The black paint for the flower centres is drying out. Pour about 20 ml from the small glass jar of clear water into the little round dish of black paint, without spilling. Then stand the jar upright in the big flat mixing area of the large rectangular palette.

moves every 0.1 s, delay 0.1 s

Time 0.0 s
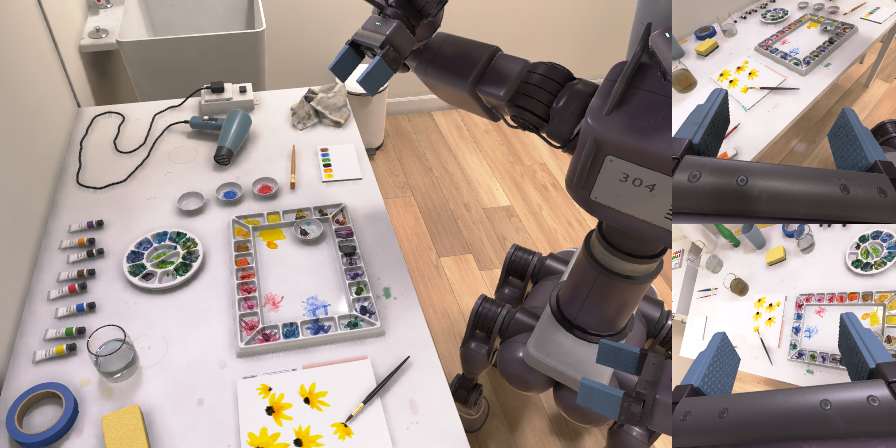C545 R505623450436557449457528586094e536653539 L587673348420524554559530575094e693714332

hold
R499504499e498504497 L500505500e503500495
R498513497501500499500e496514493 L499515499501500499500e507504487
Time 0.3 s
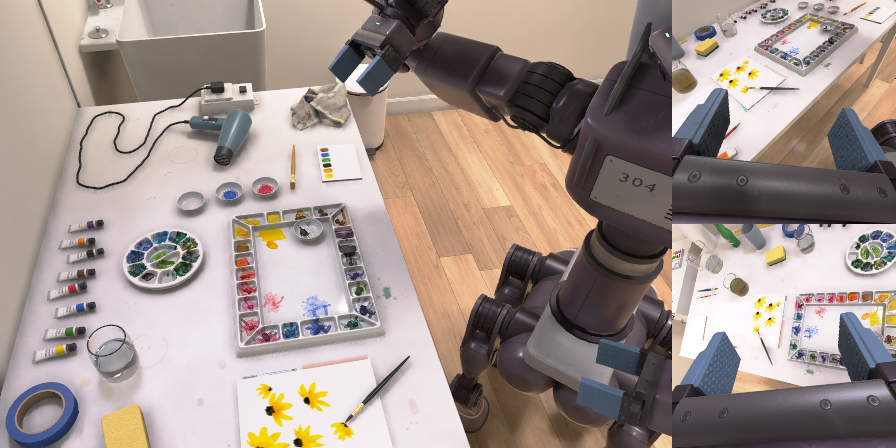C545 R505623450436557449457528586094e536653539 L587673348420524554559530575094e693714332

R497522495502500499500e495525489 L499524498502500499500e508512482
R497526496e497532489 L499527498e507517481
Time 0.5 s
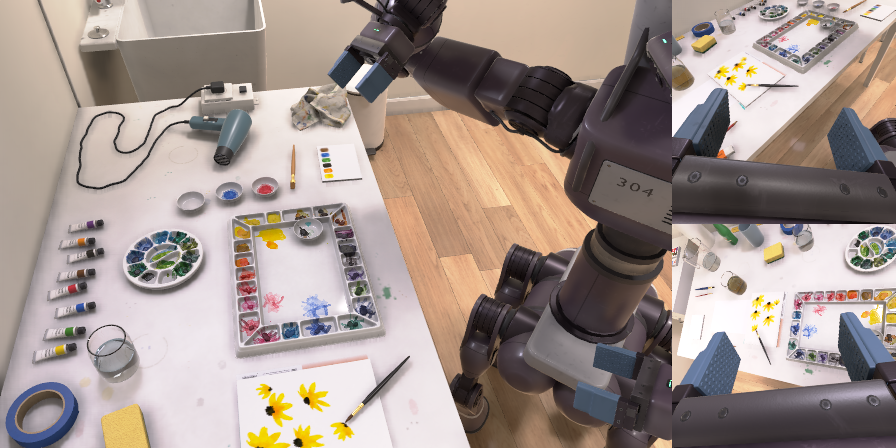C545 R505627450436559450458527586094e535656538 L587678348420525554560528575094e695715330

R499525499e501534491 L500526500e505518481
R501521502e493541483 L500520501e502517481
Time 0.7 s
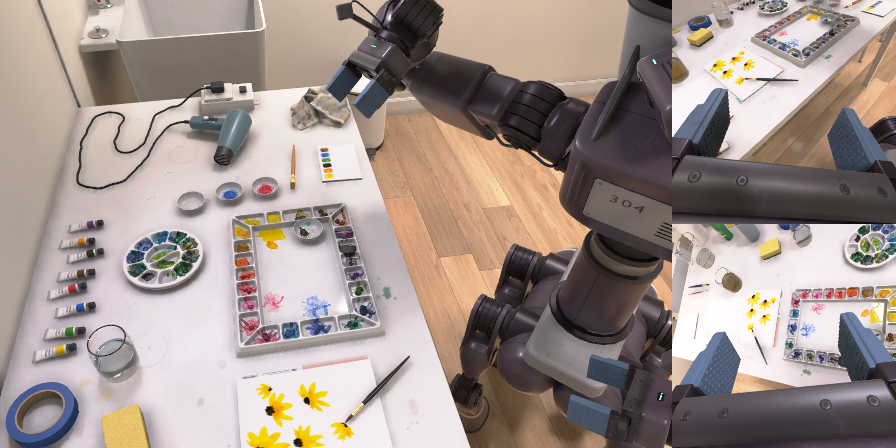C545 R504633449436559451458527587094e534663536 L586684347420524555560528575094e697719326

R501521504503501498500e470551461 L501513501499500500500e498516480
R501510504501501499500e454550445 L500503501498500501500e496510480
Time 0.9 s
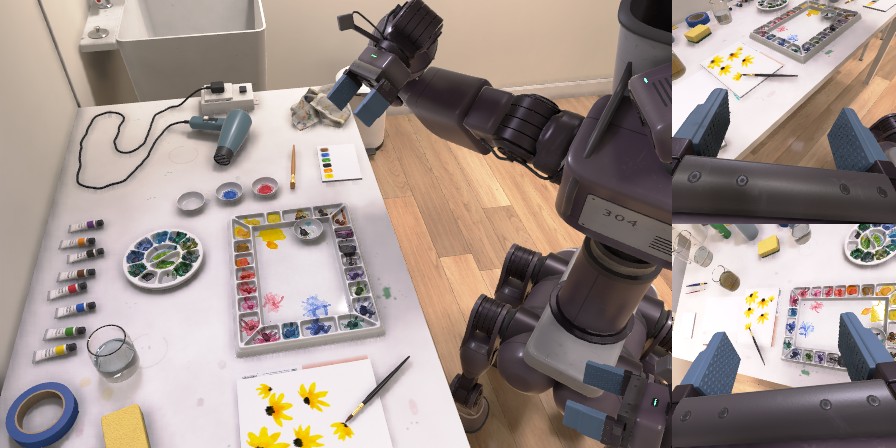C545 R505637449436559451458526587094e533671533 L587688348420524554560528575094e698723322

R502496502497499502500e463531455 L500497501e497502488
R504492502496499502500e484510479 L502495501
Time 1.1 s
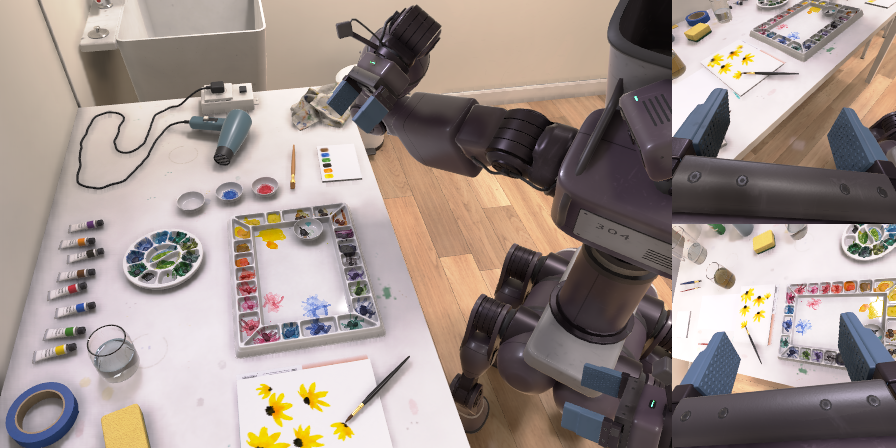C545 R504639450436559451458527587094e524683521 L586689348420525554559529575094e697725317

hold
R499502499
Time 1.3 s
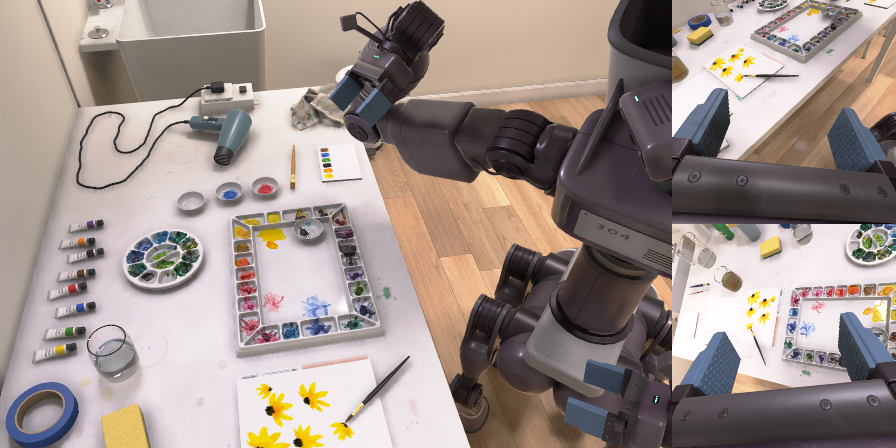C545 R506637451436557449457529586094e519685516 L587687348419525554559530575094e696725316

R498502498501500500500 L498503499
R496502498
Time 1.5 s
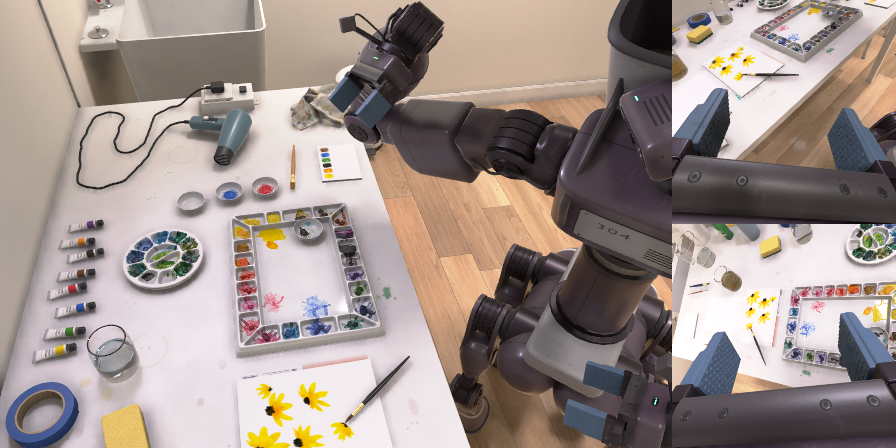C545 R505638450436557449457528586094e520686516 L587688348420525554559530575094e697725316

R492506495501500501500e505503504
R481515488501500501500e515503514
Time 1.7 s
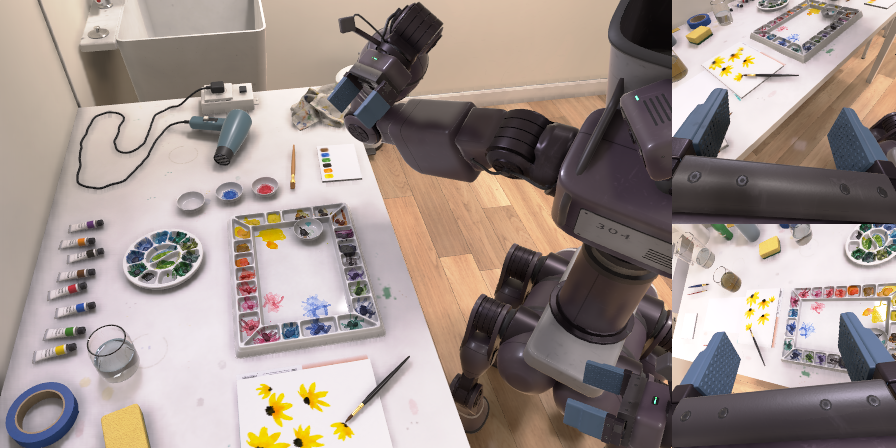C545 R504638450435557450457528586094e520686516 L587687348420525554559530575094e696725316

R471523483502501502500e524496525
R465528479502501502500e520494521
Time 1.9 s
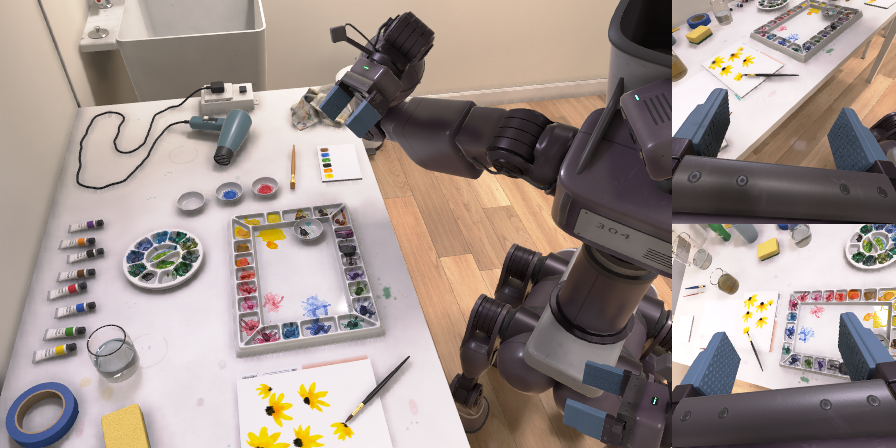C545 R499642447435557450457526587094e523686519 L587688348420525554559530575094e697725316

R462529477502500503500
R461530477502500503500
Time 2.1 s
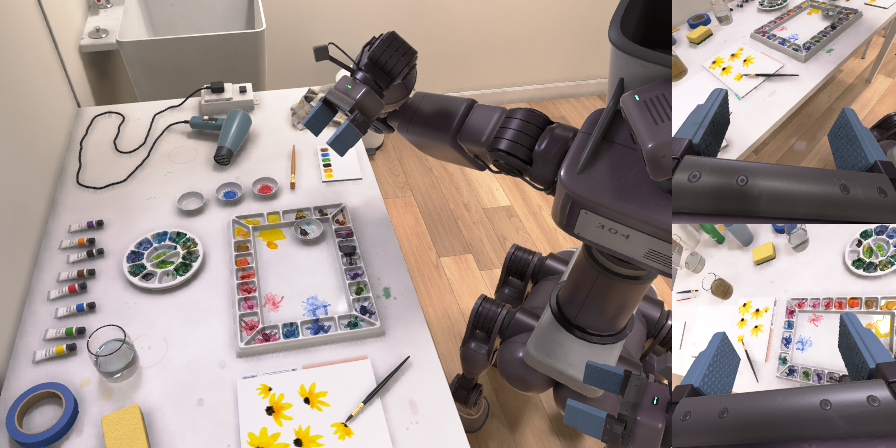C545 R491648442434557452458524587094e527685524 L587688348419524554559530575094e697725316

R460531476502501503500
R461530476502501503500
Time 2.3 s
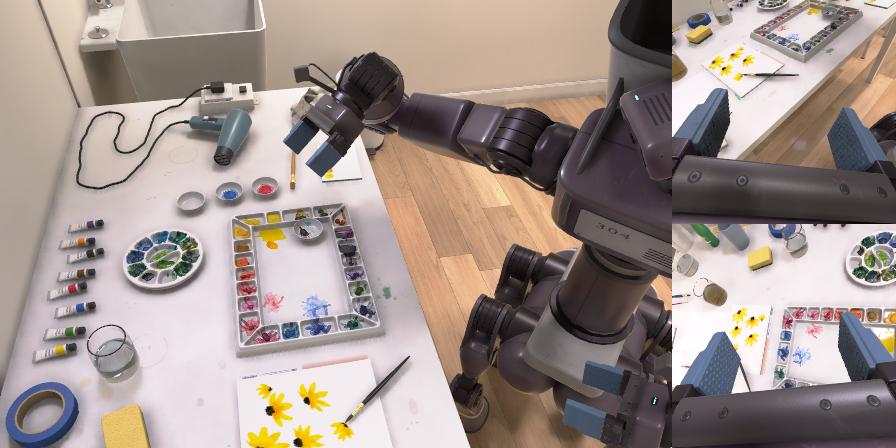C545 R483655437432557453457522588094e527685524 L587688348420525554559530575094e697725316

R461530476502501503500
R460530476503501503500
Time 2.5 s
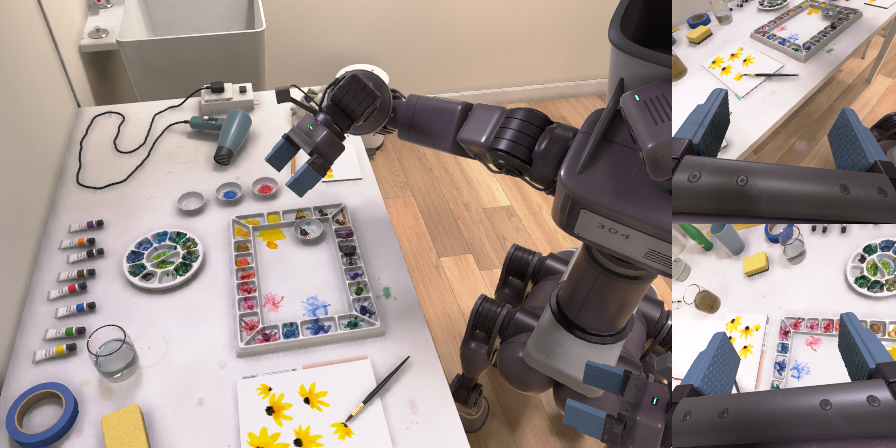C545 R474661432431556455458519589094e526685522 L587688348420525554559530575094e697725316

R460530476503500503500
R460530476502500503500e484499483
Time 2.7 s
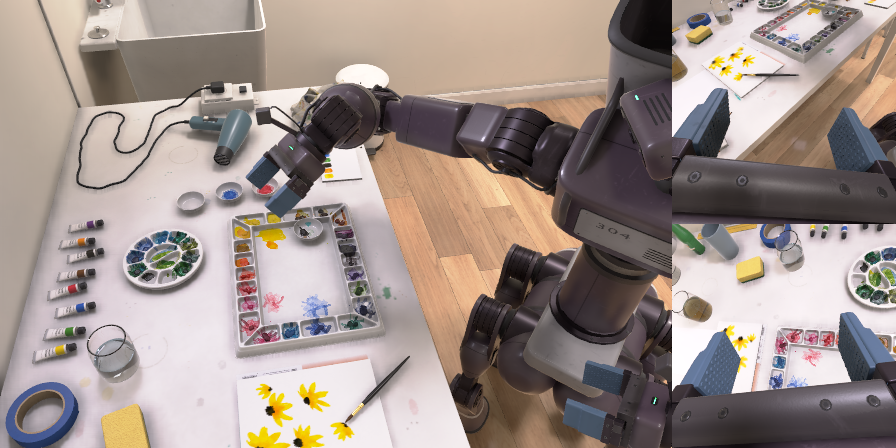C545 R465668427429556457458516589094e523684520 L587688348420525554559530575094e697725316

R460530476502501503500
R460530475502501503500
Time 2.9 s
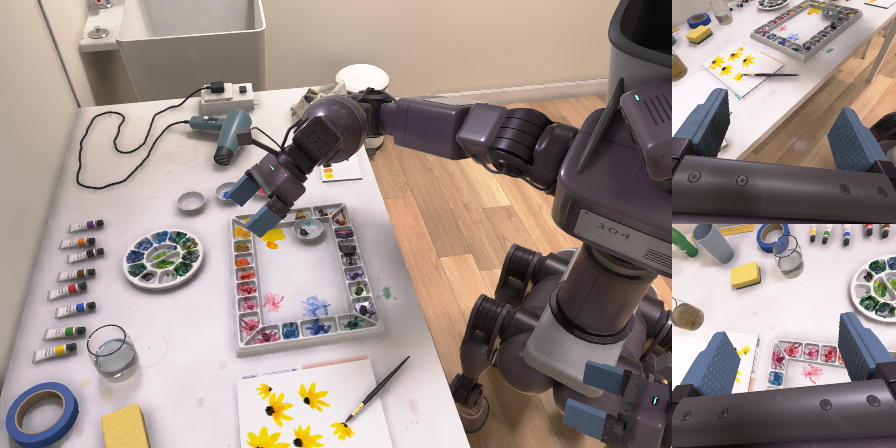C545 R456674422428555458458514590094e519683517 L587688348420525554559530575094e697725316

R461529476502501503500
R461529476502501504500
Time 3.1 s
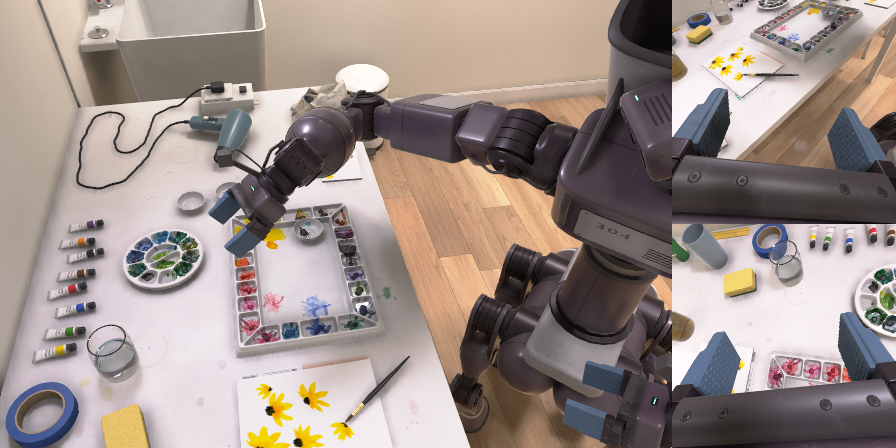C545 R448681417427555459458511590094e515682513 L587688348420525554559530575094e697725316

R460530476502500503500e481498474
R460530476503500503500e481501471
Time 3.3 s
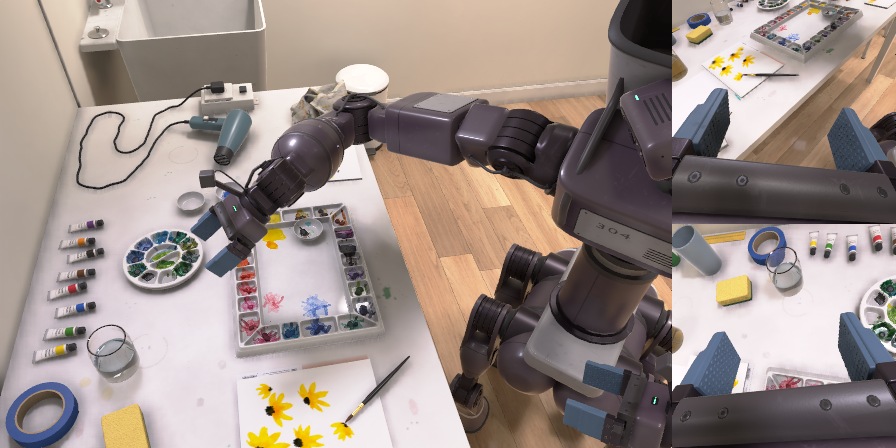C545 R439687412425553461459509591094e511681508 L587688348420525554559530575094e697725316

R460529475503501503500e481503467
R460528475502501503500e483507465
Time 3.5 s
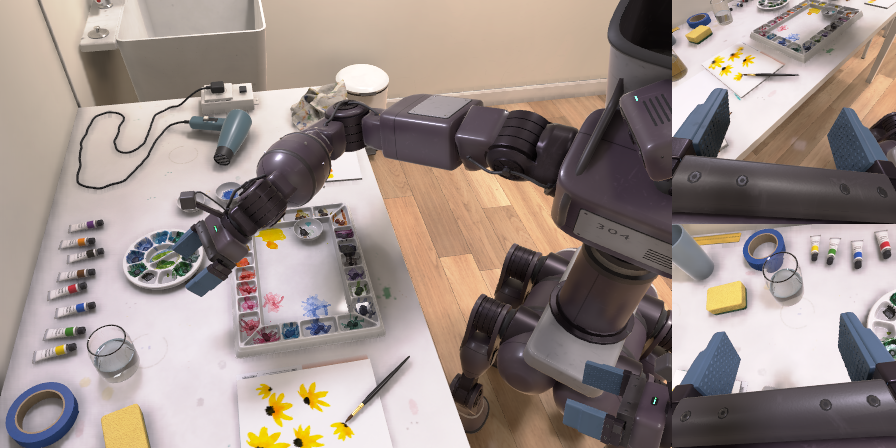C545 R433692408425553462458507591094e507681502 L587688348420525554559530575094e696725316

R460528475502500503500e485512462
R463528477502500503500e488516462
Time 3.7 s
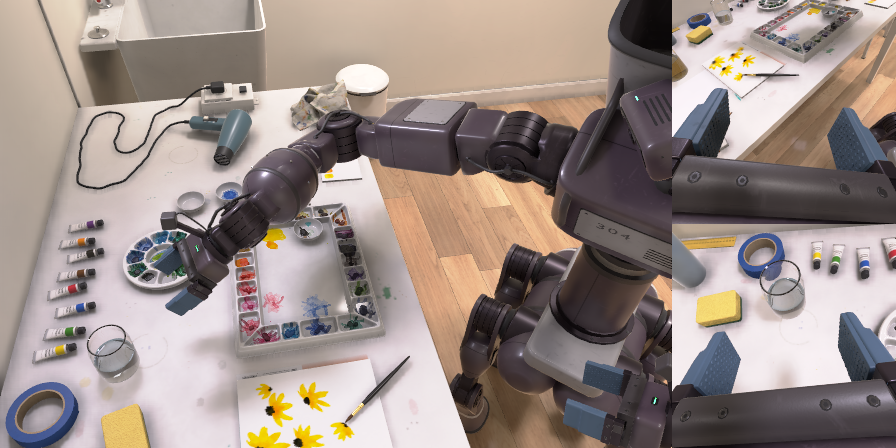C545 R422700402423552463459504591094e503682494 L587688348420525554559530575094e696725316

R467524479502501503500e491516463
R475517484e494513470
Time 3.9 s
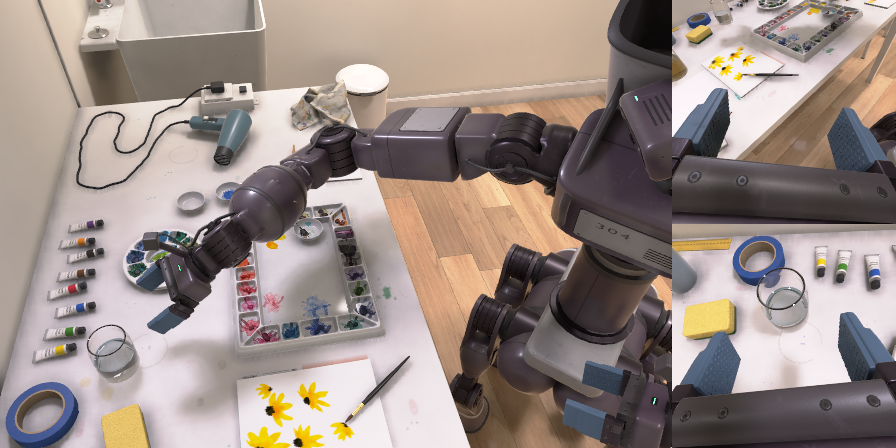C545 R414707397422551465459501591094e500686486 L587688348420525554559530575094e697725316

R484510489501500501500
R491506494
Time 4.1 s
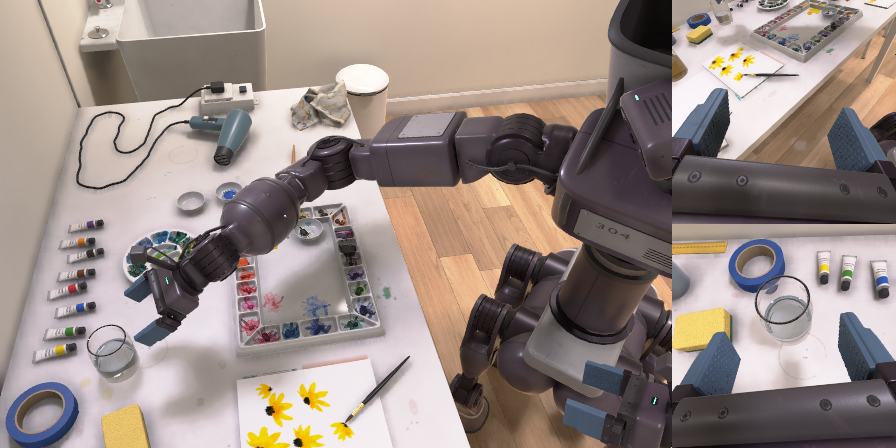C545 R409710394421551465460500592094e499689479 L587688348420525554559530575094e697725316

R496501498500500501500
hold
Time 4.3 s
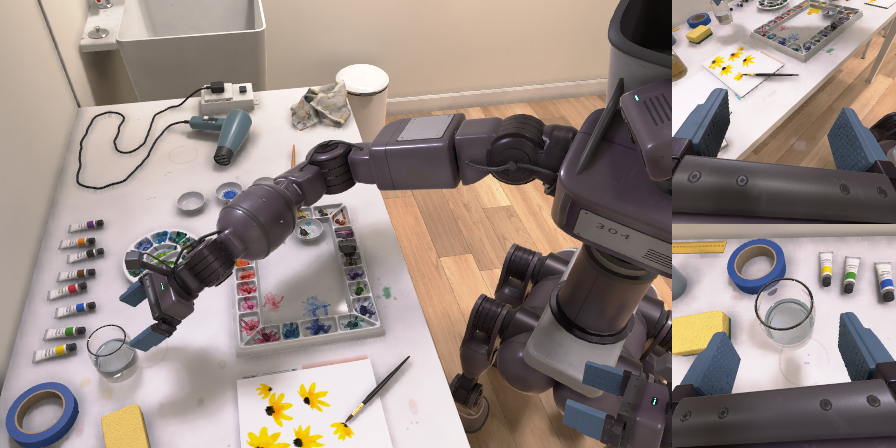C545 R407711393421551466460499592094e498690477 L587688348420525554559530575094e697725316

hold
R499501499
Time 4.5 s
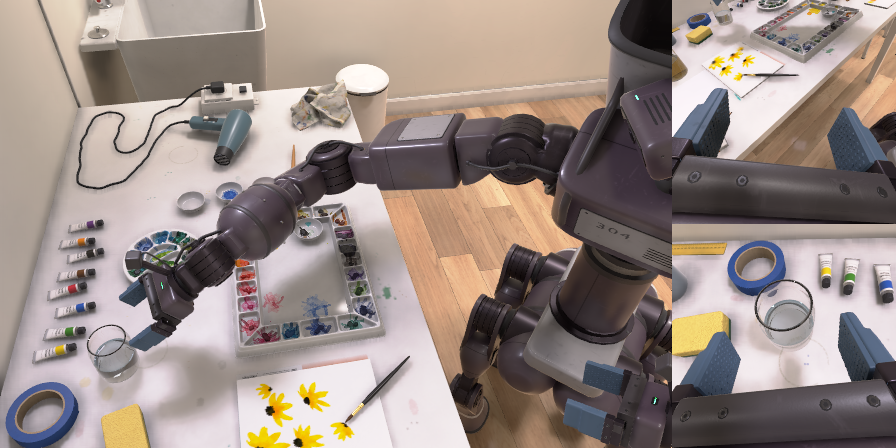C545 R407711393421550466460499592094e498690476 L587688348420525554559530575094e697725316

R496506498
R492511496
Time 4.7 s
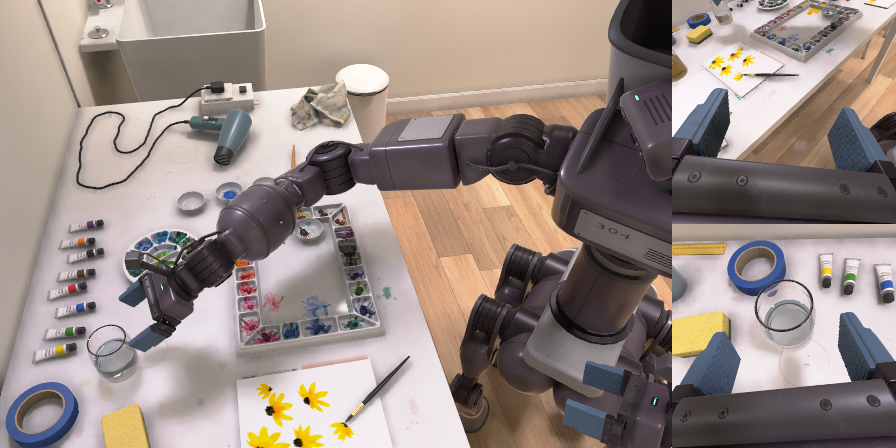C545 R407711393421550466460499592094e498690476 L587688348420525554559530575094e697725316

R487518494
R482522493
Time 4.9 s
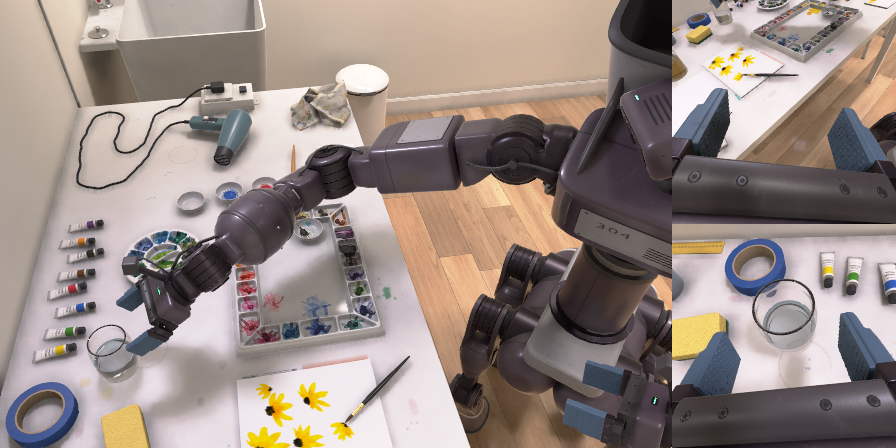C545 R405714392421550466460499592094e498691474 L587688348420525554559530575094e697725316

R481524493
R482523492
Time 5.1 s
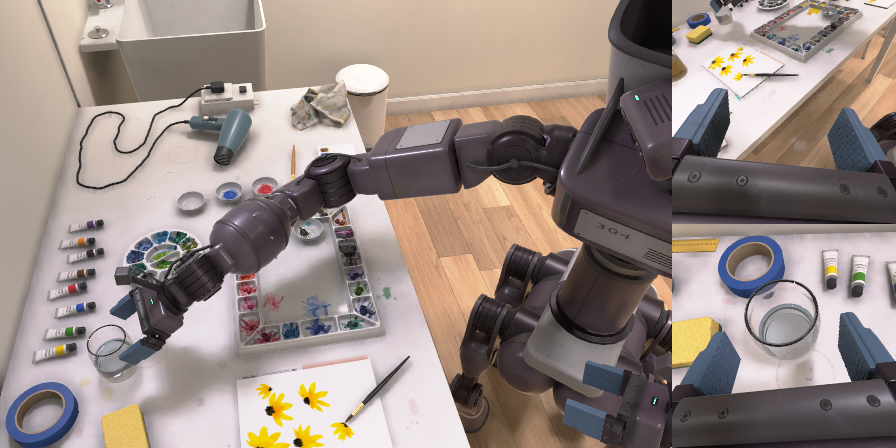C545 R401720391421550466460499592094e498693470 L587688348420525554559530575094e697725316

R486520493
R489516494
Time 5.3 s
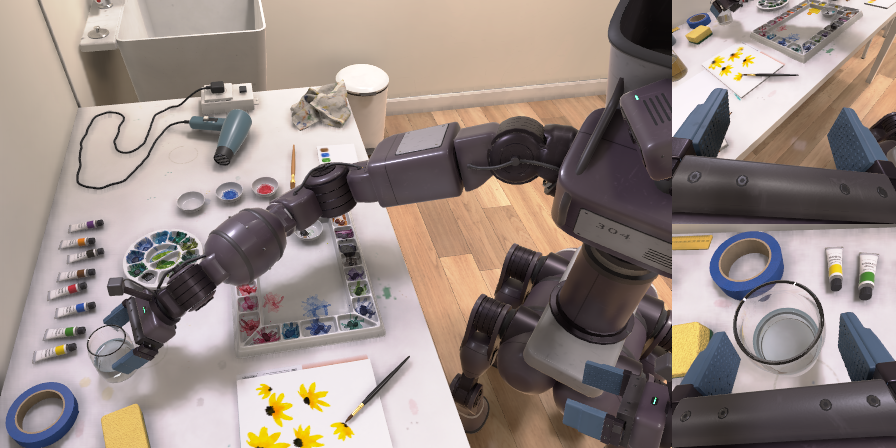C545 R397725389421550466460499592094e498695464 L587688348420525554559530575094e697725316

R492511496
R495506498
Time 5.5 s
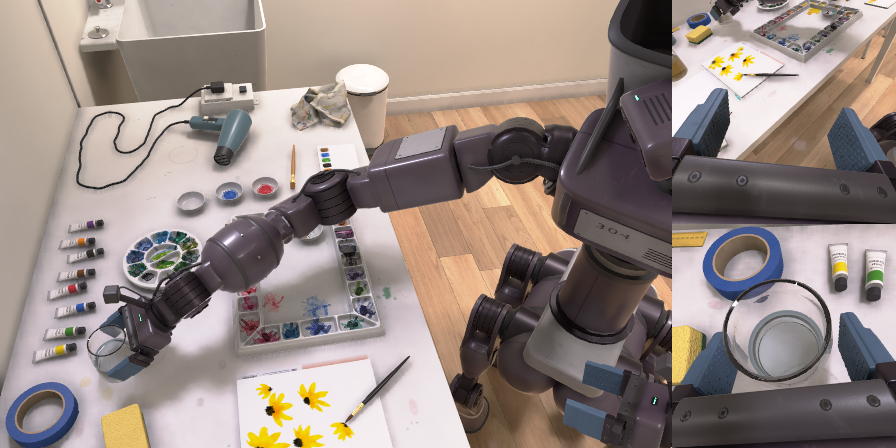C545 R395728388421550466460499592094e498696460 L587688348420525554559530575094e697725316

R498503500
hold
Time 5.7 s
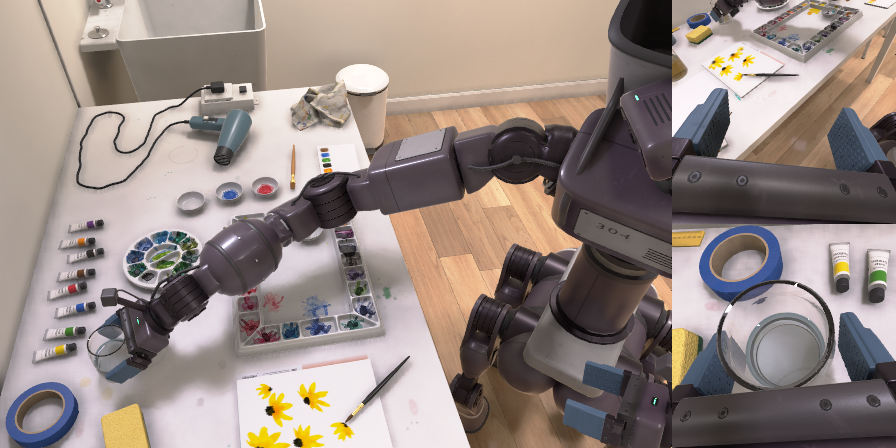C545 R394729388421550466460499592094e497696458 L587688348420525554559530575094e697725316

hold
R500500499500500500460
R500500500500500500460
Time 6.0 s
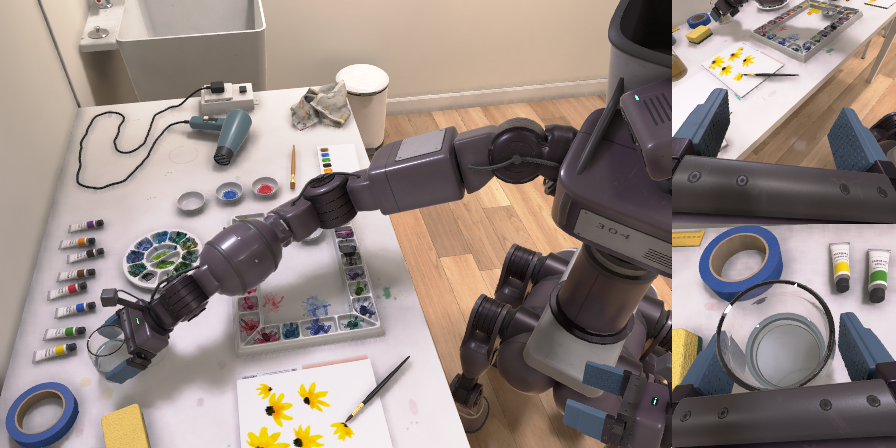C545 R394729388421550466460499592094e497696458 L587688348420525554559530575094e697725316

R500500500500500500460
hold
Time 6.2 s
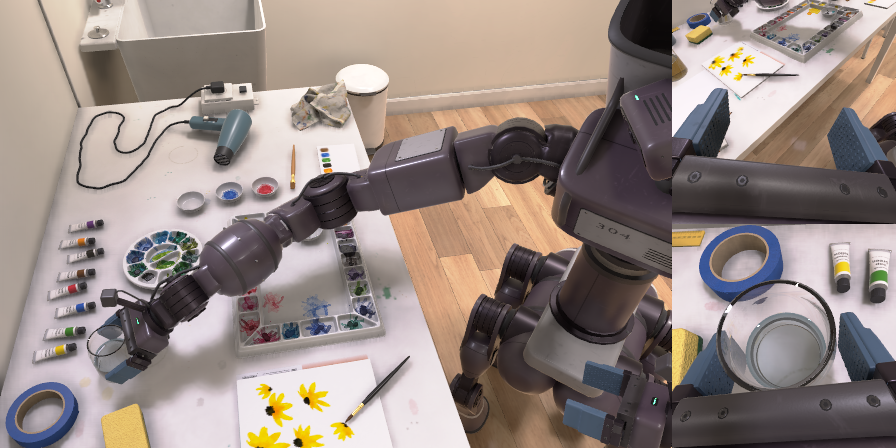C545 R394729388421550466460499592094e497696457 L587688348420525554559530575094e697725316

R500500500500500500460
R500500500500500500460
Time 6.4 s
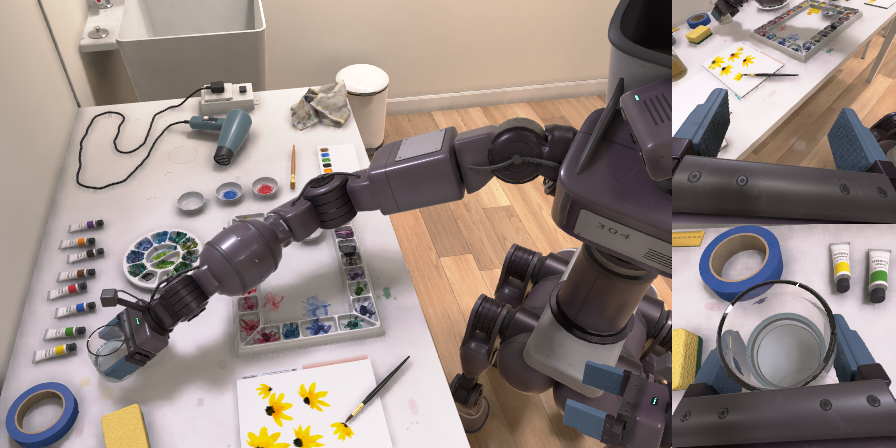C545 R394729388421550466460499592076e497696457 L587688348420525554559530575094e697725316

R500500500500500500490
R500496500500500500490
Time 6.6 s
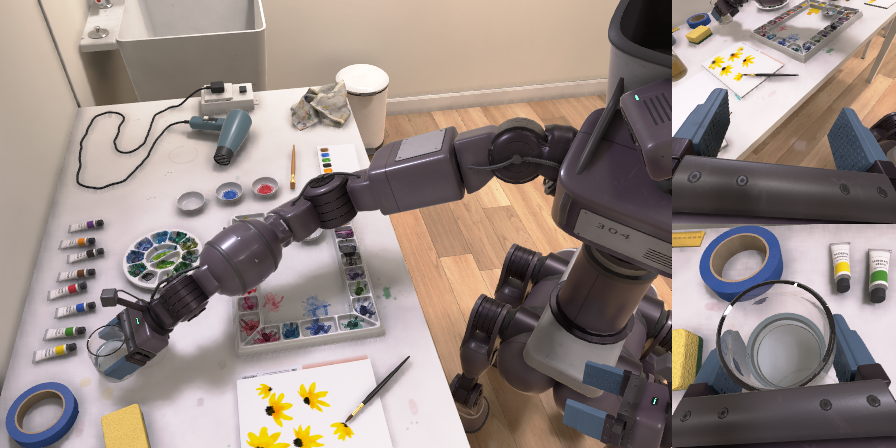C545 R394729388421550466460500592076e497696457 L587688348420525554559530575094e697725316

R500490500500500500490
R500479500
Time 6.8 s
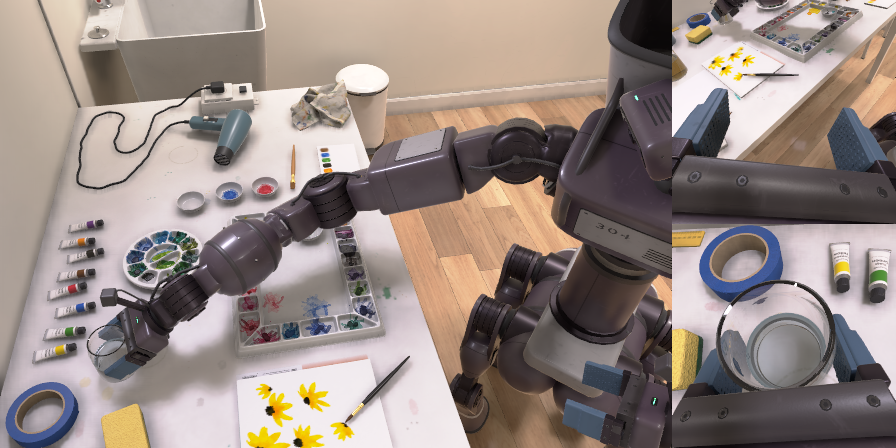C545 R394728388421550466460500592076e497696458 L587688348420525554559530575094e697725316

R500472500e497490506
R500474501e497492505
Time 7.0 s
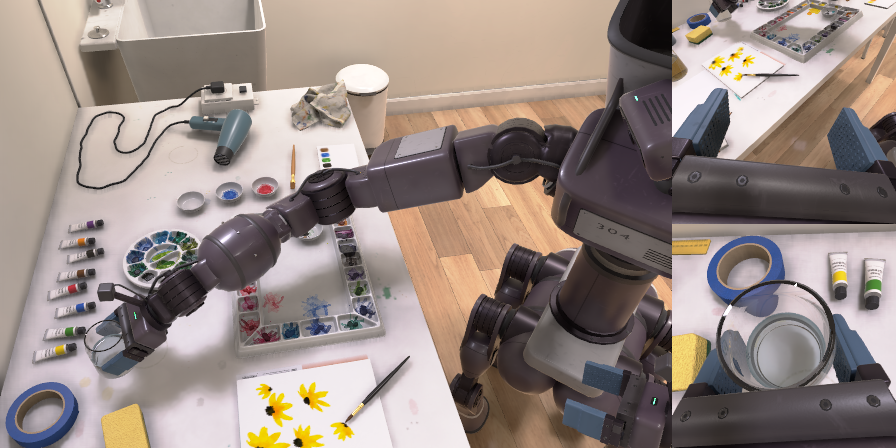C545 R394723388421550466460500592076e497694459 L587688348420525554559530575094e696725316

R500481500
R500490500
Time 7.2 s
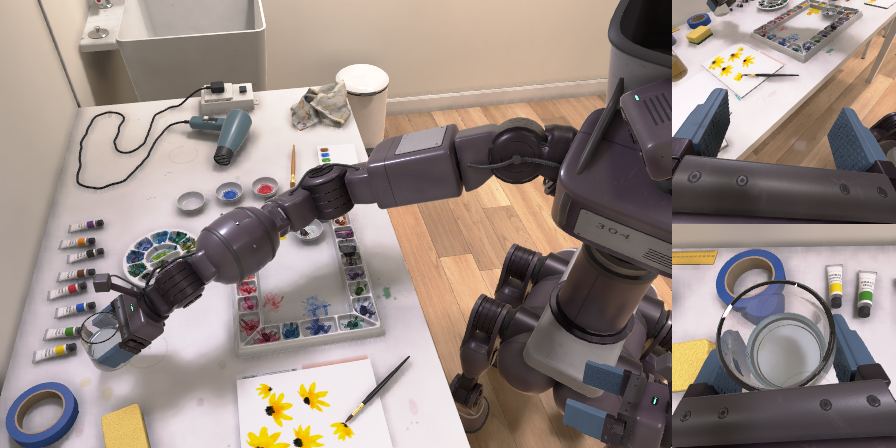C545 R394718388421550466460500592076e496692460 L587688348420525554559530575094e697725316

R500495500
hold
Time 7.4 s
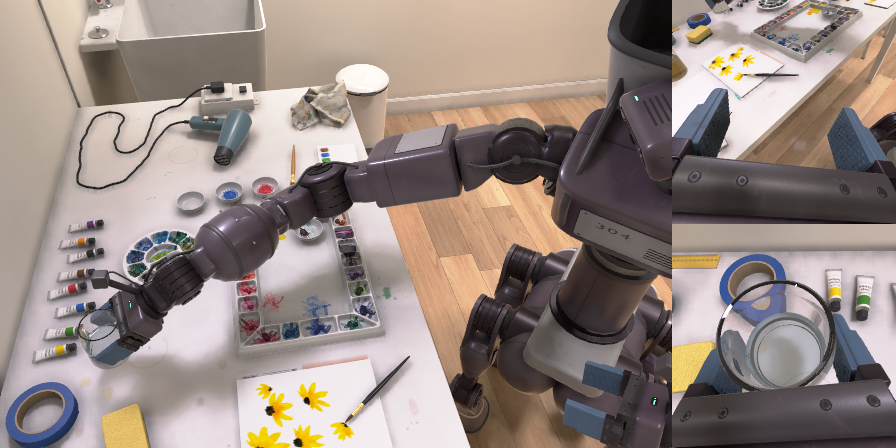C545 R394716388421550465460500592076e496691460 L587688348420525554559530575094e697725316

hold
R504499504
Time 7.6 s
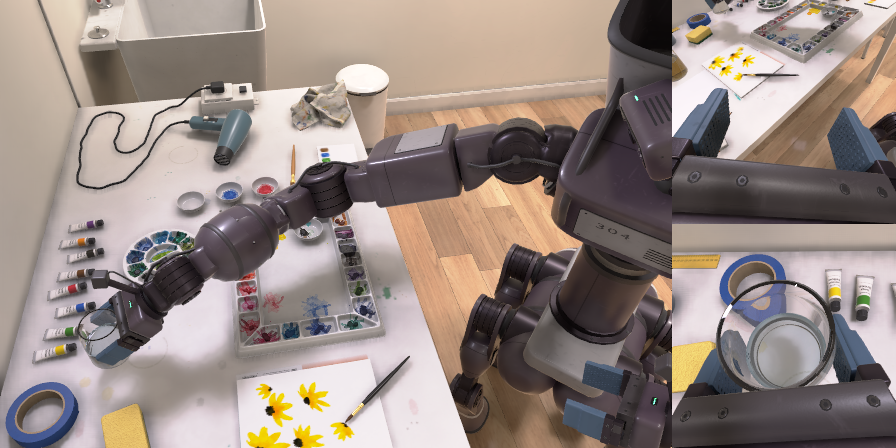C545 R394716388421550466460500592076e496691460 L587688348420525554559530575094e697725316

R510498509
R519498517
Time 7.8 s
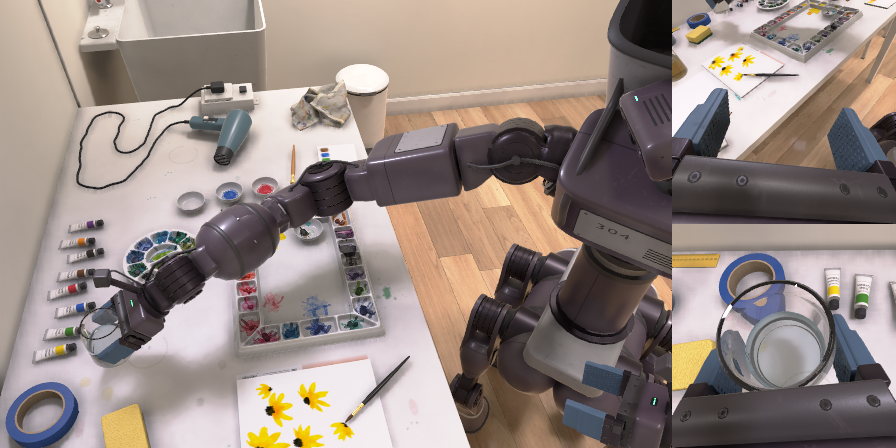C545 R395716389421550466460500592076e496691462 L587688348420525554559530575094e696725316

R528497524
R536496531e512495552
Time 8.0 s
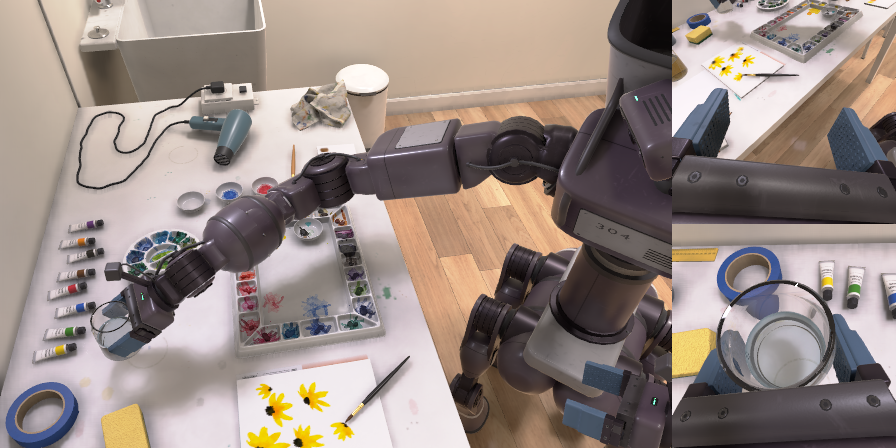C545 R400716393421550466460500592076e497691468 L587688348420525554559530575094e696725316

R540495535e515493554
R542496536500500499500e518491553
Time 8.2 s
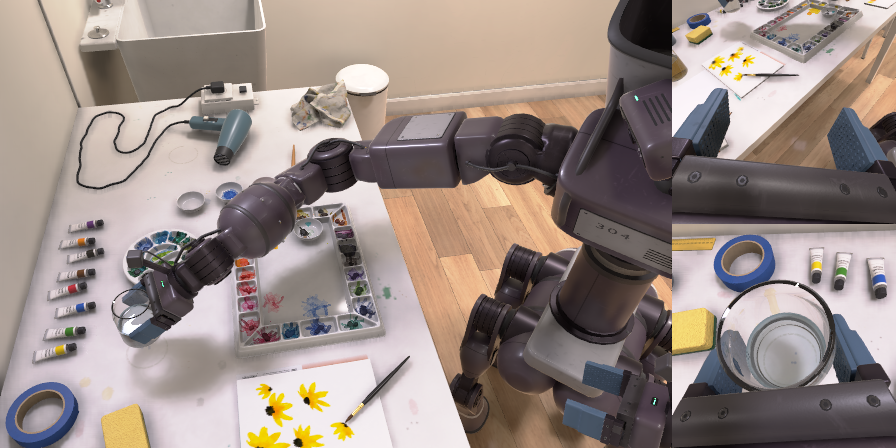C545 R408715399421550465460500592076e499690479 L587688348420524554559530575094e697725316

R542496535499500497500e520490550
R542496535498500495500e522490547
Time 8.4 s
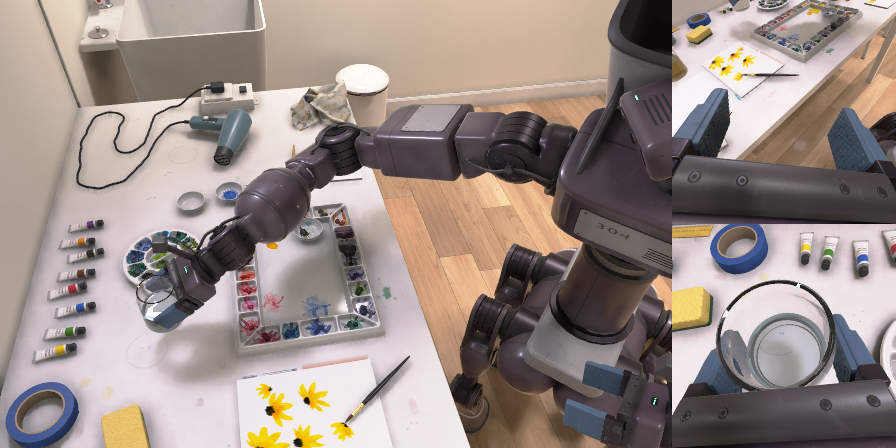C545 R415714405421550465460500591076e503688491 L587688348420525554559530575094e697725316

R543495535497501493500e524491544
R544495534496501491500e527492543
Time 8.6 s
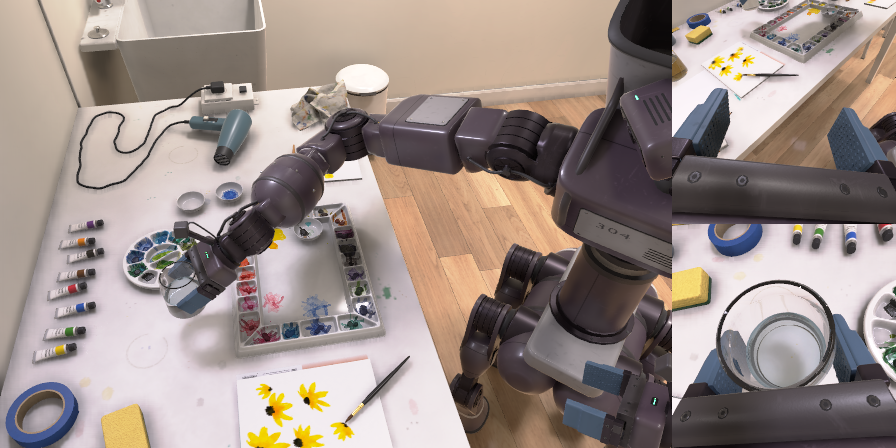C545 R427713414423553464459503591076e508686501 L587688348420524554559530575094e697725316

R544495533495500490500e530494541
R544496533494500488500e532494539
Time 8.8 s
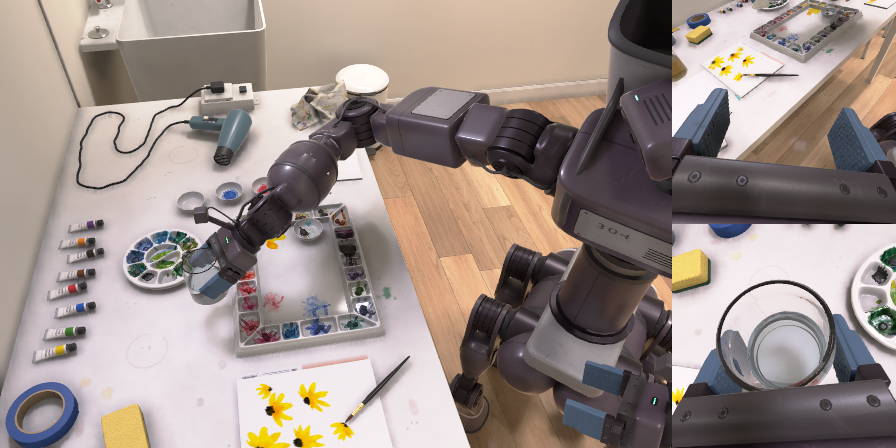C545 R436712421427557463460509591076e514684510 L587688348420524554559530575094e697725316

R545496533493501487500e535496537
R545498533493501486500e538495537
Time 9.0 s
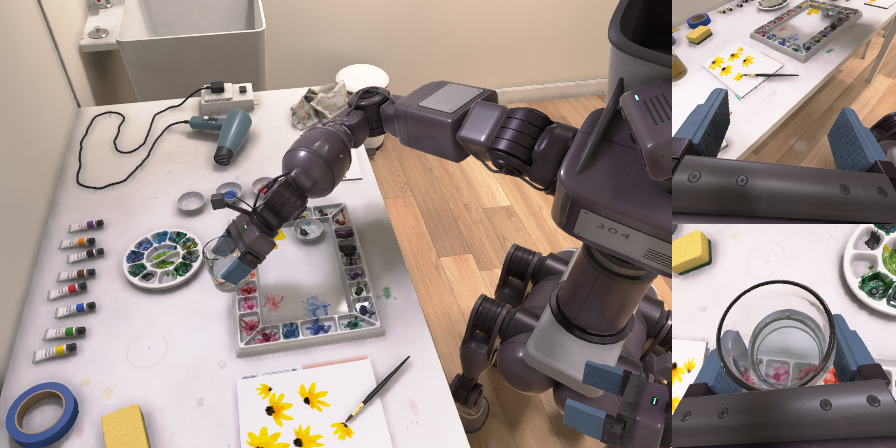C545 R446711428433562460461517591076e521683519 L587688348420524554559530575094e697725316

R545498533493500485500e539493535
R545499534493500484500e543493533
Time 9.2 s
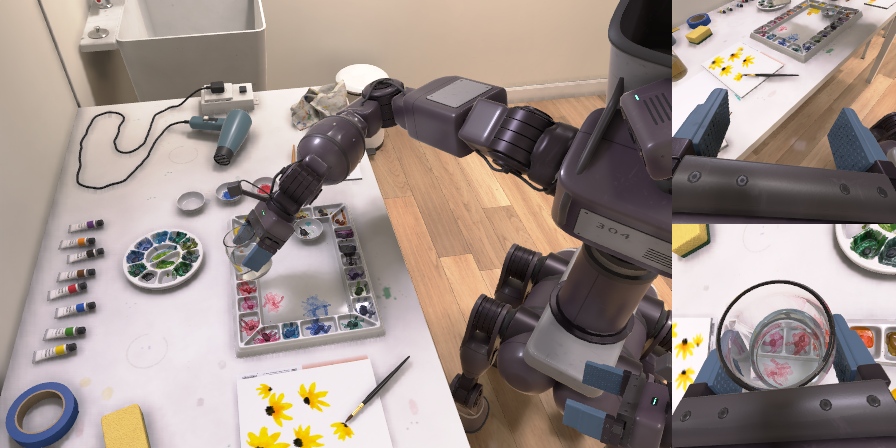C545 R456711435439566457464526590076e529682526 L587688348420524554559530575094e697725316

R545499534492500485500
R545501534492500485500
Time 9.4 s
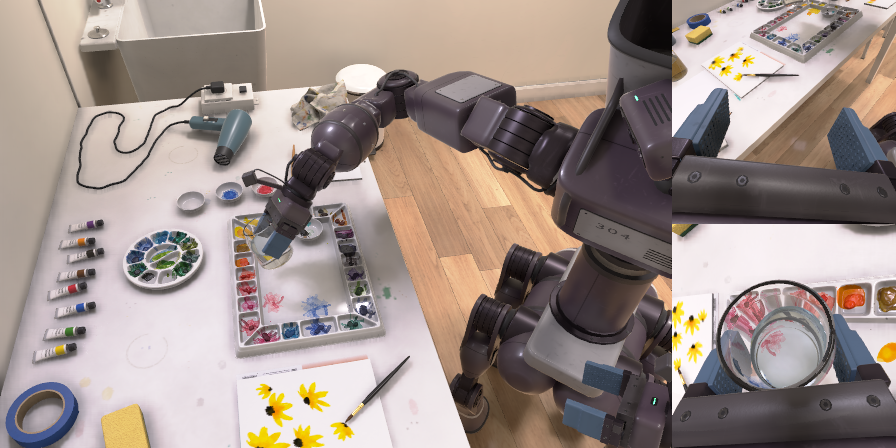C545 R466710442447571453467534588076e538680533 L587688348420524554559530575094e697725316

R544501534493500486500e549491525
R541502532494501487500e548493521
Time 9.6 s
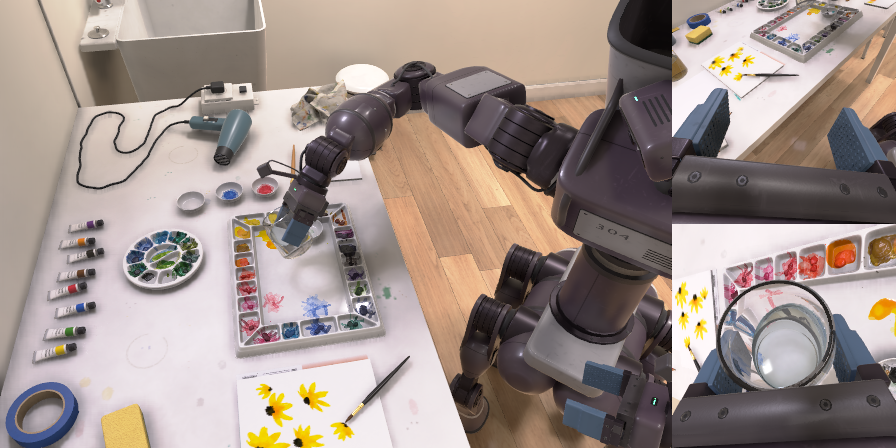C545 R475711449455573449471543586076e548678539 L587688348420524554559530575094e696725316

R537503530495501489500e545494516
R530503525496500491500
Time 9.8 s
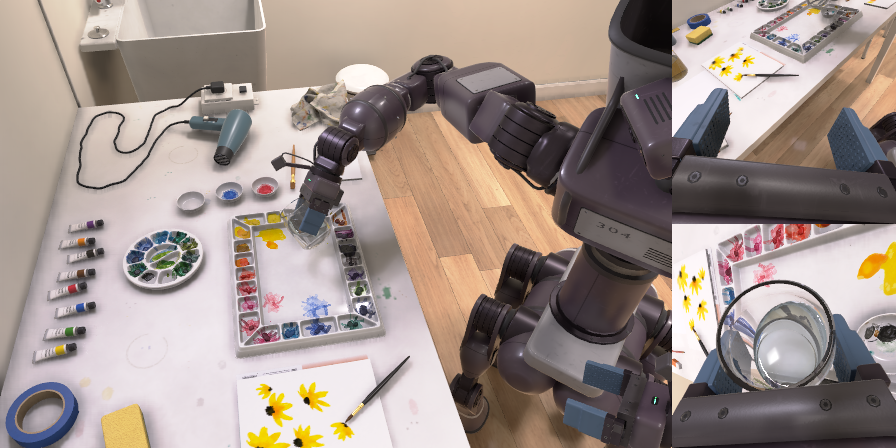C545 R484711456461575446476548584076e558677544 L587688348420525554559530575094e697724316

R524501519496500494500
R516501513498500496500
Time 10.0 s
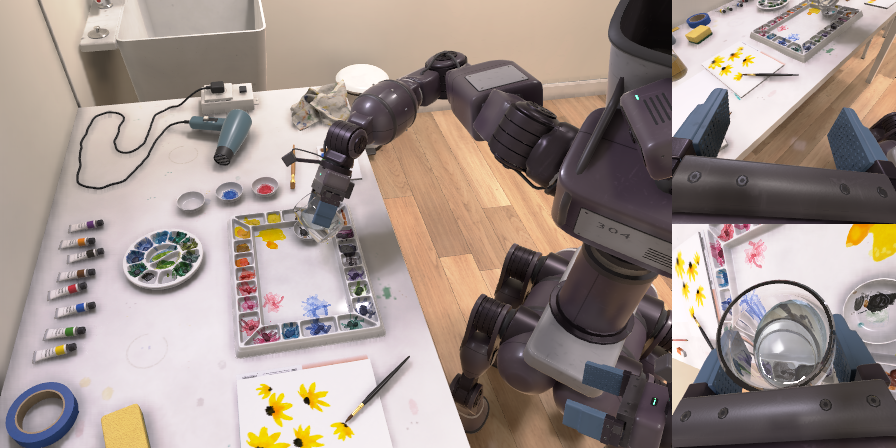C545 R490712461465575444479552583076e567675546 L587688348420525554559530575094e697725317

R510501508499500498500
R504500504
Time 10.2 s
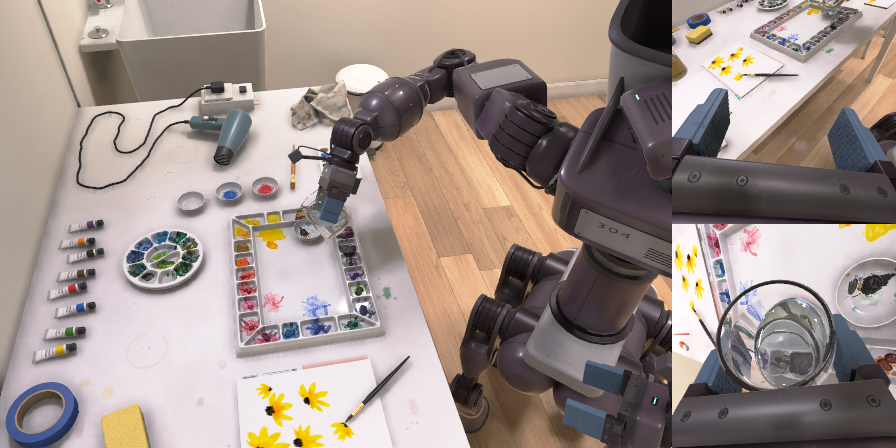C545 R493712463467575443479553582076e572675547 L587688348420524554559530575094e697725317

hold
hold
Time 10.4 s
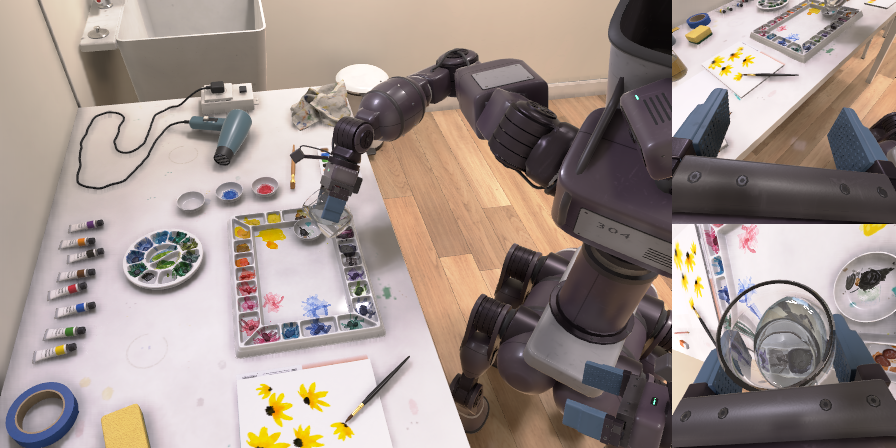C545 R494712463467575443480554582076e574675548 L587688348420525554559530575094e697725317

R500500500
hold
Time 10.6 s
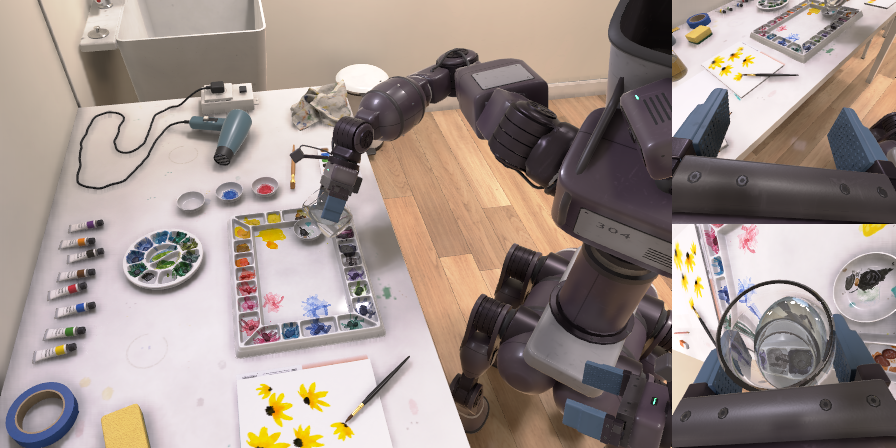C545 R494712464467575443480554582076e574675548 L587688348420525554559530575094e697725317

hold
hold
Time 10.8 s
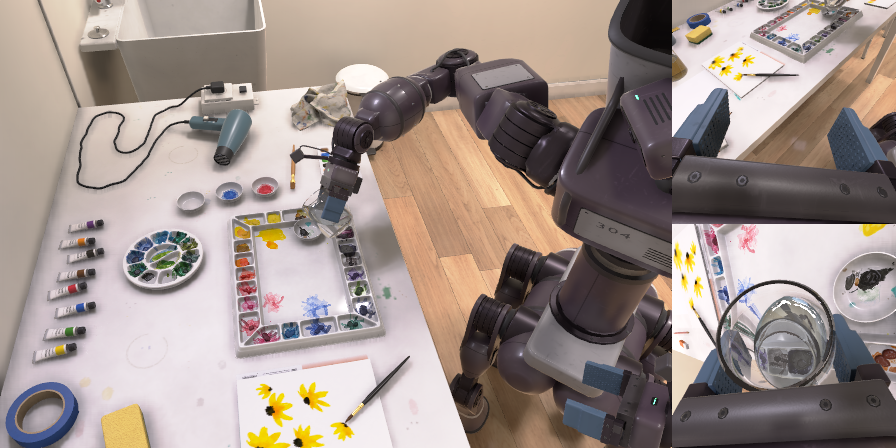C545 R494712464467575443480554582076e574675548 L587688348420525554559530575094e697725317

hold
hold
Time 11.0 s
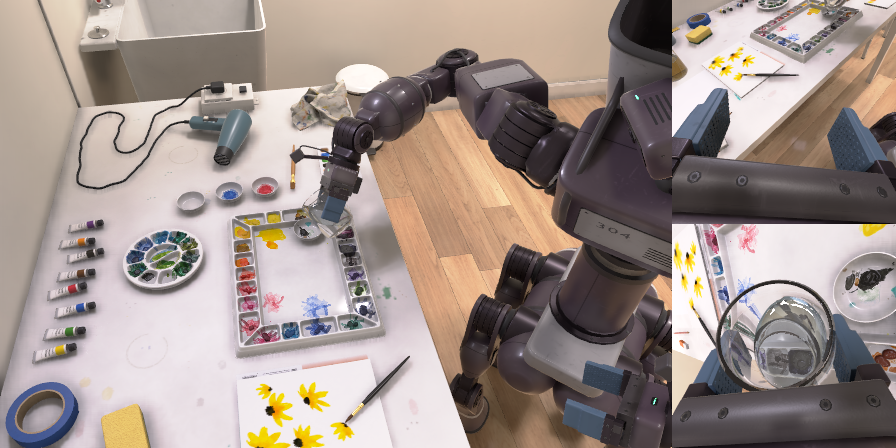C545 R494712463467575443480554582076e574675548 L587688348420525554559530575094e697725317

hold
hold
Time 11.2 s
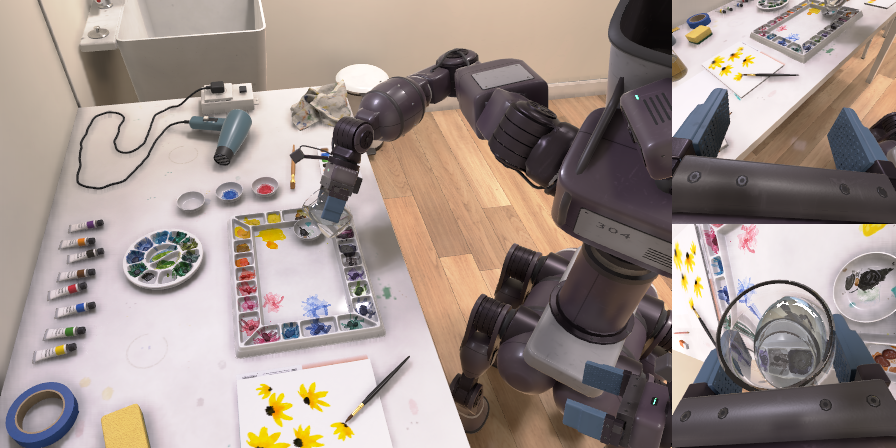C545 R494712463467575443480554582076e574675548 L587688348420525554559530575094e697725317

R500501502499500498500
R499503504498500497500
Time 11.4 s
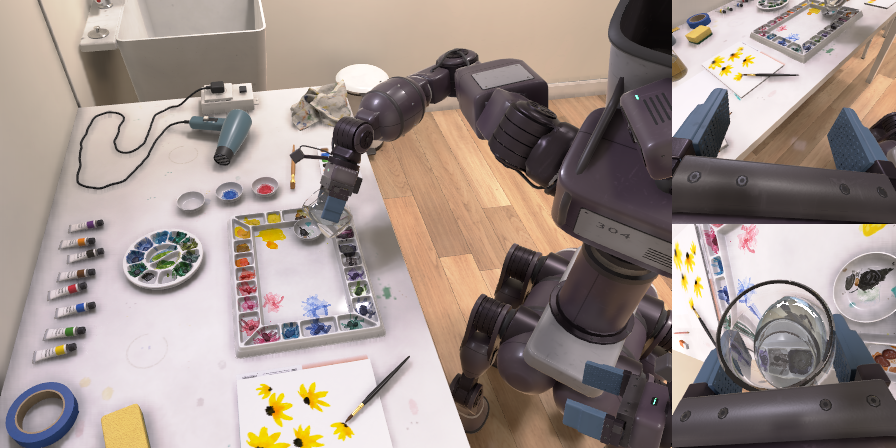C545 R494712464467575443480554582076e574675548 L587688348420525554559530575094e697725317

R498506506498500496500
R498508507497500494500
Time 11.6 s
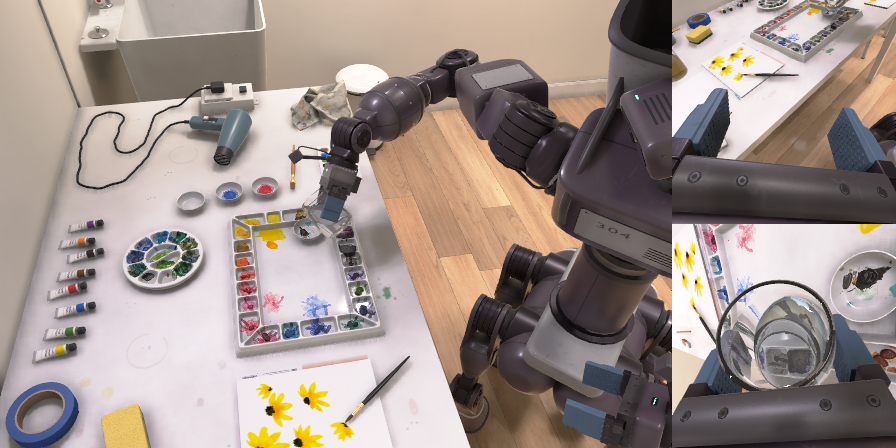C545 R493714465469575441481556581076e574675548 L587688348420525554559530575094e697725317

R498510507497500492500
R498511506496500492500
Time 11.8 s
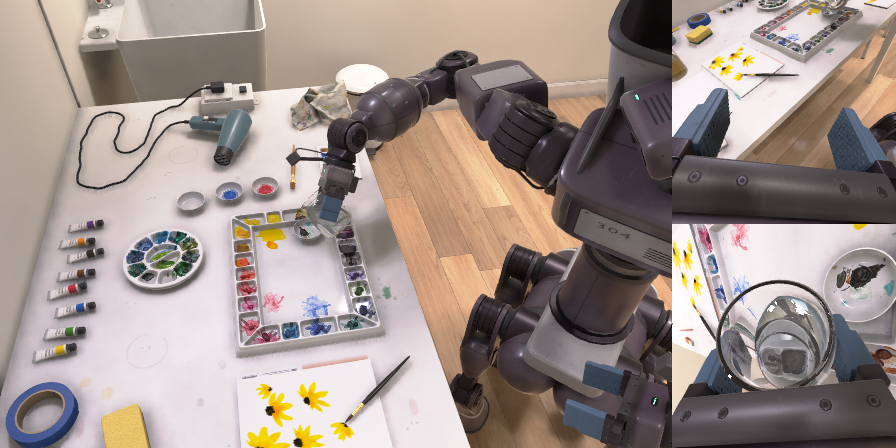C545 R493716466473575440484558580076e574676548 L587688348420525554559530575094e697725317

R499510504496500492500
R500508502496500492500
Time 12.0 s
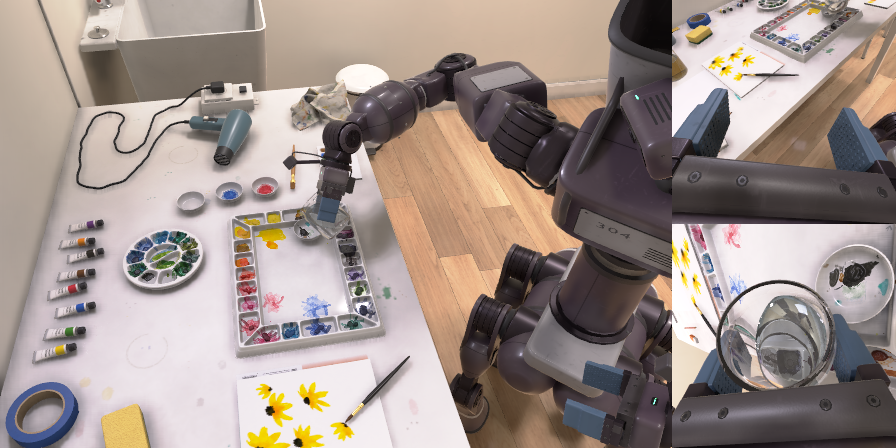C545 R492718467478575437488562578076e573677547 L587688348420525554559530575094e697725317

R500505501496500492500
R500502500497500493500
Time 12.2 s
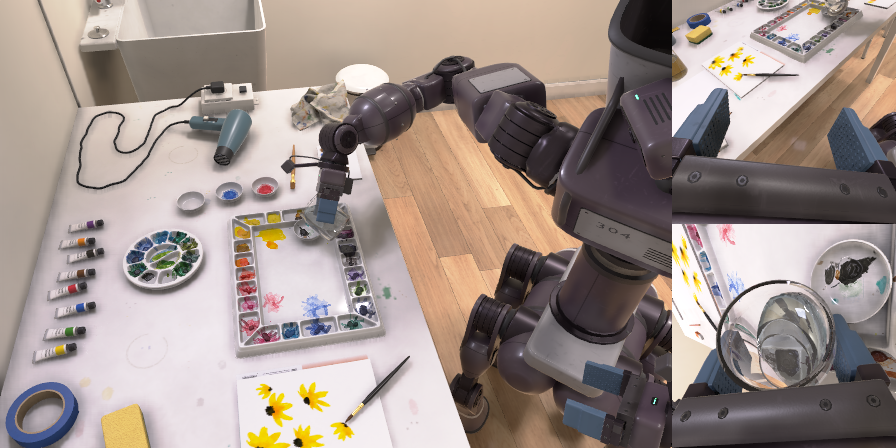C545 R492720468482574435492565576076e572679547 L587688348420525554559530575094e697725317

R500500500498500494500
R500500500498500496500
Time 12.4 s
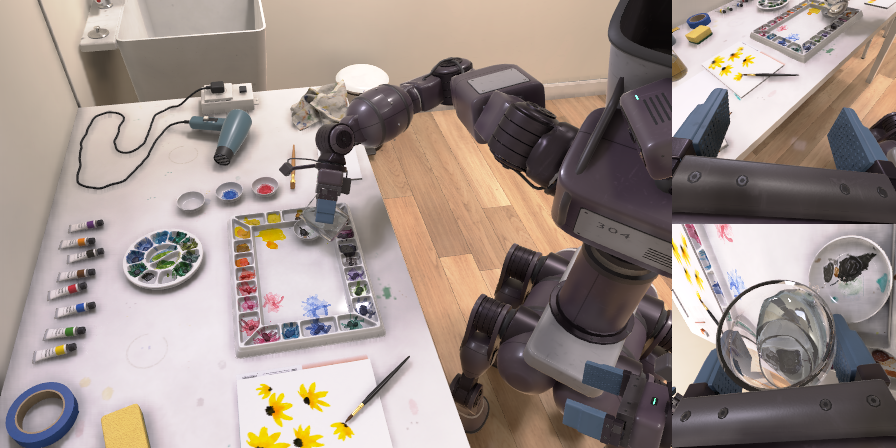C545 R492720468486573434495566575076e571680546 L587688348420525554559530575094e697725317

R500500501498500498500
R500500500499500498500
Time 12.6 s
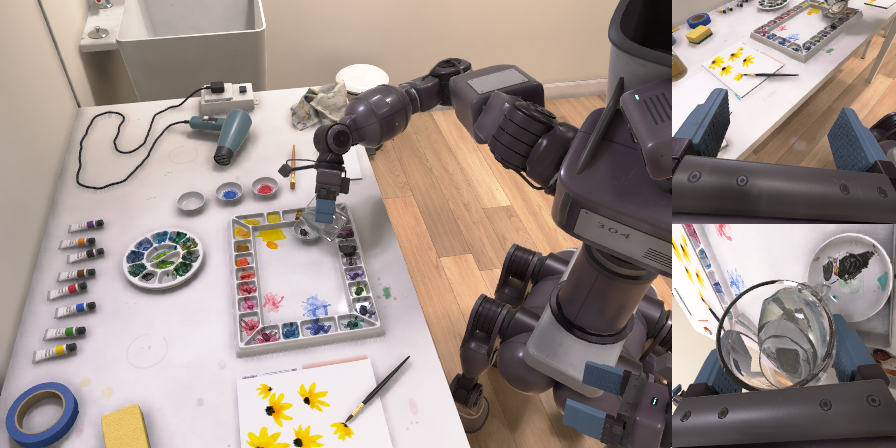C545 R492721468488573433497568574076e571680546 L587688348420525554559530575094e697725317

hold
R500500500500500499500
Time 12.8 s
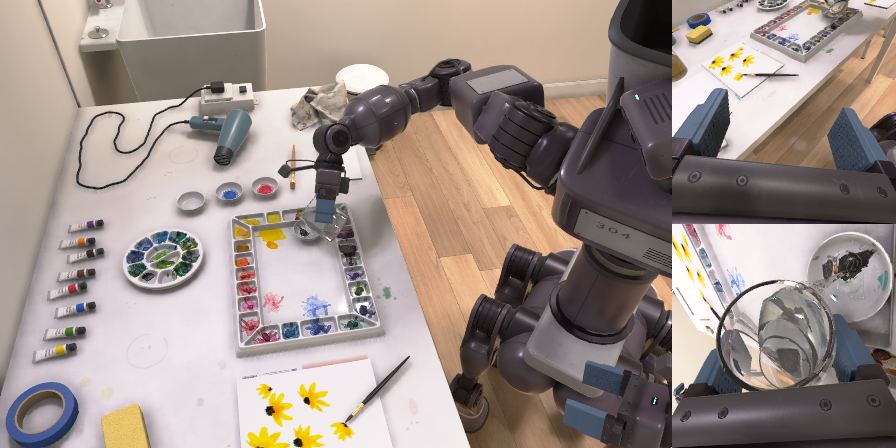C545 R492721468489573432498568573076e571680546 L587688348420525554559530575094e697725317

R501499501499500499500
R500499501499500499500
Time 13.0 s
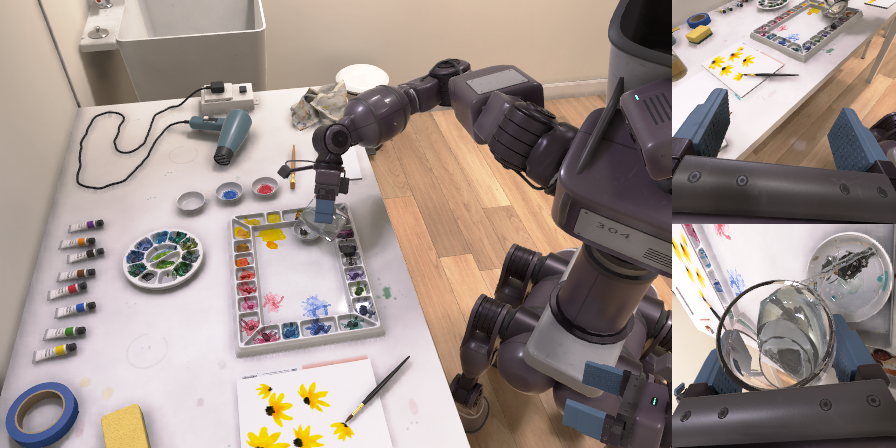C545 R492721468489573432498568573076e570680546 L587688348420525554559530575094e697725317

hold
R500500500499500499500
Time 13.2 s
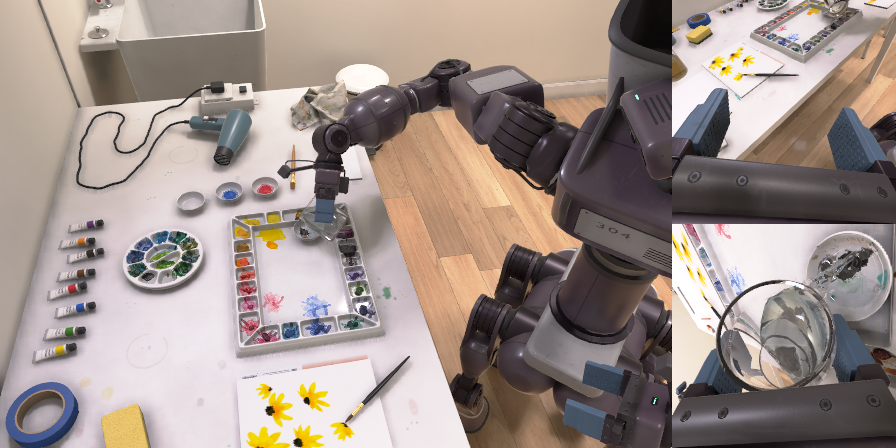C545 R492721468490572432499569573076e570681546 L587688348420525554559530575094e697725317

hold
hold
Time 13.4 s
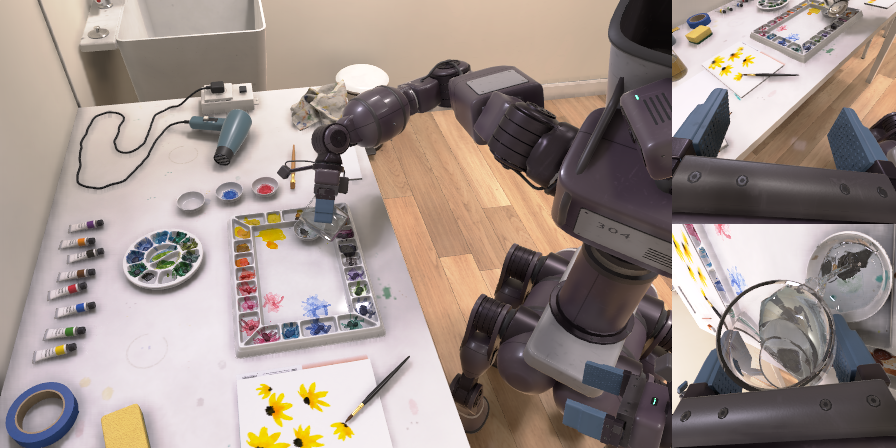C545 R492721468490572431499569572076e570681546 L587688348420525554559530575094e697725317

R500497500502500504500
R500495500505500509500
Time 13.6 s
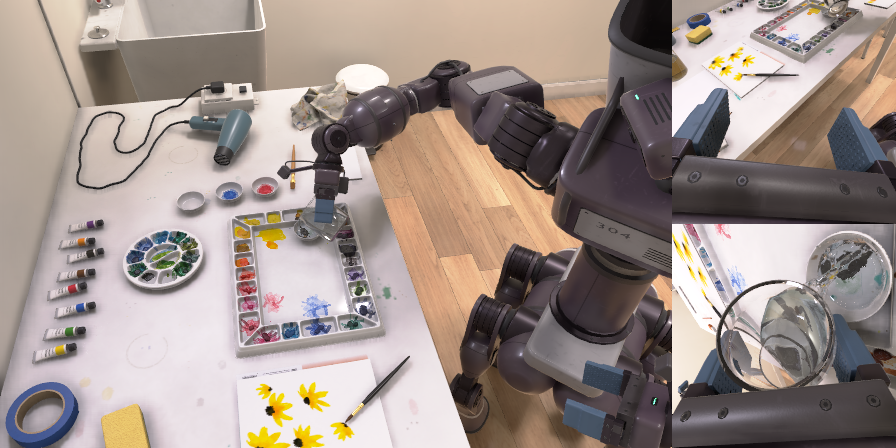C545 R492721468490572431499569572076e570681546 L587688348420525554559530575094e697725317

R501492500507500513500
R500491500507500515500
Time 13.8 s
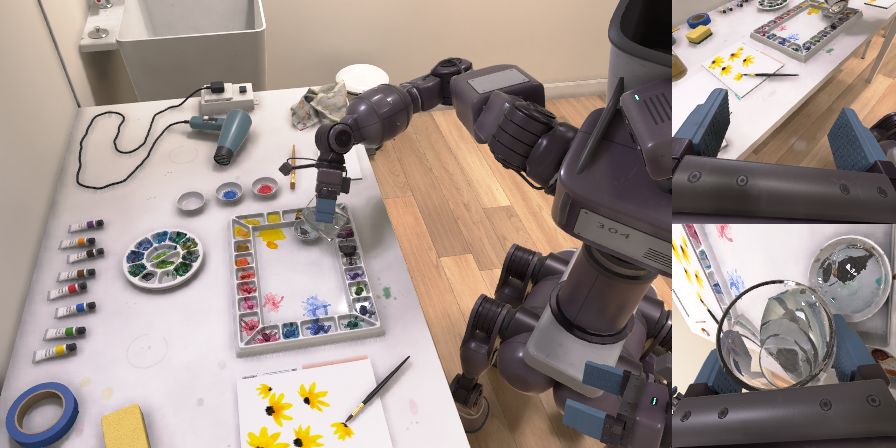C545 R492720468484574435493565576076e571680546 L587688348420525554559530575094e697725317

R499492500507500516500e509490504
R498493498507499517500
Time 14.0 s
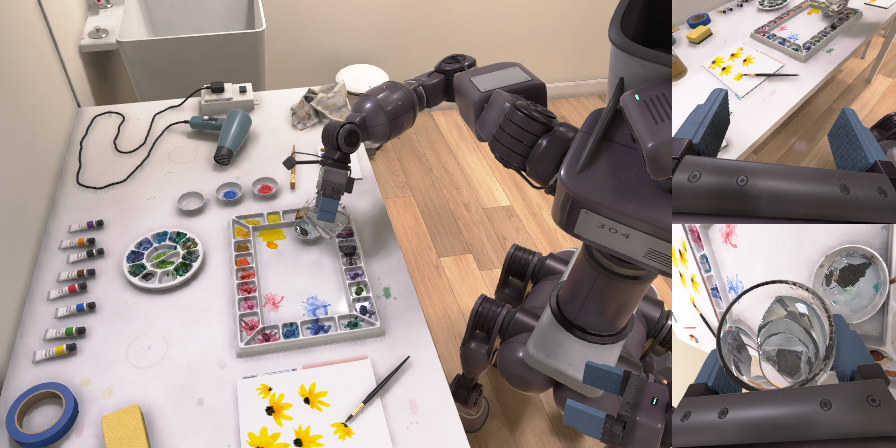C545 R492718468475575439486559579076e573678547 L587688348420525554559530575094e697725317

R497495495507498517500
R495497491507497516500
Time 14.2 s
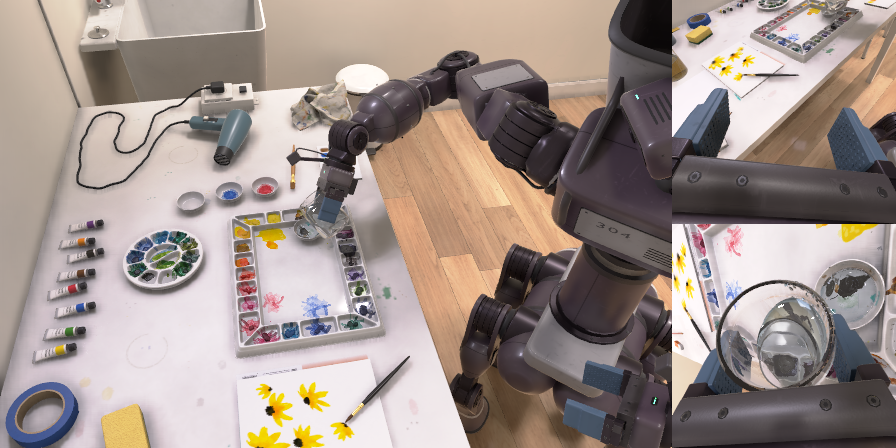C545 R492717467466575443478552582076e575676548 L587688348420525554559530575094e697725317

R493499488507496516500
R492500485507494516500
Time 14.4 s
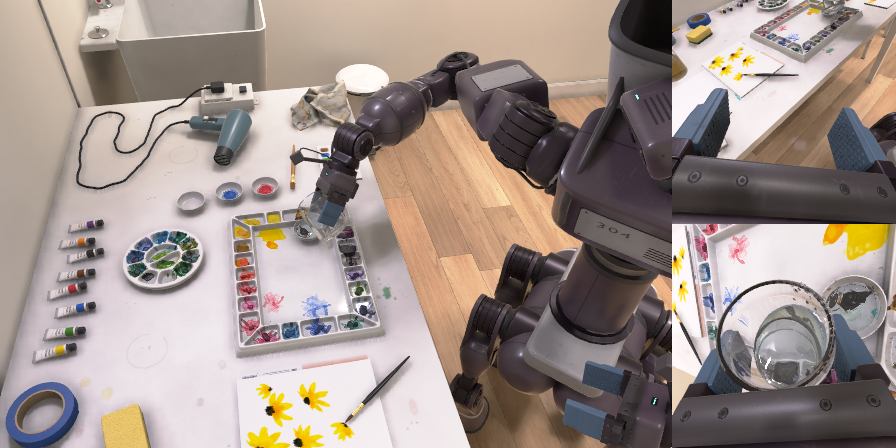C545 R490716465458573446470544584076e575677547 L587688348420525554559530575094e697725317

R491500482506493516500
R489501480505493516500
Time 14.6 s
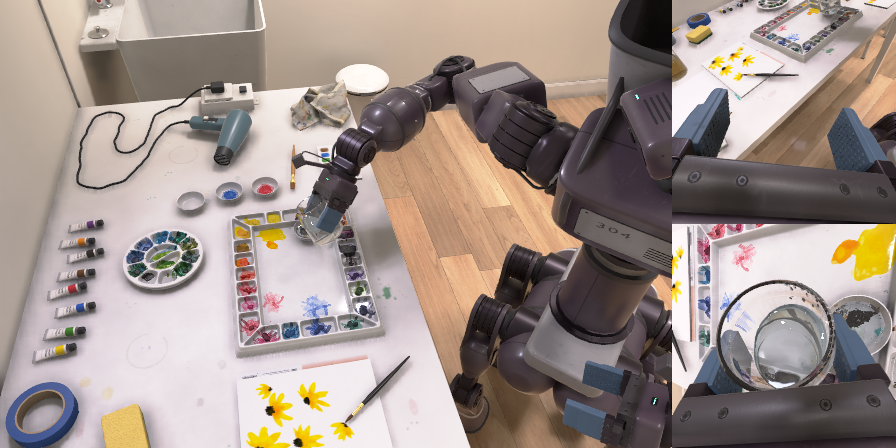C545 R488717462452571448461535585076e573679547 L587688348420525554559530575094e697725317

R488501478505492516500
R487502476505492515500
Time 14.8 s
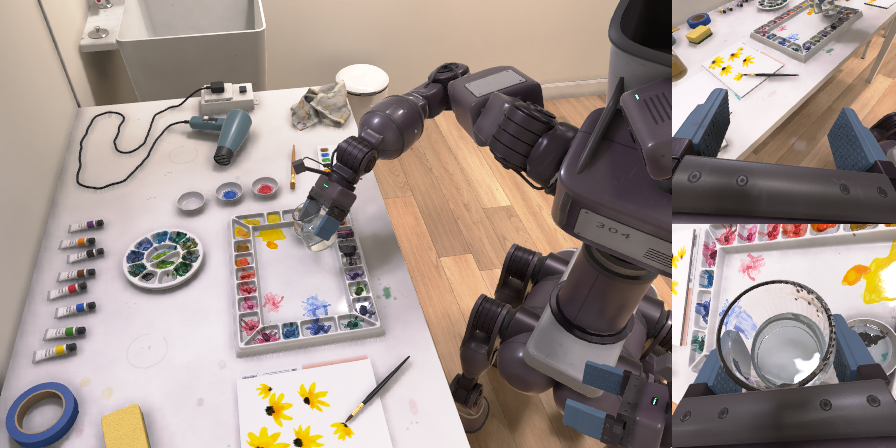C545 R486717457446567448452527584076e570682545 L587688348420525554559530575094e697725317

R486503475504492515500e483523487
R485505475503491516500e481517487
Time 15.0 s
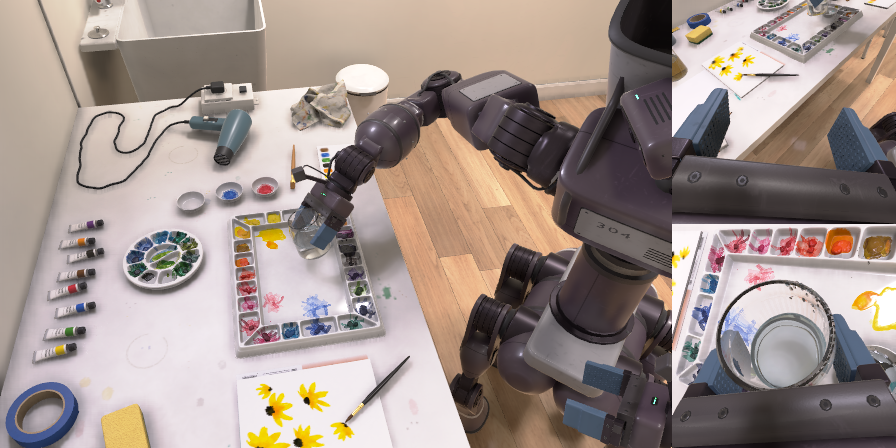C545 R483718452442562447445518581076e566686543 L587688348420525554559530575094e697725317

R484508475503491516500e477505491
R485511476502492515500e475502490
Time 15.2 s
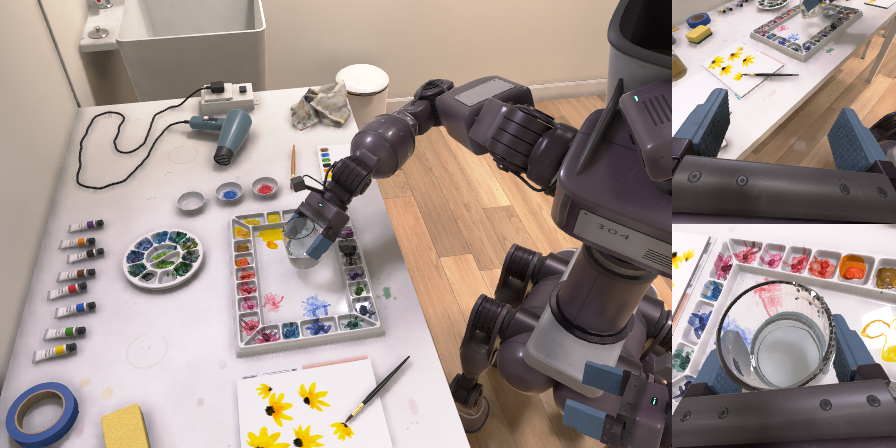C545 R479719446439557445438508578076e562691540 L587688348420525554559530575094e697725316

R490517481501494509500
R495521488500496503500
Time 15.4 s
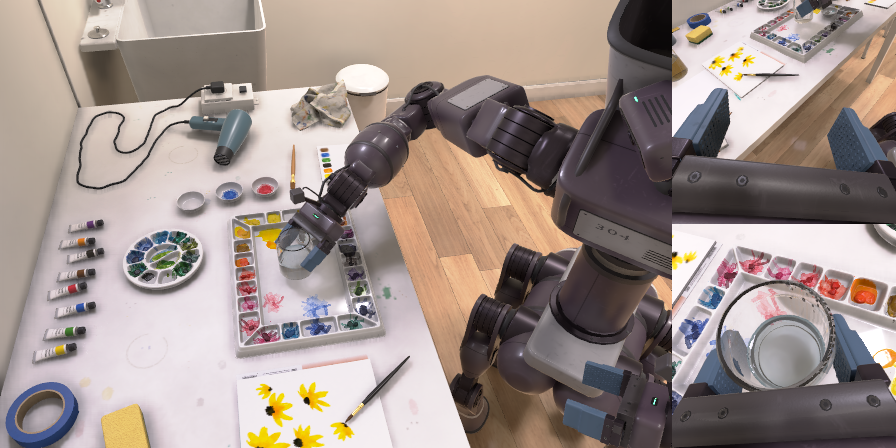C545 R476722441436551442433500574076e557691538 L587688348420525554559530575094e696725316

R498517495500498500500
R500508499
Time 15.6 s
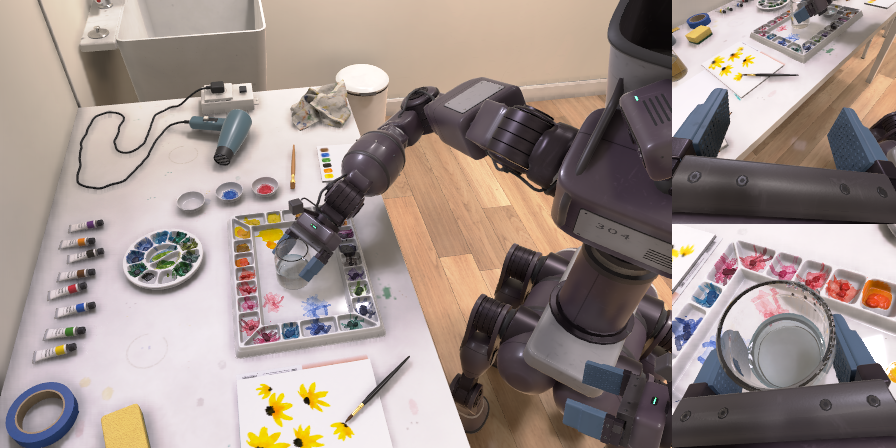C545 R475727439437550440431500572076e555694536 L587688348420525554559530575094e697725316

hold
hold
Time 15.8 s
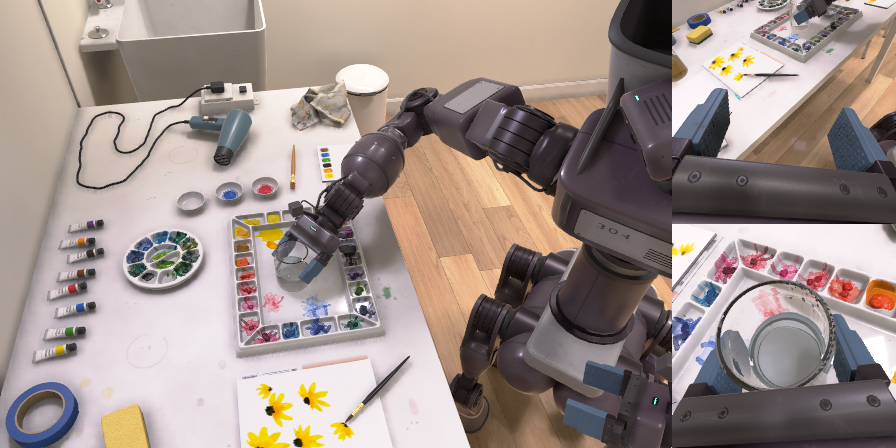C545 R475727439437550440431499572076e554694536 L587688348420524554559530575094e697725316

R500504501
hold
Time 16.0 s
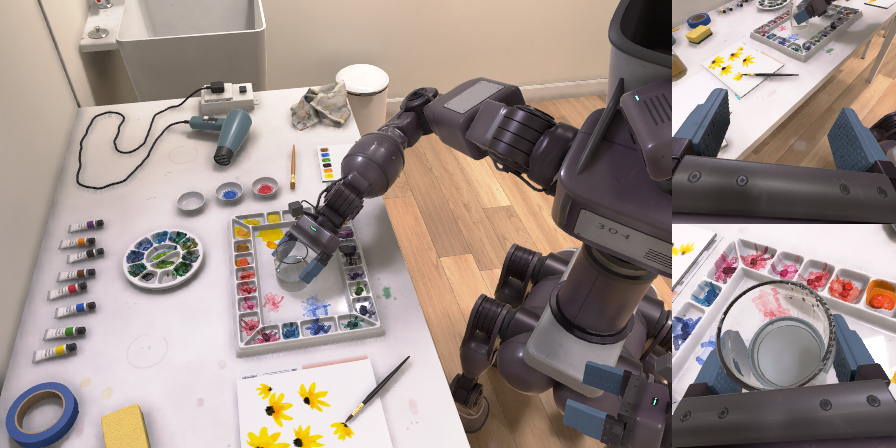C545 R475727439437550440431499572076e554694536 L587688348420524554559530575094e697725316

hold
hold
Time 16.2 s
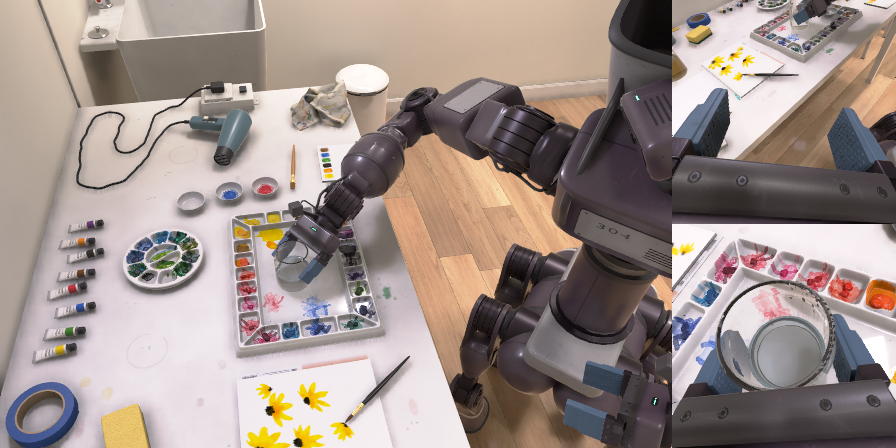C545 R475727439437550440431499572076e554694536 L587688348420524554559530575094e697725316

hold
hold
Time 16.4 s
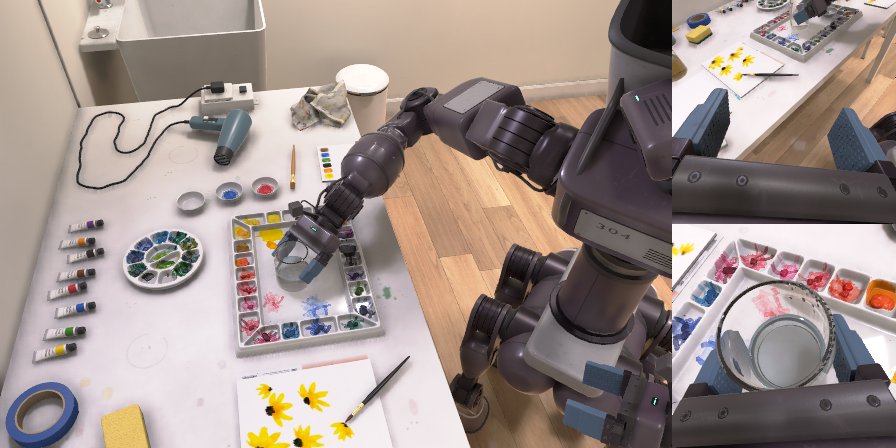C545 R475727439437550440431499572076e554694536 L587688348420524554559530575094e697725316

hold
R500505501500500499518
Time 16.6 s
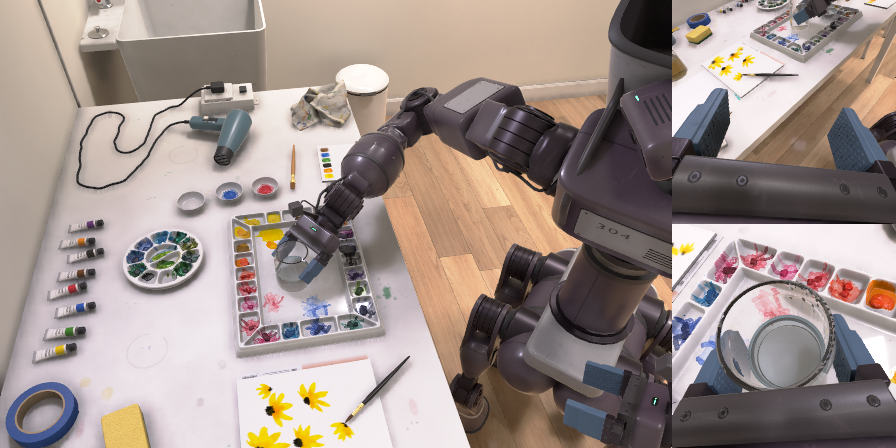C545 R475727439437550440431499572076e554694536 L587688348420524554559530575094e697725316

hold
hold
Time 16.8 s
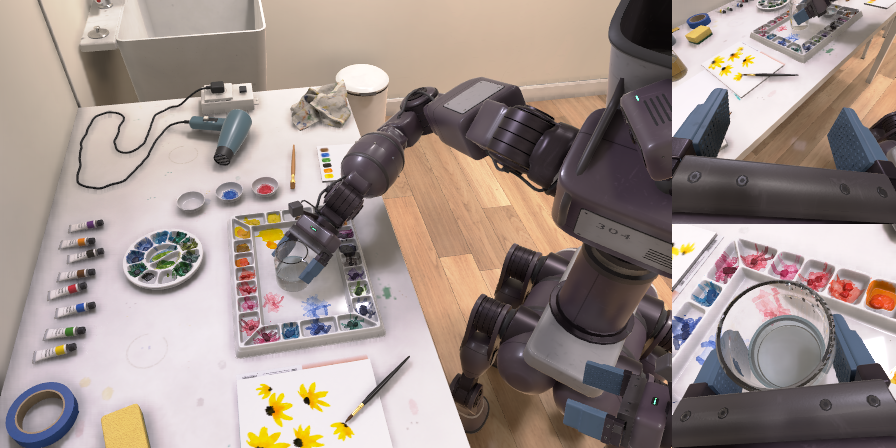C545 R475727439438550440430499572076e554694536 L587688348420524554559530575094e697725316

hold
R500501500500501500500
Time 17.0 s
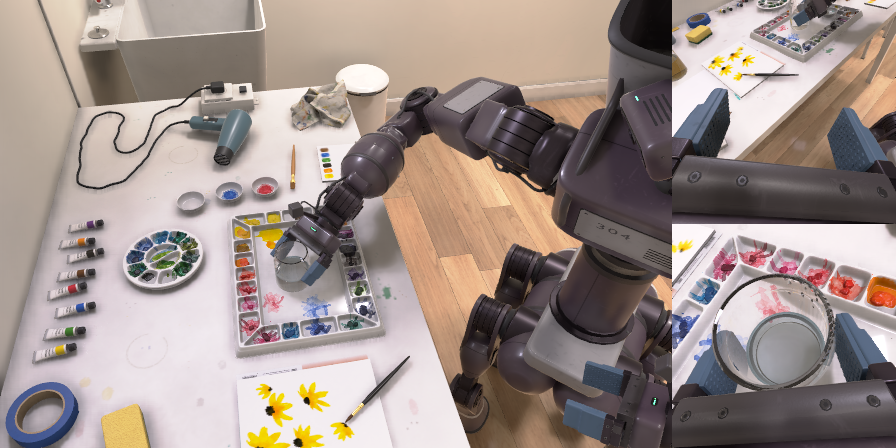C545 R475728439438550440430500572093e554694536 L587688348420525554559530575094e697725316

R500500501
R500497501
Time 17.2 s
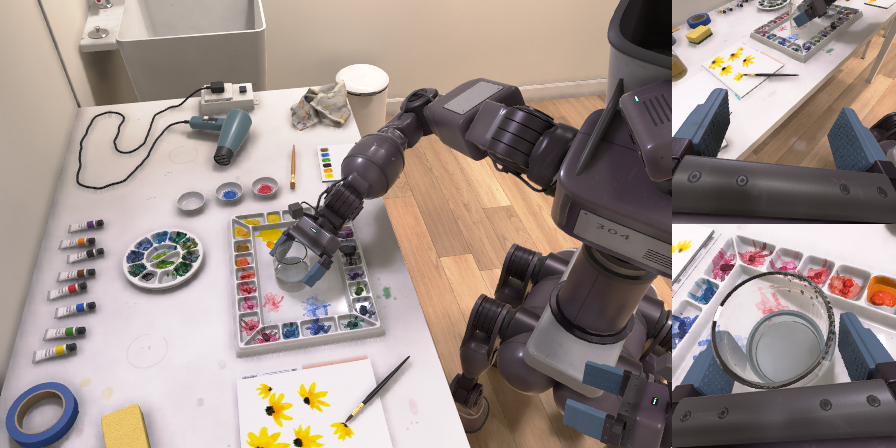C545 R475728439437550441431500572094e554695536 L587688348420524554559530575094e696725316

R501491502
R503480503
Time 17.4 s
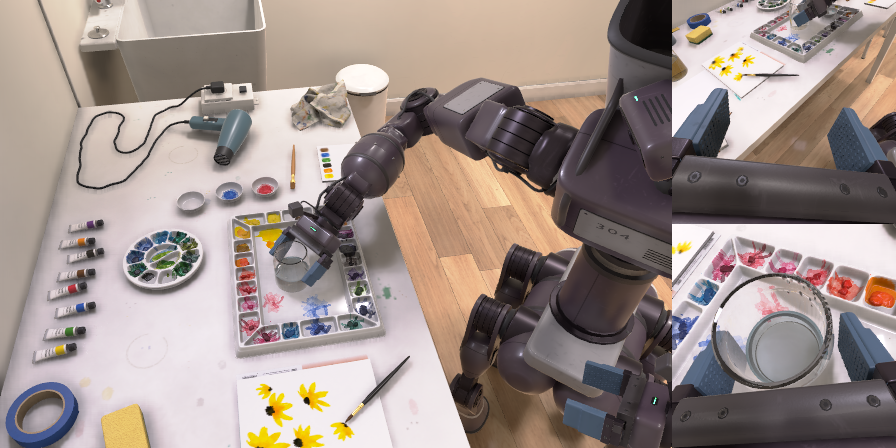C545 R475727439437550441431500572094e554694536 L587688348420525554559530575094e696725316

R504468504e499478509
R504460504e499474510
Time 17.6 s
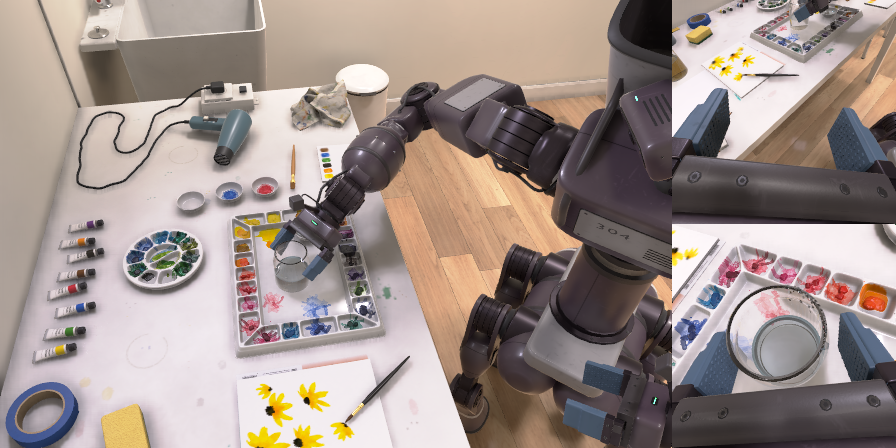C545 R476722440437550441431500572094e554691537 L587688348420525554559530575094e696725316

R504457505e498470509
R504457505e498466509
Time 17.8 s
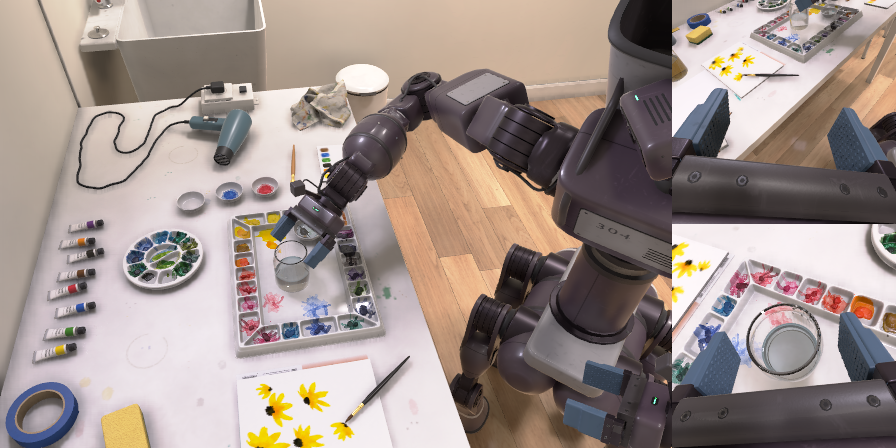C545 R476715440437550441431500572094e554686540 L587688348420524554559530575094e697725316

R503457504e499469508
R503464503
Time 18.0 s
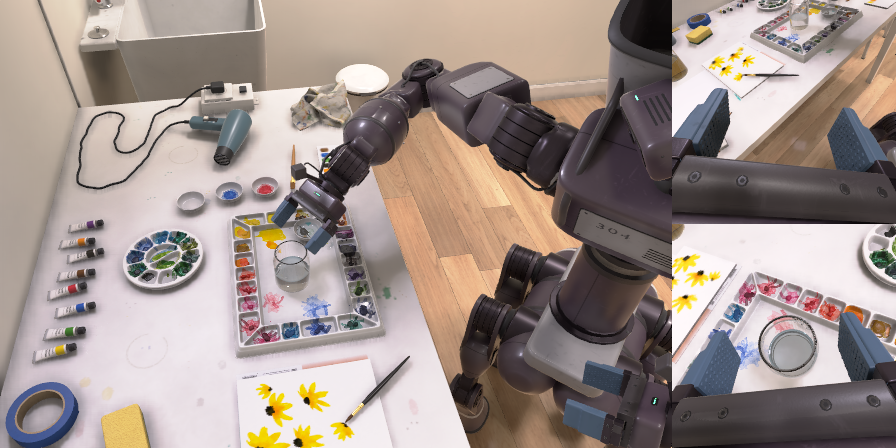C545 R478703442438551441431500572094e554678542 L587688348420524554559530575094e697725316

R501476501
R500487501
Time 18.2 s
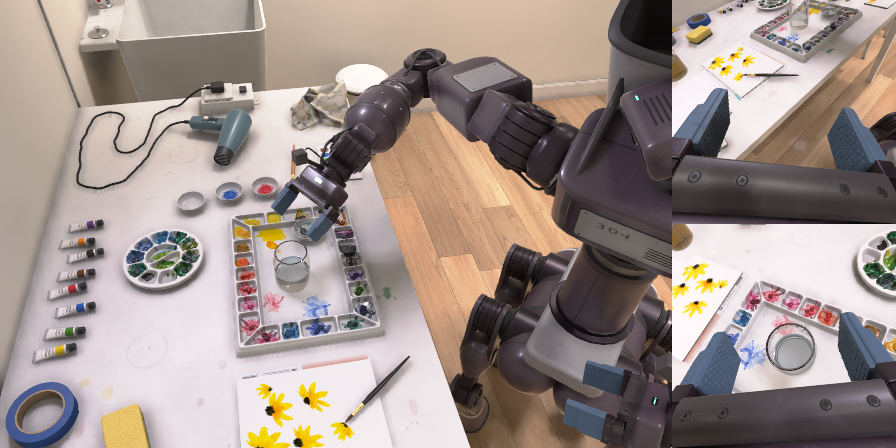C545 R478696442438551440431500572094e554672543 L587688348420524554559530575094e697725316

R500495501
R500499500
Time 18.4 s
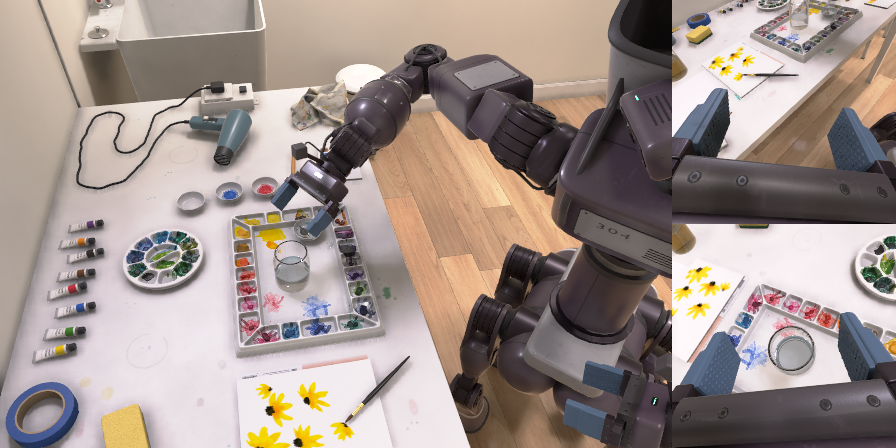C545 R478694442438551440431500572094e553670543 L587688348420524554559530575094e697725316

hold
hold
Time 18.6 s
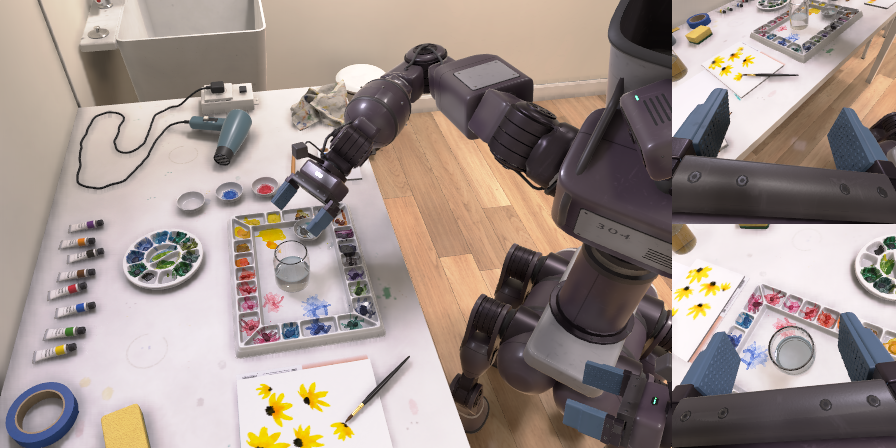C545 R478694442438550440431500572094e554669543 L587688348420524554559530575094e697725316

hold
hold
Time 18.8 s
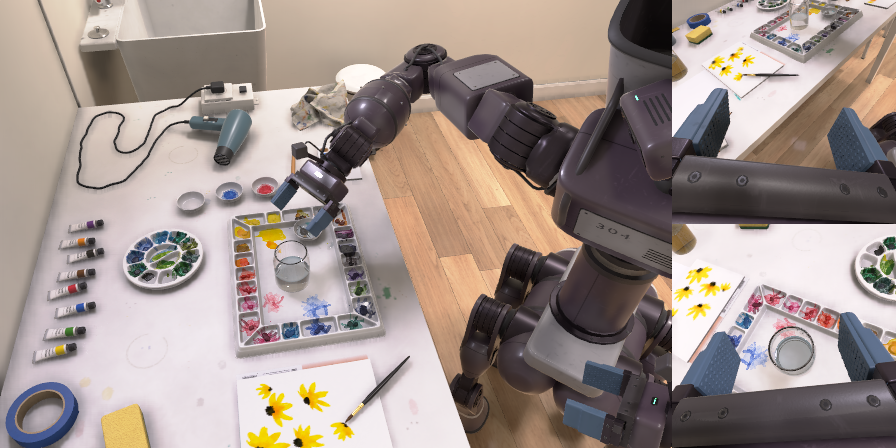C545 R478694442438550440431500572094e553669543 L587688348420525554559530575094e697725316

hold
hold
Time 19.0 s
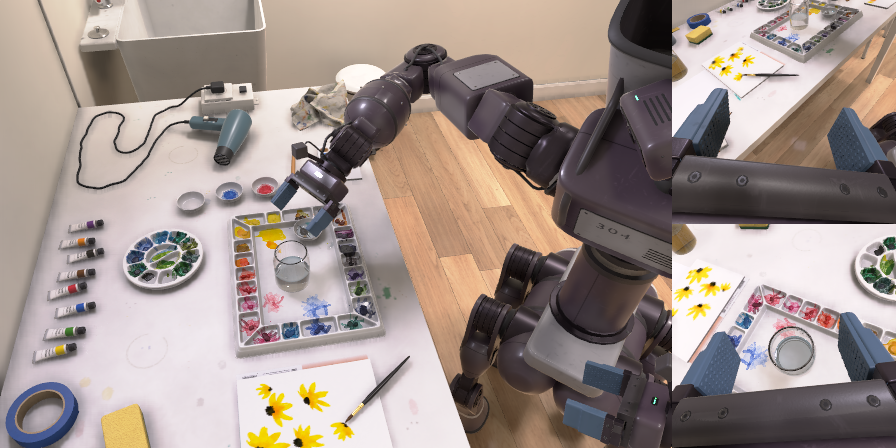C545 R478694442438550440431500572094e553669543 L587688348420525554559530575094e697725316

hold
hold
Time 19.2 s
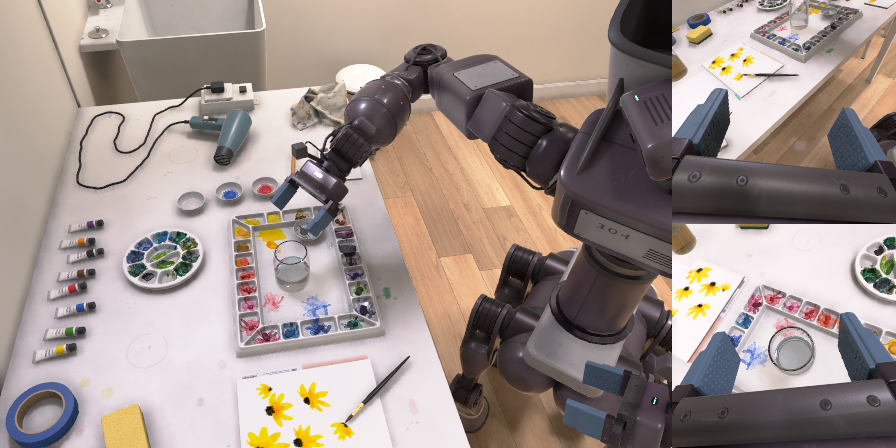C545 R478694442438550440431500572094e553670543 L587688348420525554559530575094e697725316

hold
hold
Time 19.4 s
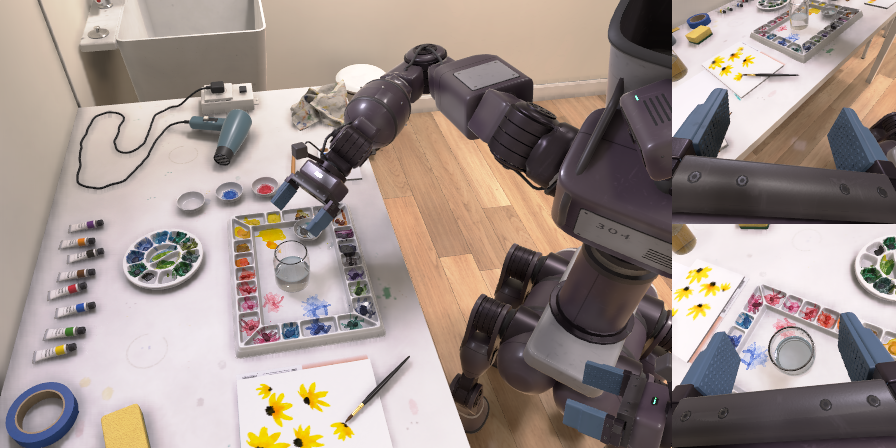C545 R478694442438550440431500572094e553670543 L587688348420525554559530575094e697725316

hold
hold
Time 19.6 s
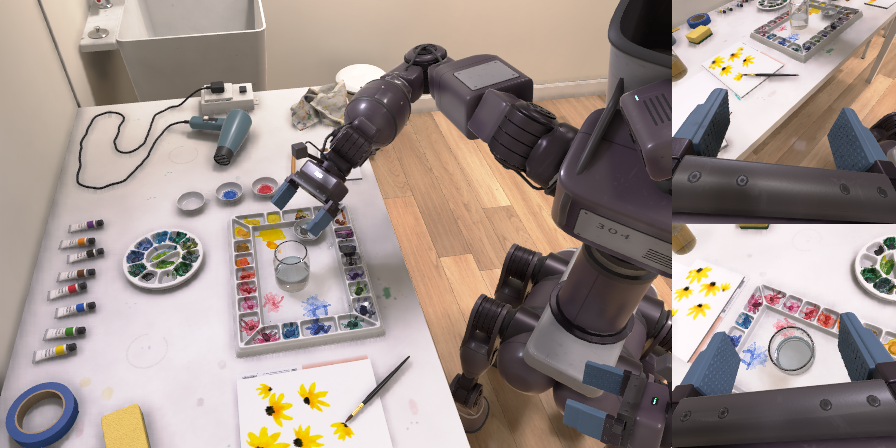C545 R478694442438550440431500572094e553670543 L587688348420525554559530575094e697725316

hold
hold
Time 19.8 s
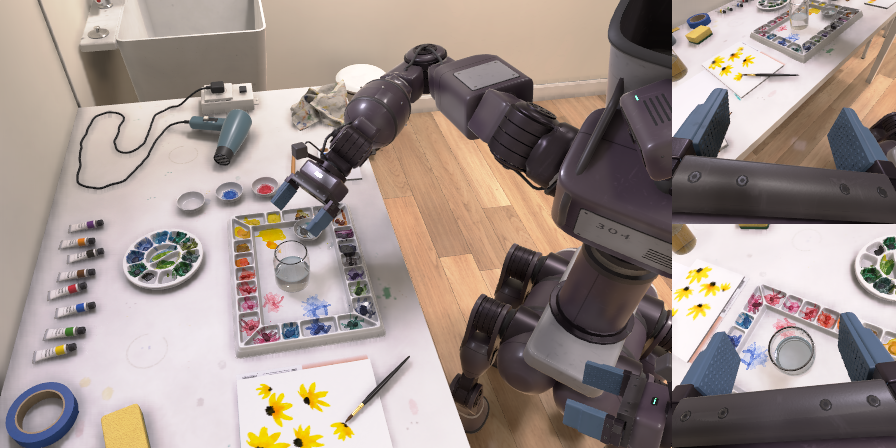C545 R478694442438550440431500572094e553670543 L587688348420525554559530575094e697725316

done
